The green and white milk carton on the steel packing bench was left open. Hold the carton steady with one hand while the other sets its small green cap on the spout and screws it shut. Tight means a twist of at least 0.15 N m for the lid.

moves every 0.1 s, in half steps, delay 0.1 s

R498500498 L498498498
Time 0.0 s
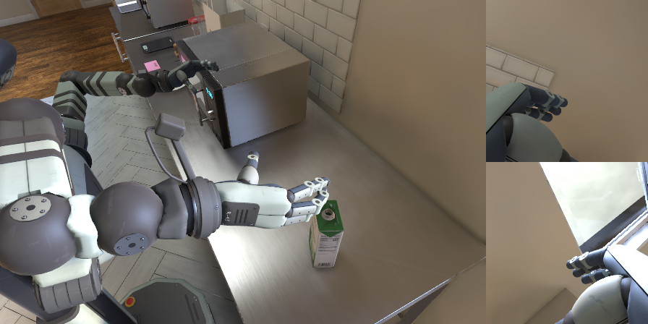C545 R509573318544532584586511451080t513490603i518589604m503590605r489590602e420560330 L463607444580510441442540429081t513510603i518411604m503411605r489410602e344621477

hold
Li501500500r500509501
R498498496 Lm501500500r500536496
Li502500500m502500500r502554473
Lr502544457
Lr502521462
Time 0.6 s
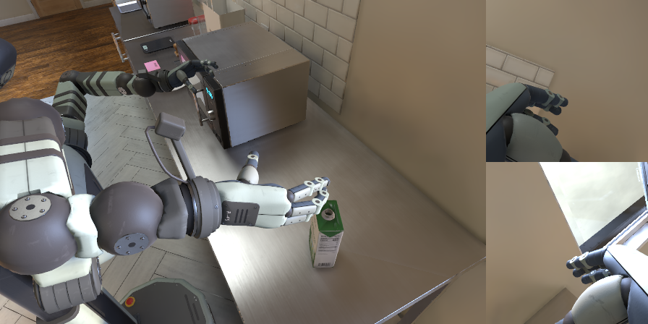C545 R509573318544532584586511451080t513490603i518589604m503590605r489590602e420560330 L463607444580510441442540429081t513510603i519411604m504411605r489446597e344621477

Lr501504480
Lr501501493
Li500501501r500499495
R502514498500498500500t500503501i500497501m500496500r500496500 L501508492505500506500t500497501i500506501m500504500
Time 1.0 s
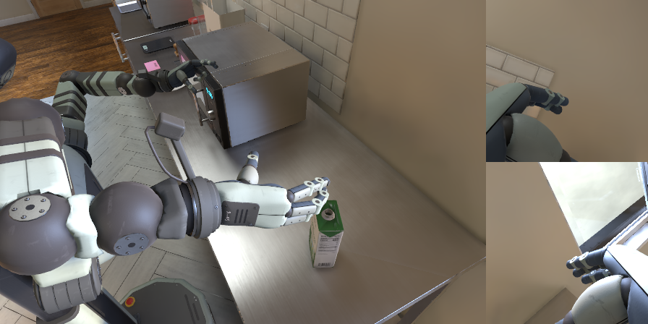C545 R509573317544532584586511451080t513490603i518589604m503590605r489590602e420560330 L463607444580510441442540429081t513511603i520411604m505411605r492467559e344621477

R510536501500494498500t500505501m500499500e505496486 L503524484513502517500t500493501i500510501m500507500
R520562504500490498500t500514503i500492502m500496500e505492470 L508542475518502524500t500490501i500511500m500510500
R526582504498488498500t500501500i500499500m500498500e521496466 L513558467522500526500t500489500m500511500
R528594504498488498500e547504470 L515568463524502528500t500489500i500506499m500511500
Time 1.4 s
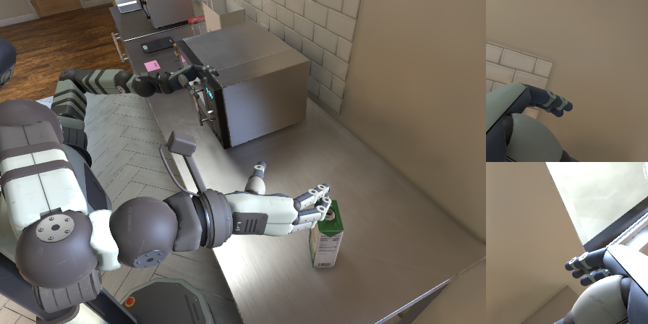C545 R511581319540532586589510455078t513495605i518585606m503587605r490586602e421559327 L463613442578523442438539433072t513504605i520422606m505417605r491466555e345619477

R532598505498488498500e563512471 L517570461524502530500t500489500i500507500m500511500
R532598503498488498500i500501500e567516464 L517568461522502528500t500494500i500505500m500505500
R530598501498488498500t500499500e563516445 L515568459522502528500t500495500i500505500m500505500
R528592500500488498500e563520443 L515566459524500528500t500499500i500501500m500501500
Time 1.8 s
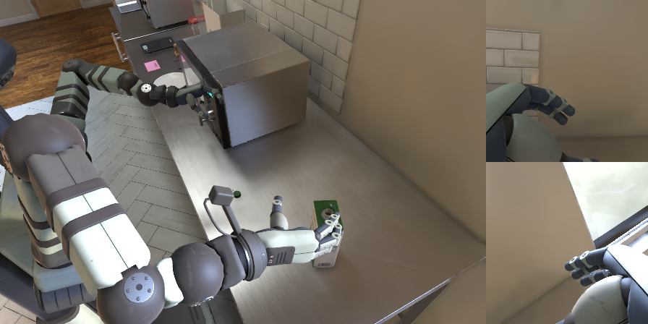C545 R518602320533532589593508463080t513494604i518586605m503586605r490586602e433561319 L467629434569549447429536440049t513492605i520430605m505430605r491466555e353610476

R526594500500488498500e566528437 L515568459524500530500t500491500i500504500m500505500r500500499
R528594502498488498500e568538437 L515568461522502528500t500499500i500502500m500502500r500501500
R530596505498488498500e569548442 L517568461522502528500t500496500i500503500m500503500
R530596507498488498500e566554437 L517570463524502528500t500502500i501500500m501500500r500500501
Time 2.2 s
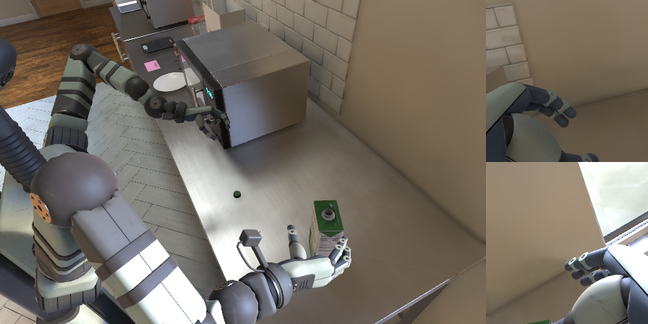C545 R524623321525532591596506472080t513493604i518586605m503586605r490586602e447567305 L470645426556571457421530447041t513487605i520433605m505433605r491466555e369597471

R530594507498488496500e565564445 L515572463524502528500t500501500m500499500
R525594510498488496500e561570449 L513572465522502528500m500499500
R523592514498488498500e554574454 L513572469522500528500
R522590520498488498500 L512574473522500530500i499500500
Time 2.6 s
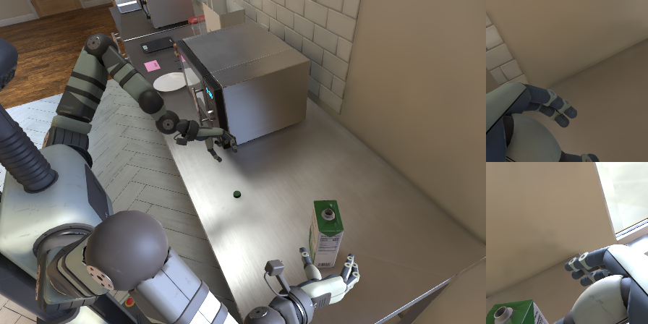C545 R531644323517533593598503481080t513493604i518586605m503586605r490586602e461580292 L474662418538588470415521452042t513488605i520433605m505433605r491466556e390587459

R522592526498488498500 L510578475522502530500
R517582532498490498500 L508570481522502528500
R511566535498490498500 L505562488522502528500
R505548533498490498500 L503548492522502526500
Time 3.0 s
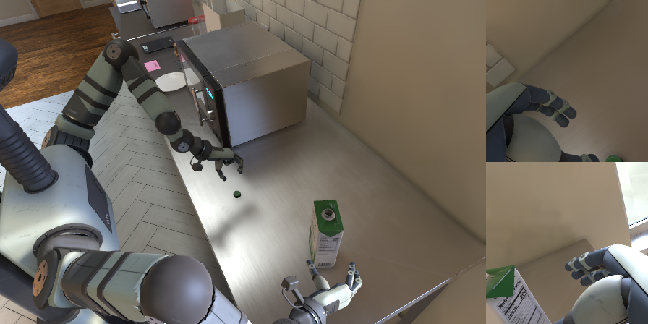C545 R536664328509533594600502490080t513493604i518586605m503586605r490586602e471598288 L476679413517598486411509456042t513488605i520433605m505433605r491466556e410587443

R502532528498490498500 L500534496518502522500
R498516520498492498500 L498520498513500515500
L496508500
R496498504
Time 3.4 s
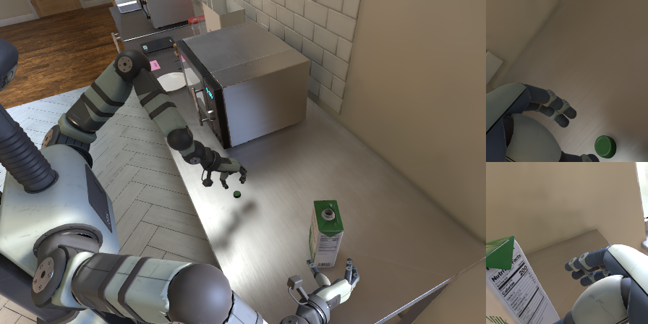C545 R537673334502534594600500497080t513493604i518586605m503586605r490586602e476606290 L476687412501600500410500457042t513488605i520433605m505433605r491466556e418589433

hold
hold
hold
hold
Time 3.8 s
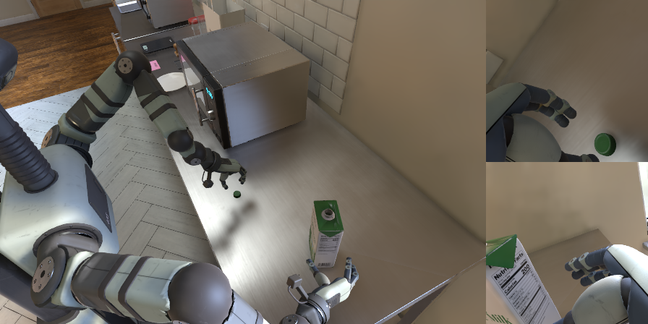C545 R537673334502534594600500498080t513493604i518586605m503586605r490586602e476606290 L476688413500600500410500457042t513488605i520433605m505433605r491466556e419589432

R494496501
L496498502
R496496502
hold
hold
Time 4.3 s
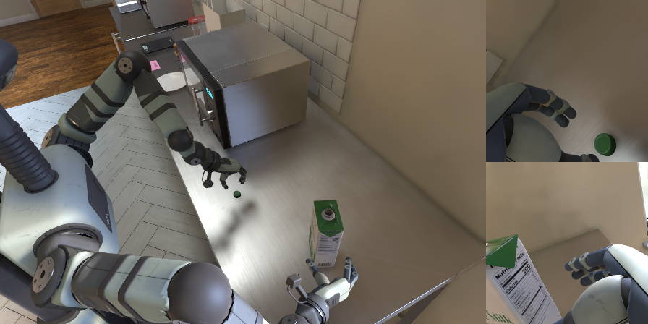C545 R537672334502534594600500498080t513493604i518586605m503586605r490586602e476606290 L476687413500600500410500457042t513488605i520433605m505433605r491466556e419589432

R499514508 L498508502t500498500i500502500m500502500
R501530516 L500518504t500494499i500503499m500503499r500500499
R504542526 L501530506t500499500i500501500m500501500
R505550535 L499536506t500494500i500503500m500503500
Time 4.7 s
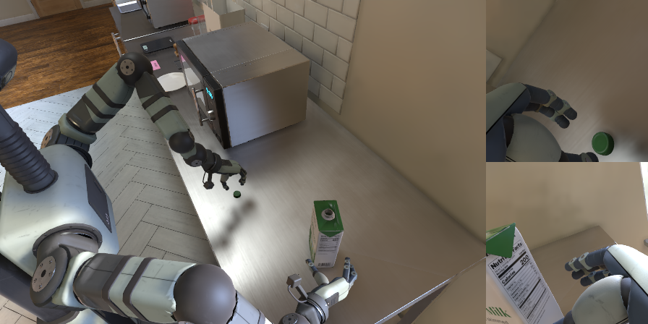C545 R538677337502534594600500498080t513493604i518586605m503586605r490586602e477609291 L476690413500600500410500457037t513485604i519436605m505435605r491466555e420591432

R502552542 L499538506t500501500i500500501m500500501
R502548546t500502500m500498500r500499500 L500538504r500500501
R500540544t500503501m500499500r500498500 L496534502m500499500
R499528540t500510502i500495501m500497500r500497500 L496524502500500500500t500499500i500502499m500501499
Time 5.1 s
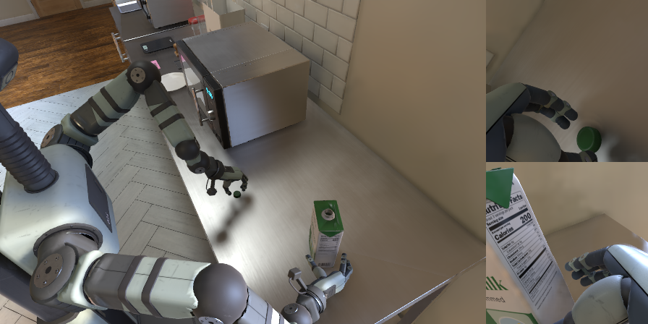C545 R539689346502534594600500498078t513494605i518586605m503585605r490585602e480619296 L477699414500600500410500457037t513485604i520436606m505435606r491466555e423596432

R497520532t500502500i500498500 L498516502t500499500
R496512522i500499500m500499500r500498500 L498510500i500501500m500502500
R497504512t500508501i500496501m500497500
R498500504t500498499i500500499m500499500
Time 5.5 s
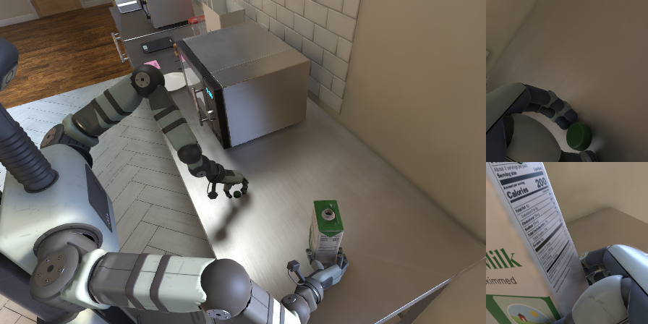C545 R539693352502534594600500498072t513498605i518583606m503583605r490583602e481623300 L477702414500600500410500457035t513484604i519437605m505437605r491466556e425600432

Rt500502500i500499500m500499500
Rt500508500i500496500m500497500r500495500 Lt500499500i500502500m500502500
Rt500499499i500499500r500497500 Lt500496500i500506500m500505500
Rt500500499i500497499m500494500r500495500 Lt500492500m500505500
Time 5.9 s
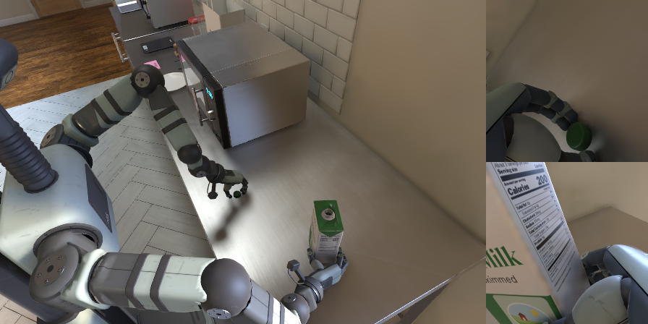C545 R539693352502534594600500498064t513503605i518579606m503580605r490580602e481624300 L477702414500600500410500457033t513484604i519438606m505438605r491466556e425600432

Rt500495499i500495499m500495500r500495500 Lt500496500i500506500m500505500
Ri500492500m500495500r500495500 Lt500496500i500505500m500505500
Ri500495500m500495500r500495500 Lt500501500i500502500m500501500
Rt500505500i500498500m500499500r500496500 Lt501490497i500505498m500504498r500500498
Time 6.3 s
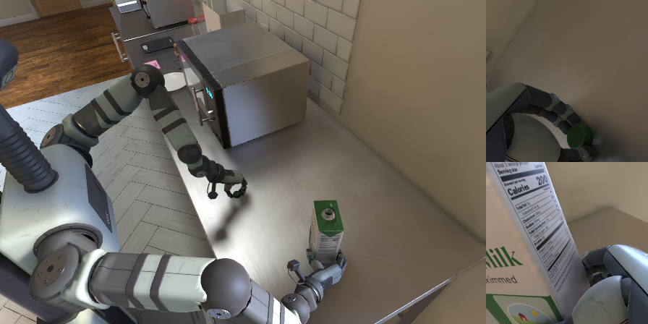C545 R539693352502534594600500498062t513499604i518573605m503574605r490574602e481623300 L477702414500600500410500457023t513480604i520443606m505444606r491466556e425600432

Rt500516501i500494500m500497500r500496500 Lt502479494i499509497m500508497
Rt501526499i500488499m500495499 Lt503473490i499512496m499511495r500500497
Rt501528497i500485499m500493499r500496500 Lt502476491
Rt502528496i499484498m500491498r500495500 Lt502476491i498514496m499513495r500500498
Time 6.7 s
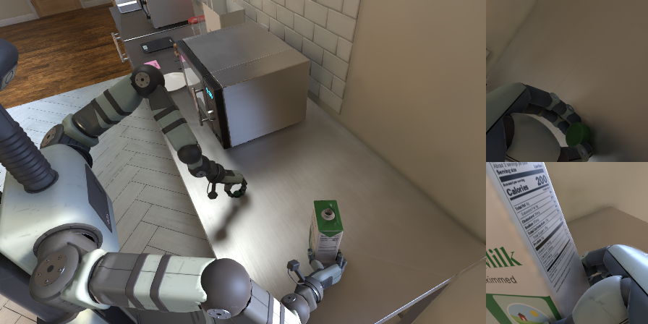C545 R539693352502534594600500498055t512505605i518572605m503572605r490572602e481623300 L477702414500600500410500457019t513476604i520444605m505445605r491466553e425600432

Ri499483498m500491499 Lr500500498
Lr500500498
Rr500495500 Lm501512495r500500498
hold
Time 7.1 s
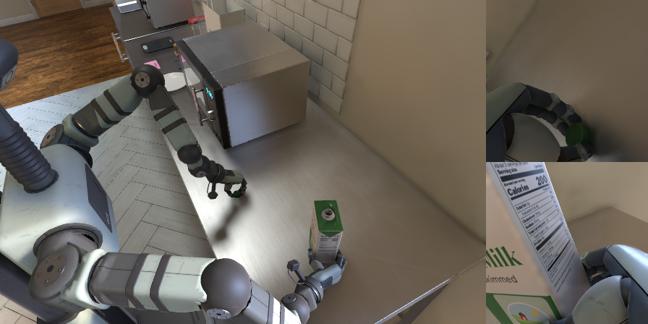C545 R539693352502534594600500498053t513505605i517571605m503571605r489571602e481623300 L477702414500600500410500457019t513476604i520445605m504445605r491466551e425600432

R496498502 L498496502t502478492i498512496m500510496r500499498
R489498507 L498480502t502479493r500499498e493492507
R483498517500498500500t501526496i500485498m500493499 L498458500t502480493i498511496m500509496r500499498e485478507
R469498530 L498434498502496496500r500499498e478460498
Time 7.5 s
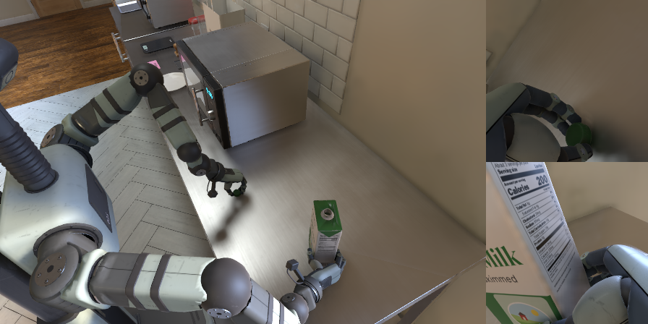C545 R539693353502534594600500497053t513505605i517571605m503571605r489571602e481623301 L477700414500600500410500457019t513477604i520445605m504445605r491465549e424599433

R458496541500496500500 L496418500504494494500t502481494i498511497
R447496554500494500500t501522498i500486499m500493499 L498414498505492492500t502480493r500499499
R441498561502494500500t501519498i500489499m500494499 L500414496505490490500t502479492i498512496m499510496
R436498565502494502500t501516499i500490499m501495499r501496500 L502414494507490491500
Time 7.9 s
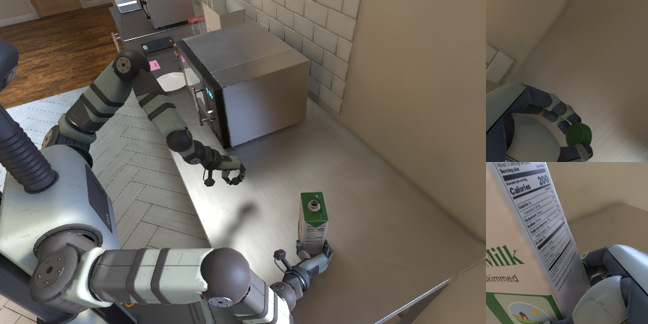C545 R530693361500534594600499500053t512505605i517571605m503572605r489572602e481621304 L478682413505600503412506453019t513477604i520445605m506445605r491464547e418588431

R436498563500492502500t501515500i500490500e498490542 L506414495507490491500
R438498563500492500500t500514500i500491500m500495500e498494544 L509414493507492491500t502478492m500511496
R436498565500492500500t501516499i500490500 L511414489505492490500t502477492i498513496
R436498565500494500500t501525497i500486498m500493499 L513418487505490490500t503476491
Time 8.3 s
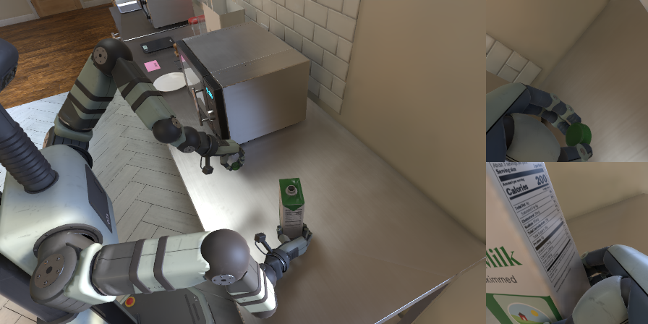C545 R518693374496534594600500504055t512504605i518571605m503572605r490572602e481619312 L480663412512599509416514447019t513477604i520445605m505445605r491464547e412578425

R436498565500494500500t501527496i500484498m500492499r500495499 L517420483507490493500m500511495
R436498563500492500500t501528496i500483498m500491499 L526422478507490493500t502477492
R441498559 L532432475507490491500
R445498556502494500500t501525497i500484499 L539452469507492491500
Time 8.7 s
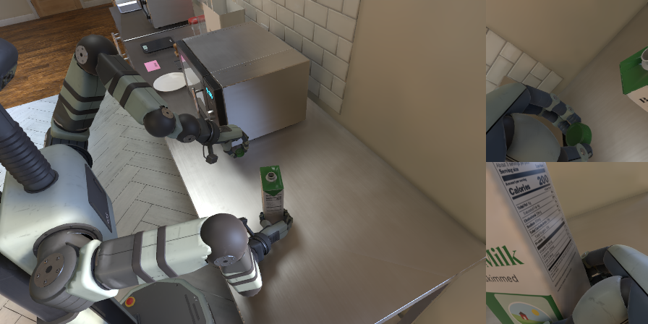C545 R505693387493535594600500508053t512505605i518571605m503572605r490572602e480619320 L485646408517598514422522442019t513477604i520445605m506445605r491464547e408572416

R454498546t501522498i500486499m501492499 L539476471505492490500
R465498535500496500500t501521498i500487499m501493499 L530498476505492490500t502478492i499512496m499510496
R474498524t501520498 L519508484505492492500
R485496513500498500500 L509506493
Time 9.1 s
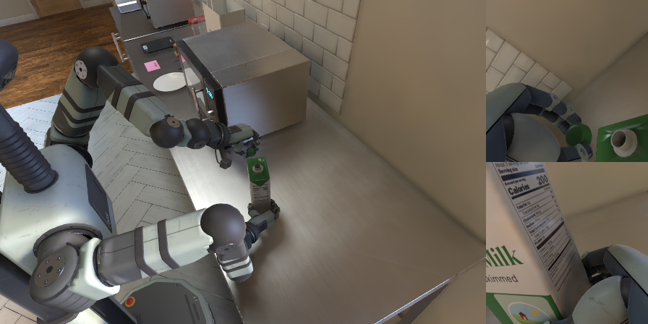C545 R497693395490534593599500511054t512505605i518571605m503572605r489571602e479619326 L494642401522596520427530438019t513477604i520445605m505445605r491464547e411574404

R491496507t501521498
L494498501500500498500
L494498501
hold
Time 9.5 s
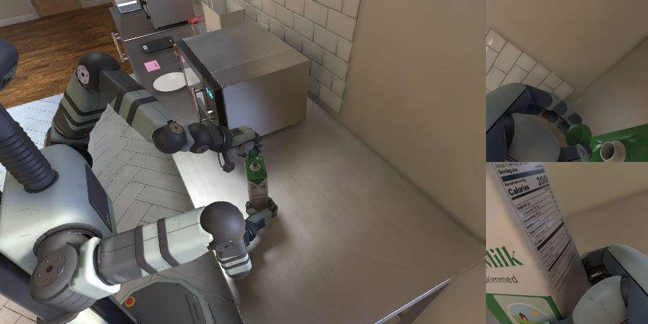C545 R496693397489534593599500511054t512505605i518571605m504571605r489571602e479619327 L494643401523595521428531437019t512477604i521445605m505445605r491464547e413575402

hold
hold
hold
Rt502523497i499486498
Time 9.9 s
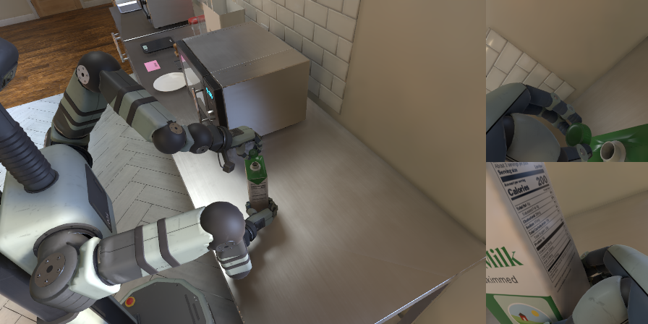C545 R496693397489534593599500511054t512505605i518571605m504571605r489571602e479619327 L495643401523595521428531438019t512477604i521445605m505445605r491464547e413575402

Rt502523498i499486499
Rt502522498i500487499
Rt502521498i500488499
hold
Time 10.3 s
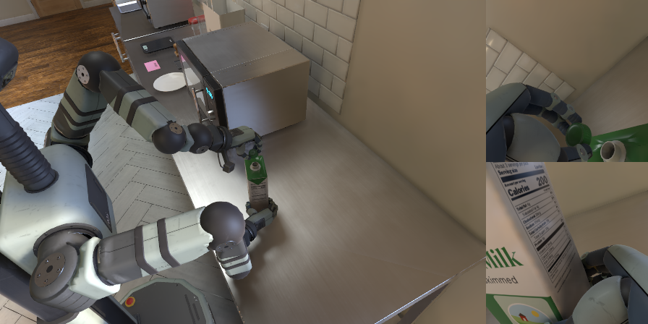C545 R496693397489534593599500511054t512504605i517571605m503571605r489571602e479619327 L495643401523595521428531438019t512477604i521445605m505445605r491464547e413575402

R496496500t502523498i500487499 L496506502t503479492i497512496
L496520500e517516509
Rt502521498i500488499 L496532498e525524512
L496536498t503477492e525526510
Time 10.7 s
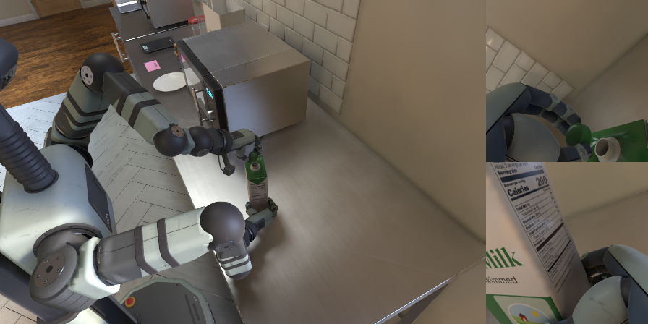C545 R496693396489534593599500511054t512504605i517570605m503571605r489571602e479619327 L495646401523595520428531438019t513477604i519445605m505445605r491464547e414577402

Rt502523498i500487499 L496532500e521522508
L496524500t503476491i499513496m500511496
Rt503521498i500488499m500494499 L498514504498500504500
L501504508493500507500
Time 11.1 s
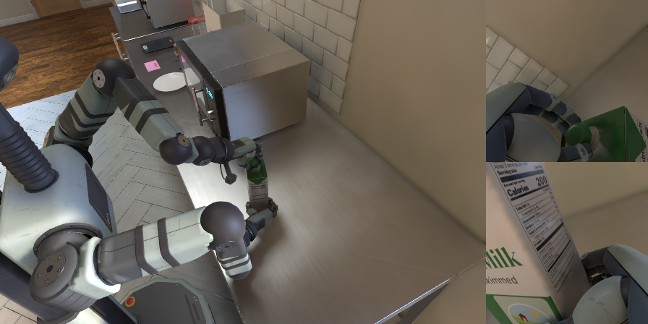C545 R496693396489534593599500511054t512504605i517570605m503571605r489571602e479619327 L495653400523595520428531438019t513477604i520445605m505445605r491464547e418581404

L505500510487500513500e501502516
L505502508480500520500t502477492m500510496
L503502506478500524500
L502504504478500524500t502479493
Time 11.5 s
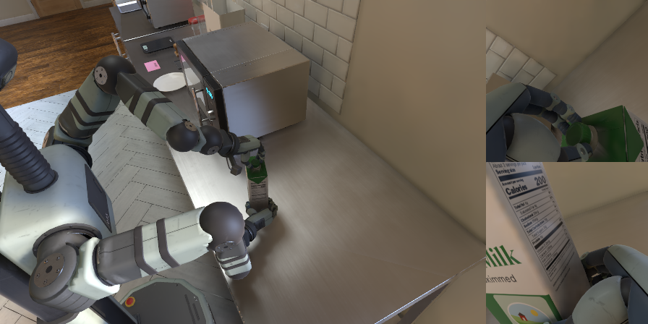C545 R496693396489534593599500511054t513504605i517571605m503571605r489571602e479619327 L496653401511599509426514435019t513477604i520445605m505445605r491464547e418581407

Rt501521498r500496500 L500504504485500517500m500510496
Rt501520498 L498502504493500507500i498512496
Ri500489499 Lt502479493m500509496
Lm500508497
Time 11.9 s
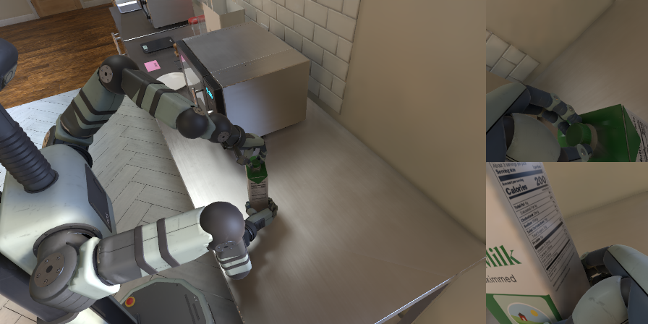C545 R496693396489534593599500511054t513504604i517570605m503571605r489571602e479619327 L496653402500600500425500434019t513477604i520446605m505446605r491464547e419582410

hold
L496502502500524500500
Rt501519499i500490499m500495500 L496504502500564500500t503480493i498510496
L496504506500592500500t502480494i498510497
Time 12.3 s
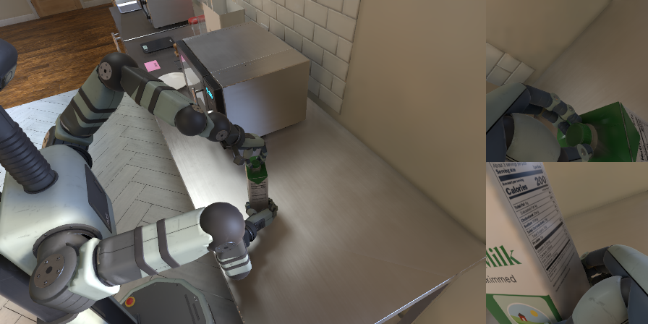C545 R496693396489534593599500511054t513504604i517570605m503571605r489570602e479619327 L496653401500600500416500445019t513477604i520446605m505446605r491464547e418582413

Rm500496500r501497500 L496502506500600500500m500507498
Rt501518499 L496504504500602500500t501481494
Rt501519499 L498504502500602500500
L498504502500602500500
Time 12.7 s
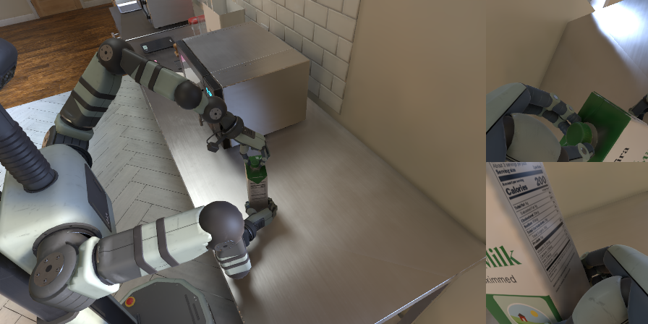C545 R496693397489534593599500511054t513504604i517570605m503571605r490570602e479619327 L496653402499600500401499517019t514477604i520445605m506446605r491464547e411581432

L498504502500602500500
L498504504500602500500
L498504504500602500500
L498504502500602500500t499481494
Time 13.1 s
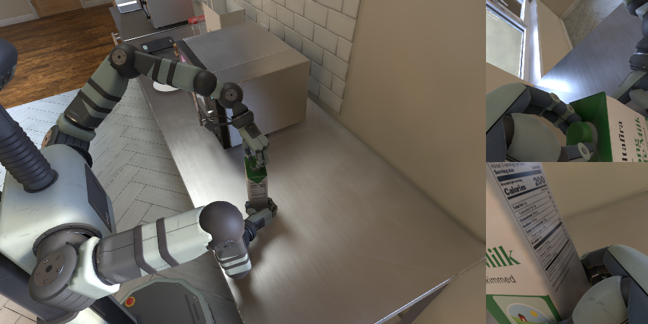C545 R496693397489534593599500511054t513504604i517570605m503571605r490571602e479619327 L496653402500600500441500581019t515477604i520445605m506446605r491464547e413588439

L500504500500602500500
L498502500502586500500
L496502500502554500500
L496504500500534500500
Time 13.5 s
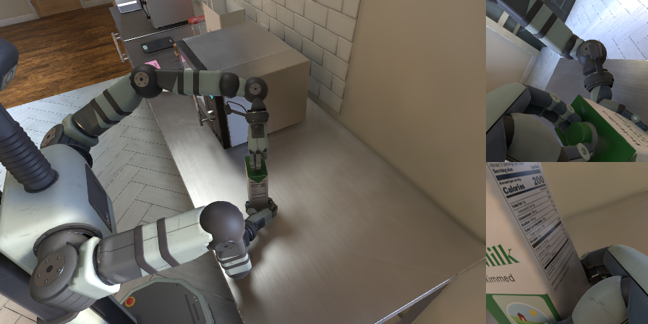C545 R496693397489534593599500511054t513503604i517570605m503571605r490570602e479619327 L496653402500600500504500600019t514477604i520445605m506446605r491464547e425599431

L496504502500528500500
Rt499520499m501495499r500497500 L496502502502526500500
L498502500502526500500
L498504500502526500500
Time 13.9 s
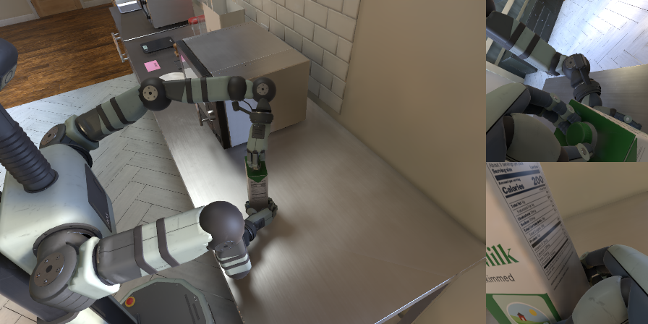C545 R496693397489534593599500511054t513504604i517570605m503571605r490570602e479619327 L496653403500600500524500597019t514477604i520445605m506446605r491464547e430606426

L496504500502526500500t499484495i498509497m500506498
Rt499522498i500488499 L494504499500518500500t499493498i499504499m500503499e523564446
Rm500494499 L492504497t500501500i501500500m500500501
Li501500500m500499500
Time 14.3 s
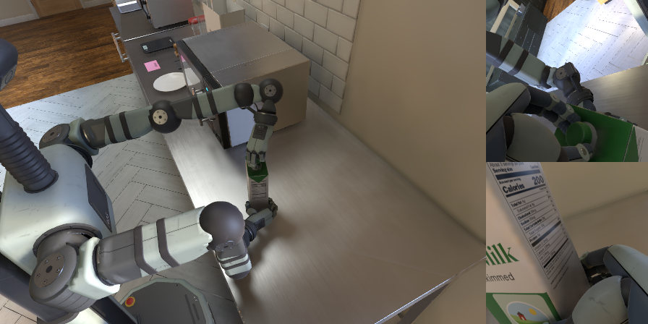C545 R496693396489534593599500511054t513504605i517570605m503571605r490570602e479619327 L497653402500600499539501592021t514478604i520444605m506445605r491464547e435618416

Rt498522498 Lt500501500i500499500
Lm500499500
Lt500502500i499498500m500498500
Lt499505500i499495500m500494500r500501502
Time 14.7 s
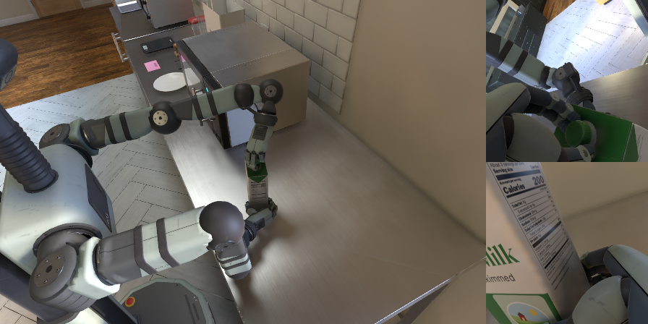C545 R496693396489534593599500511054t513504605i517570605m503571605r490570602e479619327 L497654402500600500539500592024t514479604i520442605m506443605r491464547e435619416

Li499495500m500493500r500501504
Lt499503500r500501504
Li500499499m499497499r500501505
Lm500500499r500501504
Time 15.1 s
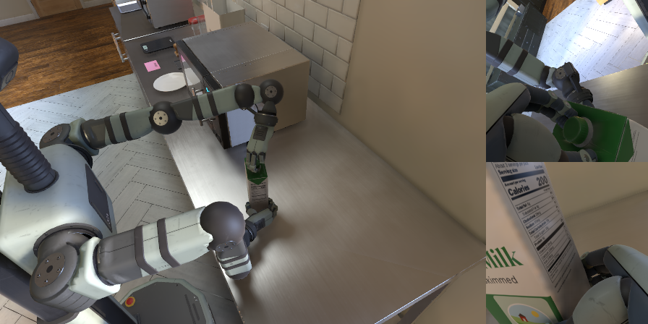C545 R496693396489534593599500511054t512504604i517570605m503571605r489571602e479619327 L497654402500600500539500592035t513483604i520435606m506436605r491465551e435619416

Lm500502500r500501504
Li500502500
hold
Li499503500
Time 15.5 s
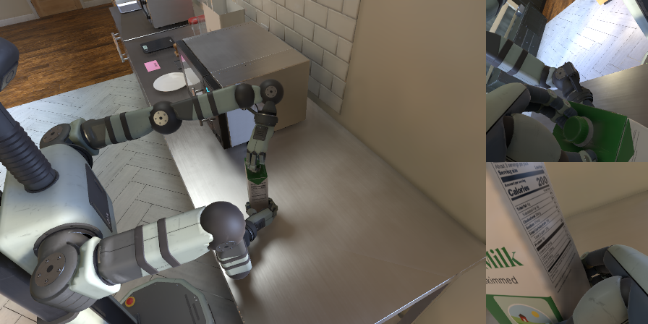C545 R496693396489534593599500511054t511504604i517570605m503571605r489571602e479619327 L497654402500600500539500592035t513484604i520436605m505437605r492466555e435619416

Li499503500
Rt501521498i500489499m501495499 L492500499502498500500t500501500i499501500m500499500
L490502495502492500500
L485502489500480500500e471428562
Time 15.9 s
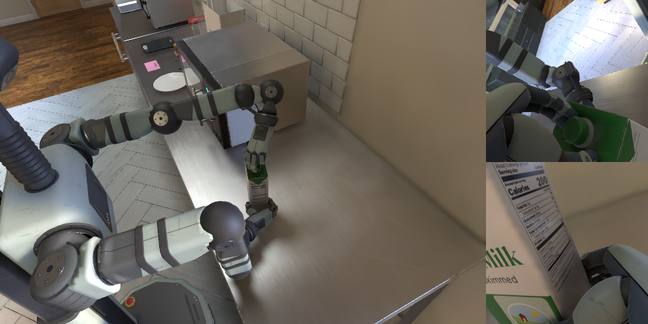C545 R496693396489534593599500511054t512504604i517570605m503571605r489571602e479619327 L497654402499600501538499593034t513484604i520437605m505437605r491466555e435619415

L485496493498456498500i500500501e458420573
L490496497498438498500
L494498499498426500500i501500500
L496500500498412500500
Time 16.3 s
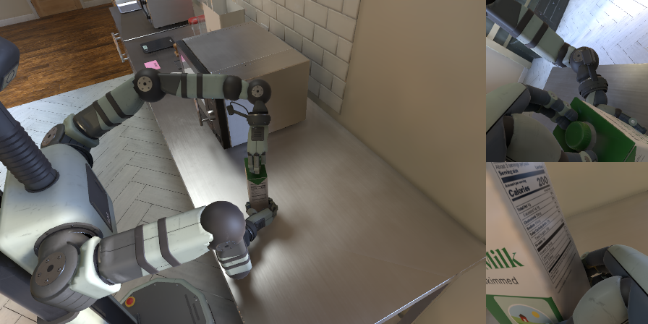C545 R496693397489534593599500511054t511504604i517570605m503571605r489571602e479619327 L496654401500600500502500600035t513484604i519436606m506436605r491466555e427601429

Rt502520498 L498500500500402500500
L498498500500398498500
L498498502500400498500
Rt502519499i500490499 L498498502500400498500
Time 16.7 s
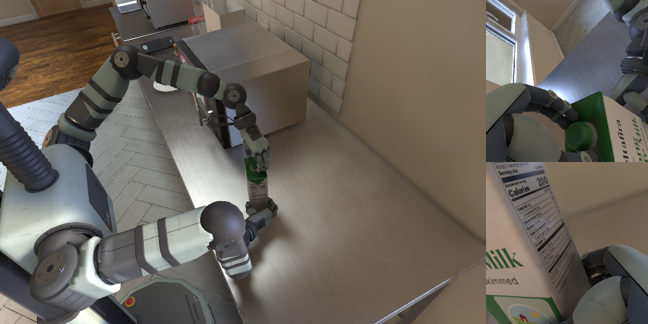C545 R496693397489534593599500511054t511504604i517570605m503571605r489571602e479619327 L496654401500600500434500575035t513484604i520437605m506436605r491466555e415587437

Rt502518499r500497500 L498498500500400500500e490472473
Rt502517500i501491500m500495500 L498498500500400500500
Rm500496500 L500500502500400498500
L498498502500398498500
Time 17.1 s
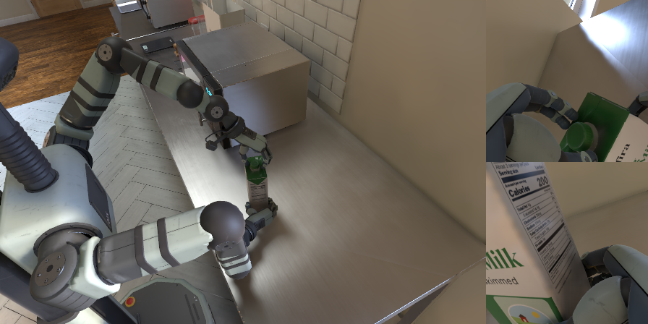C545 R496693397489534593599500511054t511504604i517570605m503571605r489571602e479619327 L496654401499600500400499508035t513484604i520437605m506436605r491466555e410580432

Rt503522498i500488499m500494499 L496498502500398500500
Rt503528496i500484498m500492498r500496500 L496498502500398500500
Rt503529496r500495500 L496498500500418500500
Rm501492499 L496500500500458500500
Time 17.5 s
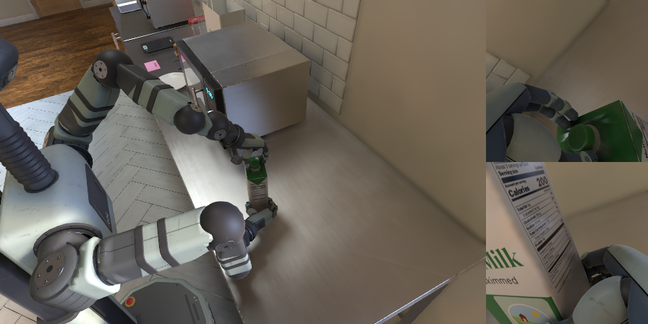C545 R496693397489534593599500511053t512505605i518570606m503571605r489571602e479619327 L496654402500600500422500438035t513485604i520437605m506436605r491466555e416579412

Rt503527496 L496500502500488500500
Rt503526497i500485498
Rt503525497i500486498
Rt503523498i500487499m500493499r501496500
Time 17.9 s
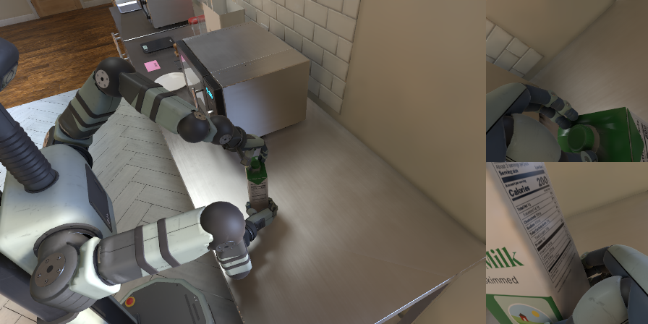C545 R496693397489534593599500511053t512505605i518570605m503571605r489571602e479619327 L496654402500600500429500429035t513485604i520437605m506436605r491466555e419581406

Rt503521498i500488499m500494499
Rt503520498i500489499 L494500499
Rt503521498i500488499
Rt503522498
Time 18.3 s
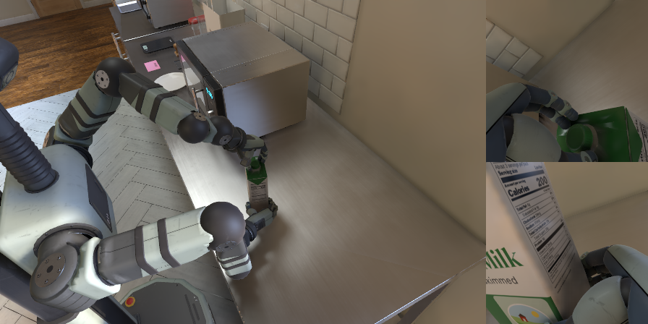C545 R496693396489534593599500511054t512504604i518570605m503571605r489571602e479619327 L496654402500600500429500430035t513485604i520437605m506436605r491466555e419581406

hold
Rt503520498i500489499
Rt503520499m500495499r500497500 Lt500499500i500501500m500502500
Rt503519499 L496498498m500501500
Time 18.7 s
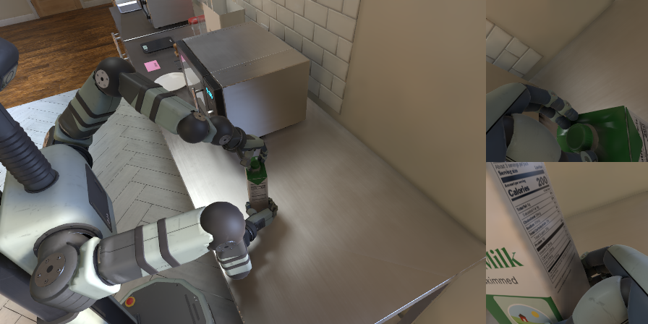C545 R496693396489534593599500511054t512504604i518570605m503571605r489571602e479619327 L496654402500600500429500430035t513484604i520437605m506436605r491466555e419581406

Ri500490499 L495498494t500492499i499504500m500504499r500500499
Rt503522498i500489499m500494499 Lt499500500i500501500m500501500r500500501
Rt503523498i500488499 Lt500498500i500503500m500504500r500500501
Lt500498500i500505500m500504500
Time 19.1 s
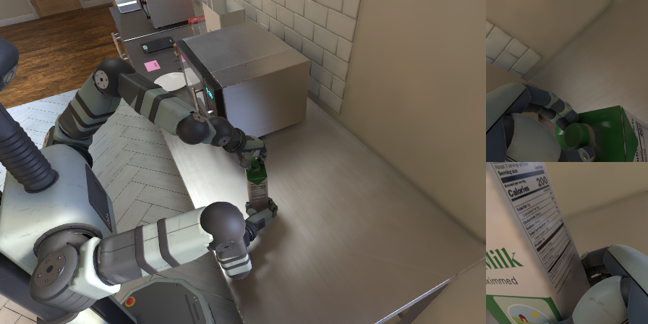C545 R496693396489534593599500511054t512504604i518570605m503571605r489571602e479619327 L496654401500600500429500430029t513481604i520439605m505439605r492466555e419581405

Lm500505500
Lt500497500i500504500r500500499
Lt500497500
Lt501488497i499506498m500506498
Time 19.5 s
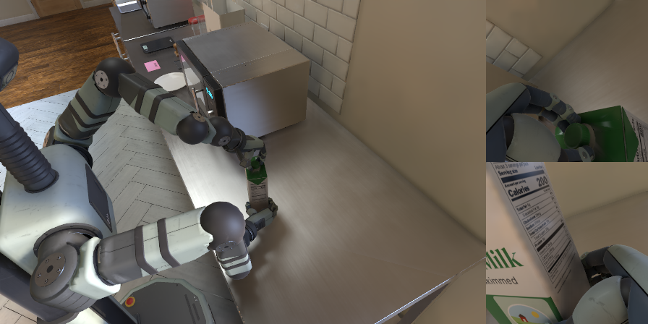C545 R496693397489534593599500511054t512504604i518570605m503571605r489571602e479619327 L496654401500600500429500430023t513479604i520444605m505443605r491466556e419581405

Lt502474491i498513496m499512495r500500497
Lt503468486i498517494m499516493
L496498500500504500500t503472488i498515495m499514494
L496498500500534500500t503474489r500500498
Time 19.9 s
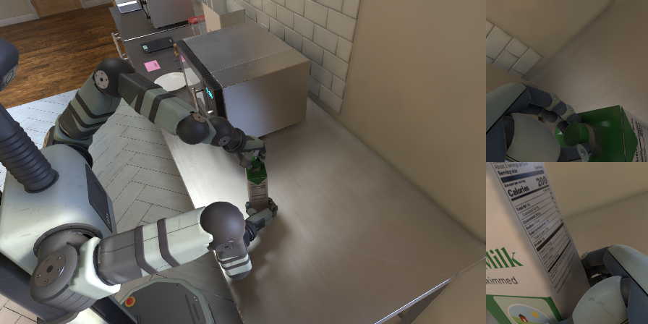C545 R496693397489534593599500511054t512504604i518570605m503571605r489571602e479619327 L496654401500600500429500430019t513476604i520445605m505445605r492466553e419581405

L496498502500570500500t502480493i498511497m500511496r500500498
L496498504500588500500t500489497i499507498m501507498r500500498
L496498502500590500500t499494499i499505499m501504499r500500498e476500594
L496500500498590500500t499498500i500503500m500502500r500500498
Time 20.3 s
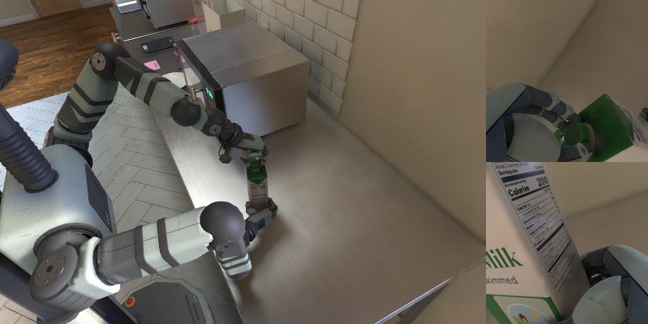C545 R496693397489534593599500511054t512504604i518570605m503571605r489571602e479619327 L495654401499600501403500475020t514477604i520445605m505445605r492466551e414577418

L496500498498590500500i500502500r500499498
L494500498500590500500r500499499
Rt504522498i499489499 L494500498500592500500m500502499r500499501
L496500500500590500500
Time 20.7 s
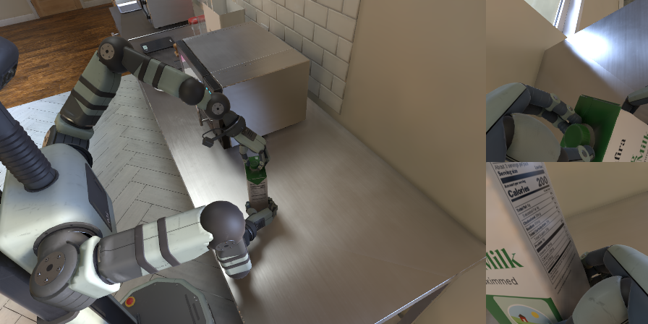C545 R496693397489534593599500511054t512504604i518570605m503571605r489571603e479619327 L495654401500600500409500542022t513479605i520445606m505444605r492465549e410581435

L496500500500590500500t500494499i499503499r500500502
R498498498 L496500498500590500500t501483495i499508497m500507497
L496500500500590500500t502472489i498514495m500513494r500501500
L494500499500586500500t503463481i497519492m499518491r500500498
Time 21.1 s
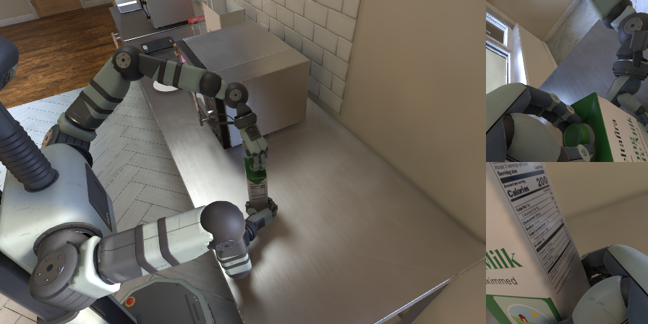C545 R496693397490534593599500511054t512504604i517570605m503571605r489571603e479619327 L495654401500600500457500590020t514478604i520446605m505445605r492465551e415588437

L494498498500580500500t501466483i497518493m500517492
L492498497500572500500t500466483i498519493m500518492r500499498
L492498499500560500500t497466482i499521492r500499498
L492498499500546500500t495465482
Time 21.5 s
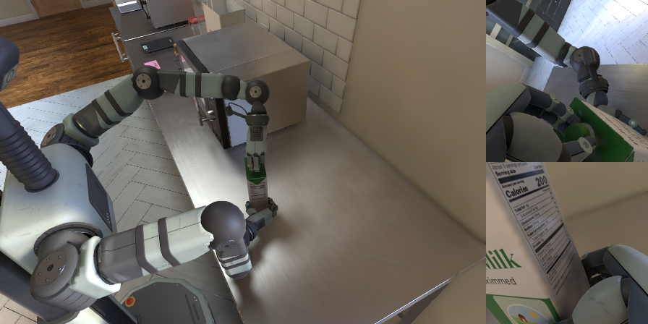C545 R496693397490534593599499511054t512504604i517570605m503571605r489571603e479619327 L495654401500600500513500599016t521475604i520446605m503448604r491465548e426600430

L492498499500536500500t493466482i496519492
L492498499502526500500t492469484i495516493m503516492
L492498499502518500500t491471485
L492498499500510500500t489472486
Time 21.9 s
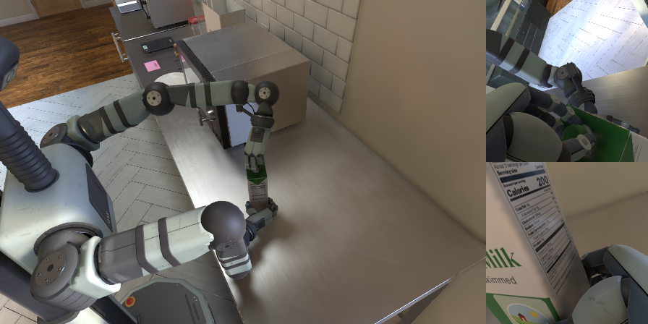C545 R496693397490534593599499511054t513504604i517570605m503571605r489571603e479619327 L495654401500600500536500593013t521473603i520447605m501448604r491464547e431609424

Li498516493m503515492
Lt487473487i497515494m503515493
Rt502522498m501495500r500497499 Lt486474487
L492498499502498500500t492478491i497511496m503512494
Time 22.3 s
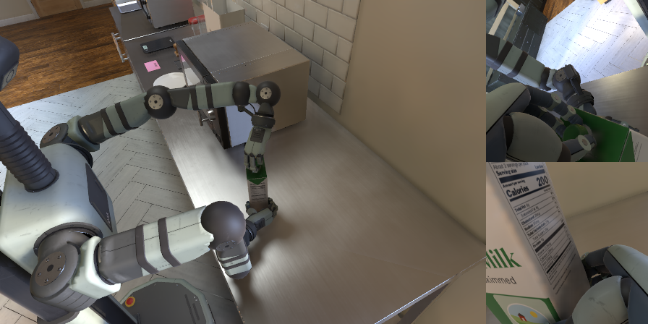C545 R496693397490534593599499511054t513504604i517570605m503571605r489571602e479619327 L495654401500600500538500592014t520474603i520447605m502447605r491464547e432611423

L494498498502476500500t496491498i500505499m501505498
L496498498500452500500t501499500i501500500m499500500
L494498499498460500500t501499500i501499500
Lt502499499m499500500
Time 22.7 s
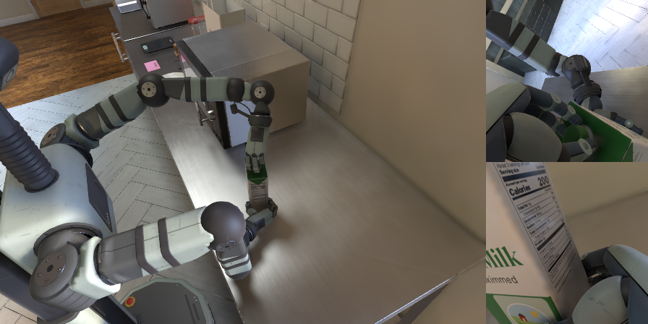C545 R496693397490534593599500511054t512504604i517570605m503571606r489571602e479619327 L495654401500600500517500599018t519477604i521447605m501446605r491464547e429604427

Li500499500m500500499
Lt501500499i500498500m500498499
Lt498505500i500493500m500492500r500501502
Lt495508500i499491500m502491500r500501504
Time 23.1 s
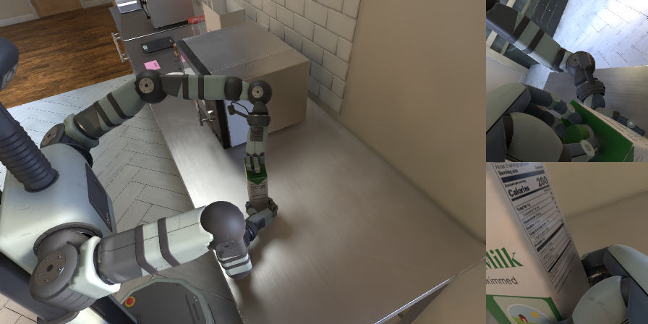C545 R496693397489534593599500511054t512504604i517570605m503571606r489571602e479619327 L495654401500600500514500599021t520478604i521444605m501445604r491464547e427602429

Lt493508500i499494500r500501504
Lt494504500m503498500r500501505
Lt497501501m503500501r500501504
L496500502500494500500i500499500m502500501r500501504
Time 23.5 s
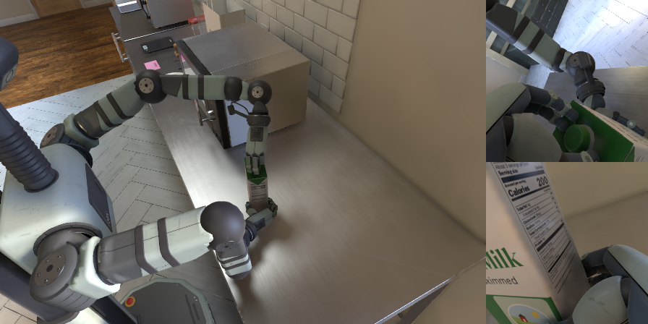C545 R496693397489534593599500511054t512504604i517570605m503571606r489571602e479619327 L495654401500600500514500599036t514486604i520437605m503437605r492466553e427602429

L498498500500460500500r500500502
L500496500500418500500t499500500
L496498502500400500500e442438539
L494498501500404498500
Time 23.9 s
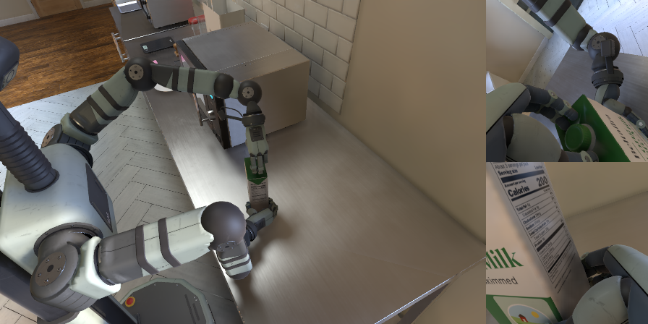C545 R496693397489534593599500512054t512504604i517570605m503571606r489571602e479619327 L496654400499600500473500596036t513485605i520436605m505437606r492466555e422594433

L496498502502438498500
hold
L502500498500496500500
hold
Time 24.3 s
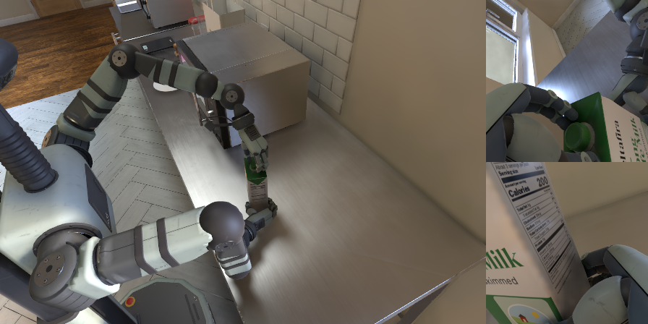C545 R496693397489534593599500511054t512504604i517570605m503571606r489571602e479619327 L495654401500600500440500580036t512485605i520436605m505437606r492466555e414587437

L496498500
Lt500498500i500501500m500502500
L496498502m500501500
L498500502t501491499i499504500m500504499r500500499
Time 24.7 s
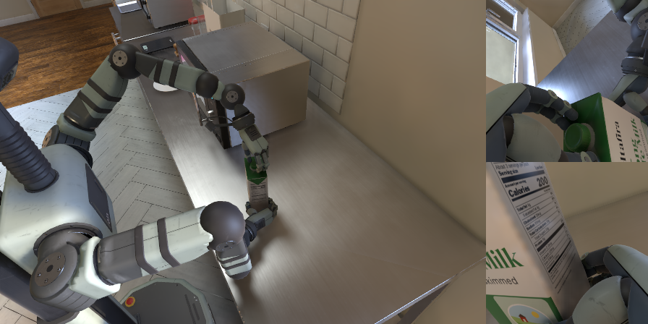C545 R496693397489534593599500511054t512504604i517570605m503571606r489571602e479619327 L495654401500600500439500580035t513485605i520437605m505438606r492466555e414587437

L498500502t500499500i500501500m500502500r500500501
Lt500497500i500503500m500505500r500500501
Lt500497500i500505500m501505500
Lt500496500m501505500
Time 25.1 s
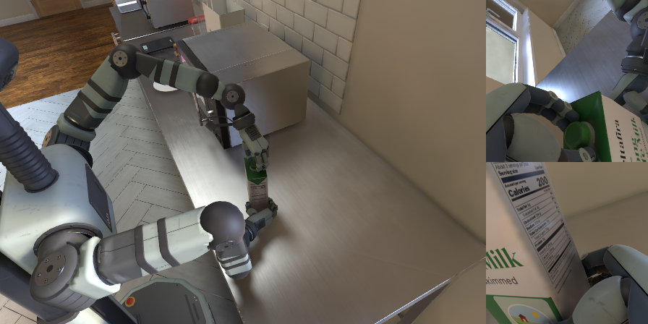C545 R496693397489534593599500511054t512504604i517570605m503571606r489571602e479619327 L495654401500600500440500580028t513481605i520440605m505441605r492466556e414587437

Lt500496500i500505500m500504500
Lt500493498i500503499m500504498r500500499
Lt502478493i499510497m499511495r500500497
L496500502500504500500t504466484i498516494m499517492
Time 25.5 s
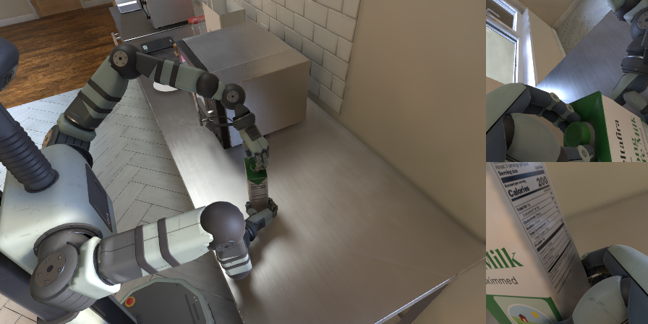C545 R496693397489534593599500511054t512504604i517570605m503571606r489571602e479619327 L496654401500600500440500580022t513478604i520443605m505444605r492466556e414587437

L496498500500524500500t504466484i498517494m499517492
L496498498500548500500t502474490i498513496m500513495r500500498
L496498498500556498500t501472488i498515495m500513494r500500498
L496498498500550498500t499469485i497516494m500515493r500500498
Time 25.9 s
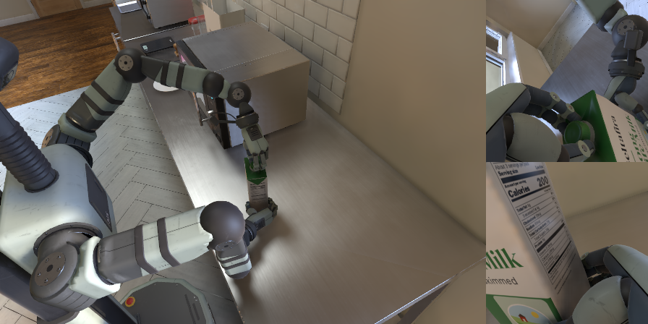C545 R496693397490534593599500511054t512504604i517570605m503571606r489571602e479619327 L496654401500600500460500592018t516476604i521444605m504447604r492466552e417589436

L496498498500538500500t498474488i498514495m500510495r500500498
L494498498500528500500t496473488i497515495r500500498
Rt503521498i501489499m499494498r501496500 L494498499500516500500t496471487i498518494m501511495r500500498
Lt494472487r500499498
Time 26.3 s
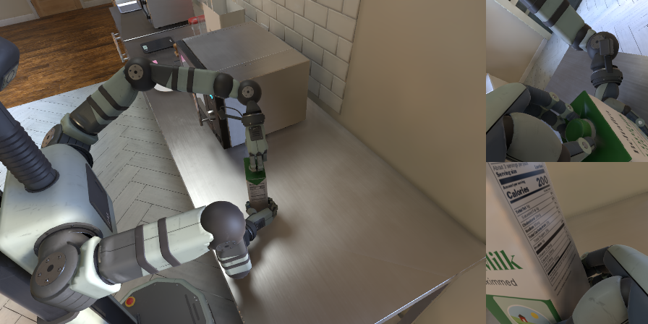C545 R496693397490534593599499511054t512504604i517570605m504571606r489571602e479619327 L495654401500600500485500599017t519475604i519442605m503447604r492466550e421595434

Lr500499498
L496498498t493472487i498517494
L496498498500502500500t493470485i497518493m501513494r500499499
Rm500495500 L496498498500512500500t494468484i497520493m501514493r500499499
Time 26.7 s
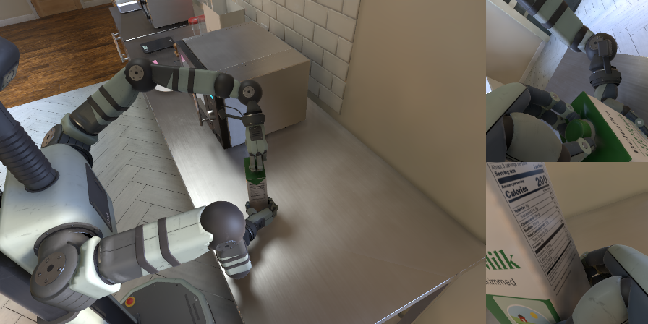C545 R496693397490534593599499511054t512503604i518570605m503570605r490570602e479619327 L495654401500600500486500599017t519475604i520443605m504447604r492465548e422595433

Rr500497500 L494498498500524500500t494467483
Rt503521499i500490500 L494498499500520500500t493467483
L496500500i498520492
hold
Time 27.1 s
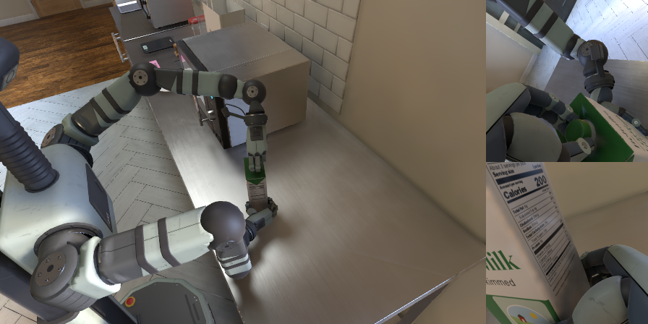C545 R496693397490534593599499511054t512503604i518570605m503570605r490570602e479619327 L495654401500600500497500600017t519475604i519443605m505447604r492464547e424598432

Rt503523498i499489499 Lt492467482
Rt503528496i499486498m500493499r500496500 L494498498500504500500
Rt503529496i499485498 L496498498500512500500
Rt503528496i500486498 L496498498500522500500t491466482
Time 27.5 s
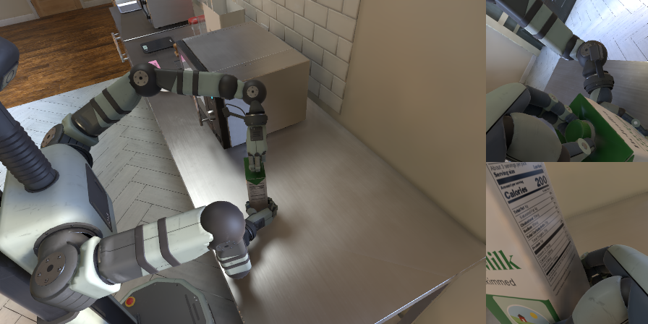C545 R496693397490534593599499511054t512504605i517570605m503570605r490570602e479619327 L495654401500600500499500600017t518475604i518443605m505447604r492464547e424598432

Rt503527497 L494498499500518500500
Rt503525497i500487498m500494499 L494498499
Rt503524497i500489499 Lt489467482
Rt503523497m500495499
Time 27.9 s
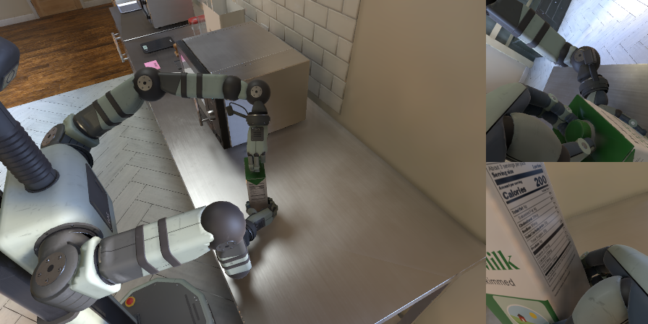C545 R496693397490534593599499510053t513504605i518570605m503570605r490570602e479619327 L496654401500600500508500600017t518475604i518443605m505447604r492464547e426601430

Rt503522498 L494498498500500500500t494471487i500517494m500511495
Rt502522498i500490499r500497500 L496498498500476500500t496489497i501506499m500504499
Rt502520499i500491500m500496500 L496498500500452498500t501500500i499500500m501500500
L494498501500462498500t500501500i499499500m500499500
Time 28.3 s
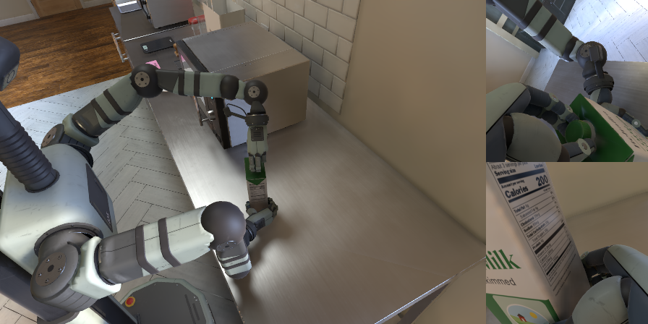C545 R496693397490534593599499511054t513503605i518570605m503570605r490570602e479619327 L496654401500600500494500600019t518476604i519443605m504447604r492464547e425599431

L494500499500486500500i499499500
Rt503522498i499489499m500494499 L498500498t499499500i500499500m500499500
Rt503525497i499487498m500493499 Lt500501500i500497500m500497500
Rt503526497i500486498 Lt498505500i500494500m501493500r500501502
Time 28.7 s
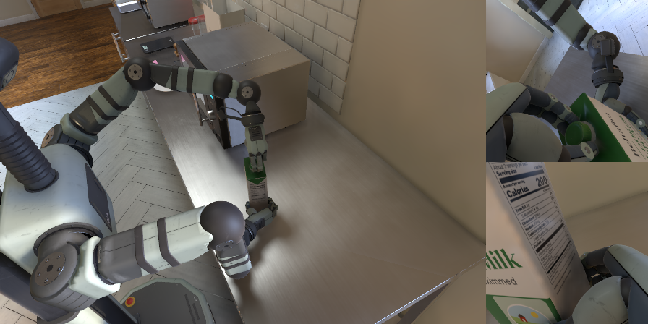C545 R496693397490534593599500511054t512504605i517570606m503571605r489571602e479619327 L495654401500600500483500598023t518479604i518441605m504445605r492464547e421594434

Lt496506500i501495500m501492500r500501504
Rt503524498i500487499 Lt495504500i502498500m501495500r500502505
Rt503522498i500488499m501494499 Lt496501500r500501505
Rt503521498i500489499 Li501502500r500501504
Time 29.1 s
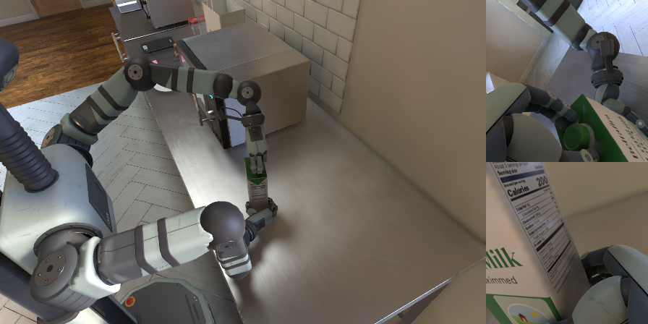C545 R496693397489534593599500511054t512504605i517570605m503571605r489571602e479619327 L495654401500600500483500599035t514484604i519436605m505438605r492466551e421594434

Rm500495499 Lm500500501r500500503
Rt502521498
Lr500500501
L496496502t500502500i500498500m500499500
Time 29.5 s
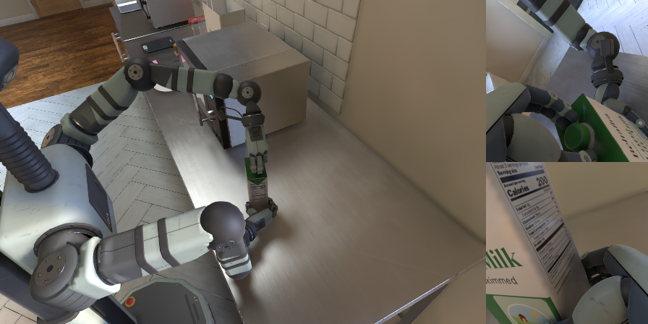C545 R496693397489534593599500511054t512504604i517570605m503571605r489571602e479619327 L495654401500600500483500599033t513484604i520438605m505437606r492466555e421594434

Rt503520498 L494482501t500505500i500494500m500495500
Ri500490499 L490466503500498498500t500505500
Rt502519499 L473452510501492494500t500504500m500496500
L456446516499484488500
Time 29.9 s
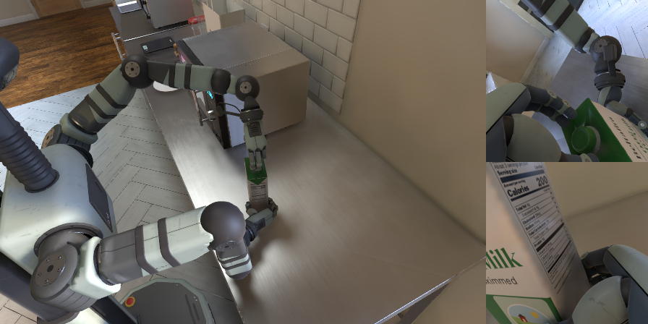C545 R496693397489534593599500511054t512504604i517570605m503571605r489571602e479619327 L494650401501600500482500598042t513488604i520433605m505433606r492466555e420593434

R503496492t502518499i500491499m501496499 L442450523498478482500e418444549
R509496485500502500500r500497500 L434460526498476480500e407454554
R522496474m500496500 L430468526498476480500e404462548
R533498463500504500500 L430474524498476482500
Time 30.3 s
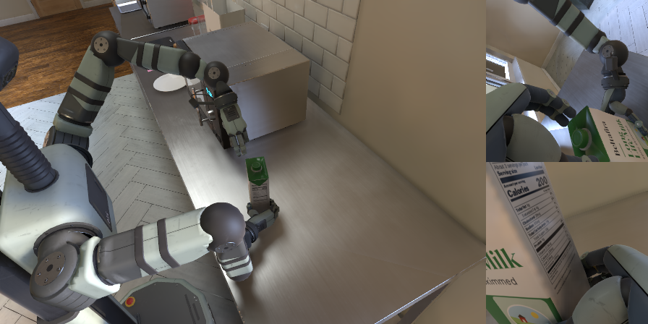C545 R498693395490534593599500511054t512503604i517570605m503571605r489571602e479619326 L482640407515599500466505594044t513489604i520432605m505432606r492466555e402580444

R544498450500504500500 L436482521498476482500
R553498440500506500500 L444488517498476482500
R556498436500506500500 L459492513497480484500
R555498438500506500500e505500468 L469494509497482486500
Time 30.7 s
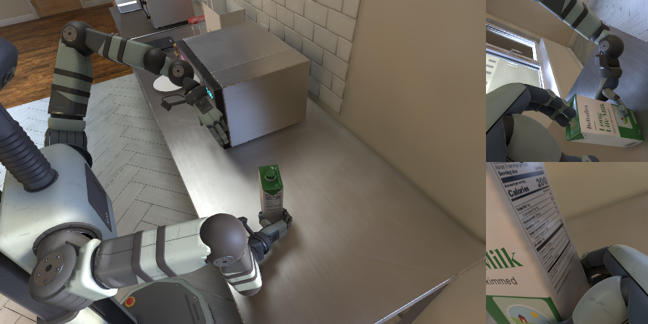C545 R508693384493534594600500508054t512503604i518570605m503571606r489570602e481619319 L470636412529596501451514586044t513489604i520432605m505432606r492466555e381575452

R557498439500506500500e502500472 L482496504499488492500
R555498438500506500500
R555498438500506500500t502517499i500492499
R558498437500506500500
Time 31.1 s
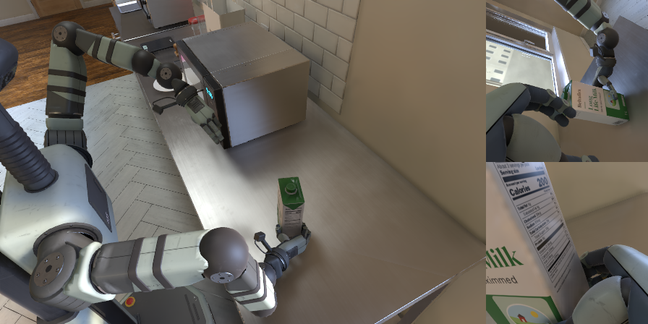C545 R520693372496534594600500504054t513503604i518570605m503571606r489570602e481619312 L467635413534594502445518582044t513489604i520432605m505432606r492466555e373575454

R555498438500506500500
R555498438500508500500i499492500 L498500498
R547498446500506500500r501498500
R540498455500504500500
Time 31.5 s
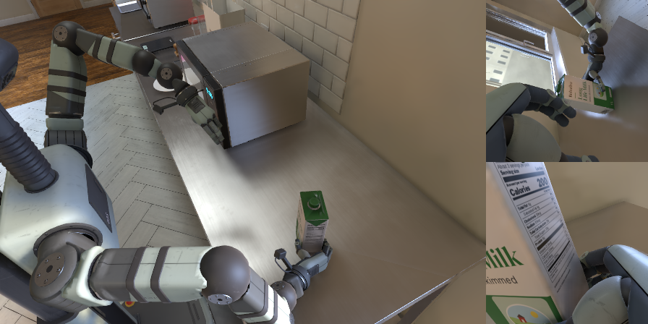C545 R533693359500534594600500500055t513503604i517570605m503571606r489570602e481621305 L467636413534594503445517582044t513489604i520432605m505432606r492466555e374575454

R529498464500504500500
R520498474t500519499i500491499m501496499
R509498487r500498500
hold
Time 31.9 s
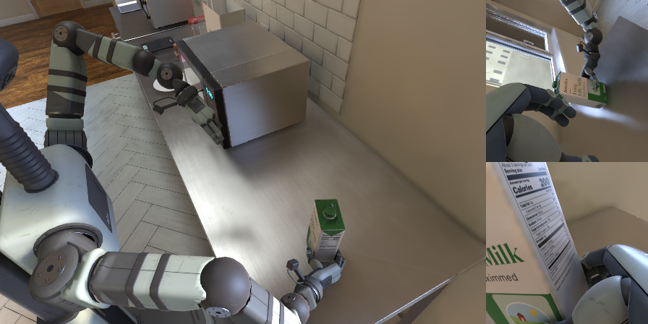C545 R539693352501534594600500498055t514503604i517570605m503571605r490569602e481623301 L467636413534594503446517582044t513489604i520432605m505432606r492466555e374575454

hold
Rt501518499
Rt501514500i500493500m500497500r500498500
Rt501505500i500497500m500499500r500499500
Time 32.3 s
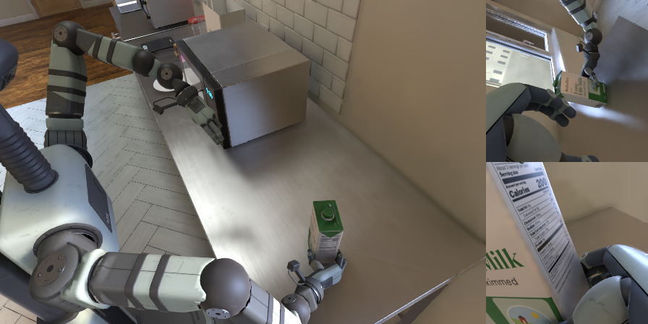C545 R539693352502534594600500498054t512503604i517570605m504571605r490570602e481624300 L467636413534594503446517582044t513489604i520432605m505432606r492466555e374575454

Rt501500500i500501500m500501500r500501500
Rt501500500
Rt501500500i500501500m500501500r500501500
Rt501500500i500501500m500501500r500501500
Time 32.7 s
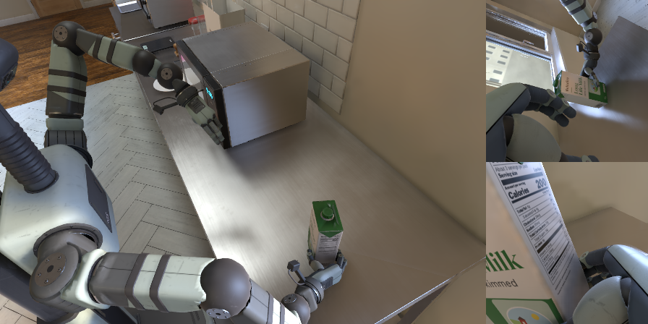C545 R539693352502534594600500498058t511501604i517572605m503572605r490571602e481623300 L467636413534594503446517582044t513489604i520432605m505432606r492466555e374575454

Rt501498500i500503500m500503500r500503500
Rt501494500i500509500m500507500r500509500
Rt501492500i500509500m500509500r500511500
R498500500t501496501r500508500
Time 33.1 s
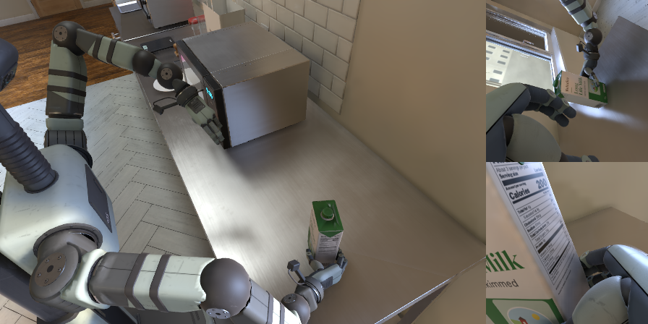C545 R539693352502534594600500498067t512497604i517578606m503577606r490577602e481623300 L467636413534594503446517582044t513489604i520432605m505432606r492466555e374575454

Rt500501501
Rt500503500m500501500
R496498496t500499500i500503500m500503500r500503500
R497496470i500504500m500504500r500504500
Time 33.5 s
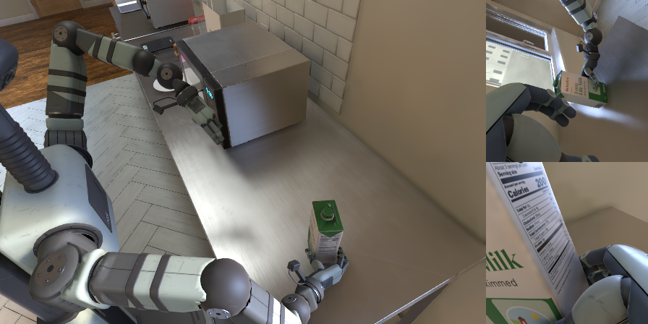C545 R539693352502534594600500498073t513496605i518582605m503582606r489582602e481624300 L467636413534594503446517582044t513489604i520432605m505432606r492466555e374575454

R495492435
R495480413
R496468405
R496462427
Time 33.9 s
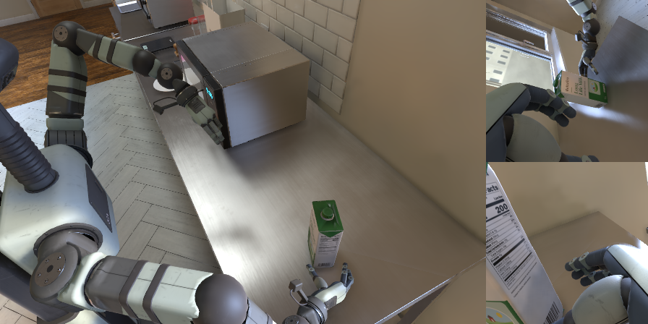C545 R539690337502534594600500498080t513493604i518586605m503586606r489586602e480623293 L467636413534594503446517582044t513489604i520432605m505432606r492466555e374575454

R496462453
R496474480
hold
hold
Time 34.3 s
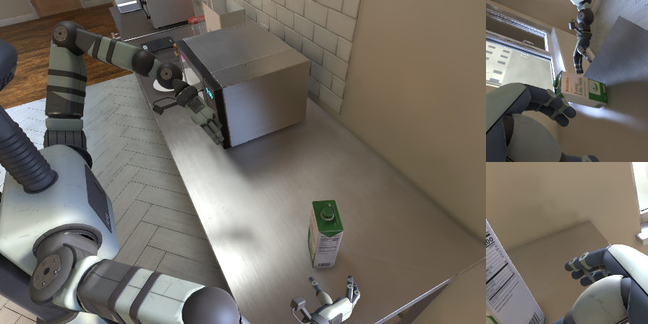C545 R539684328502534594600500498080t513493604i518586605m503586606r489586602e478619286 L467636413534594503446517582044t513489604i520432605m505432606r492466555e374575454

hold
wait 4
R498498502
hold
hold
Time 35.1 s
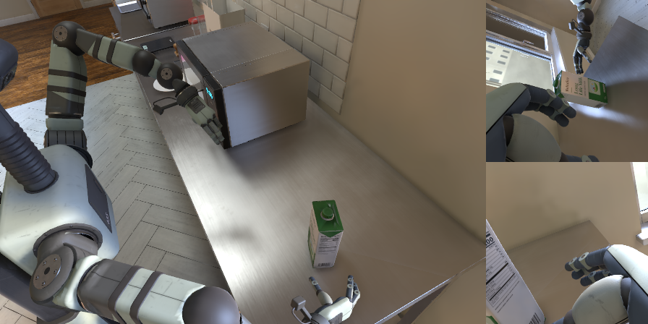C545 R539684328502534594600500498080t513493604i518586605m503586606r489586602e478619286 L467636413534594503446517582044t513489604i520432605m505432606r492466555e374575454

hold
hold
hold
hold
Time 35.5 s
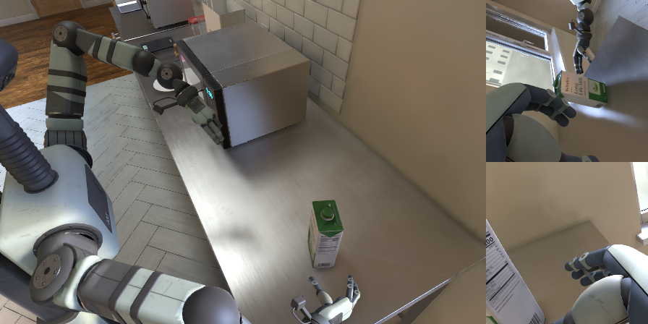C545 R539684328502534594600500498080t513493604i518586605m503586606r489586602e478619286 L467636413534594503446517582044t513489604i520432605m505432606r492466555e374575454

hold
hold
hold
hold
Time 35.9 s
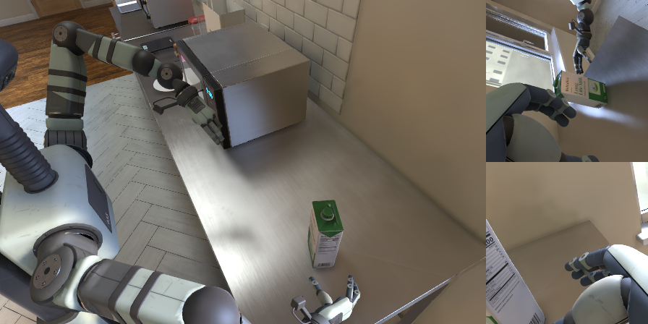C545 R539684328502534594600500498080t513493604i518586605m503586606r489586602e478619286 L467636413534594503446517582044t513489604i520432605m505432606r492466555e374575454

hold
hold
hold
hold
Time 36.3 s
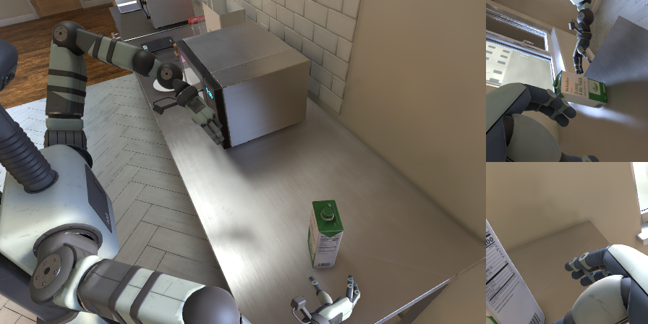C545 R539684328502534594600500498080t513493604i518586605m503586606r489586602e478619286 L467636413534594503446517582044t513489604i520432605m505432606r492466555e374575454

done
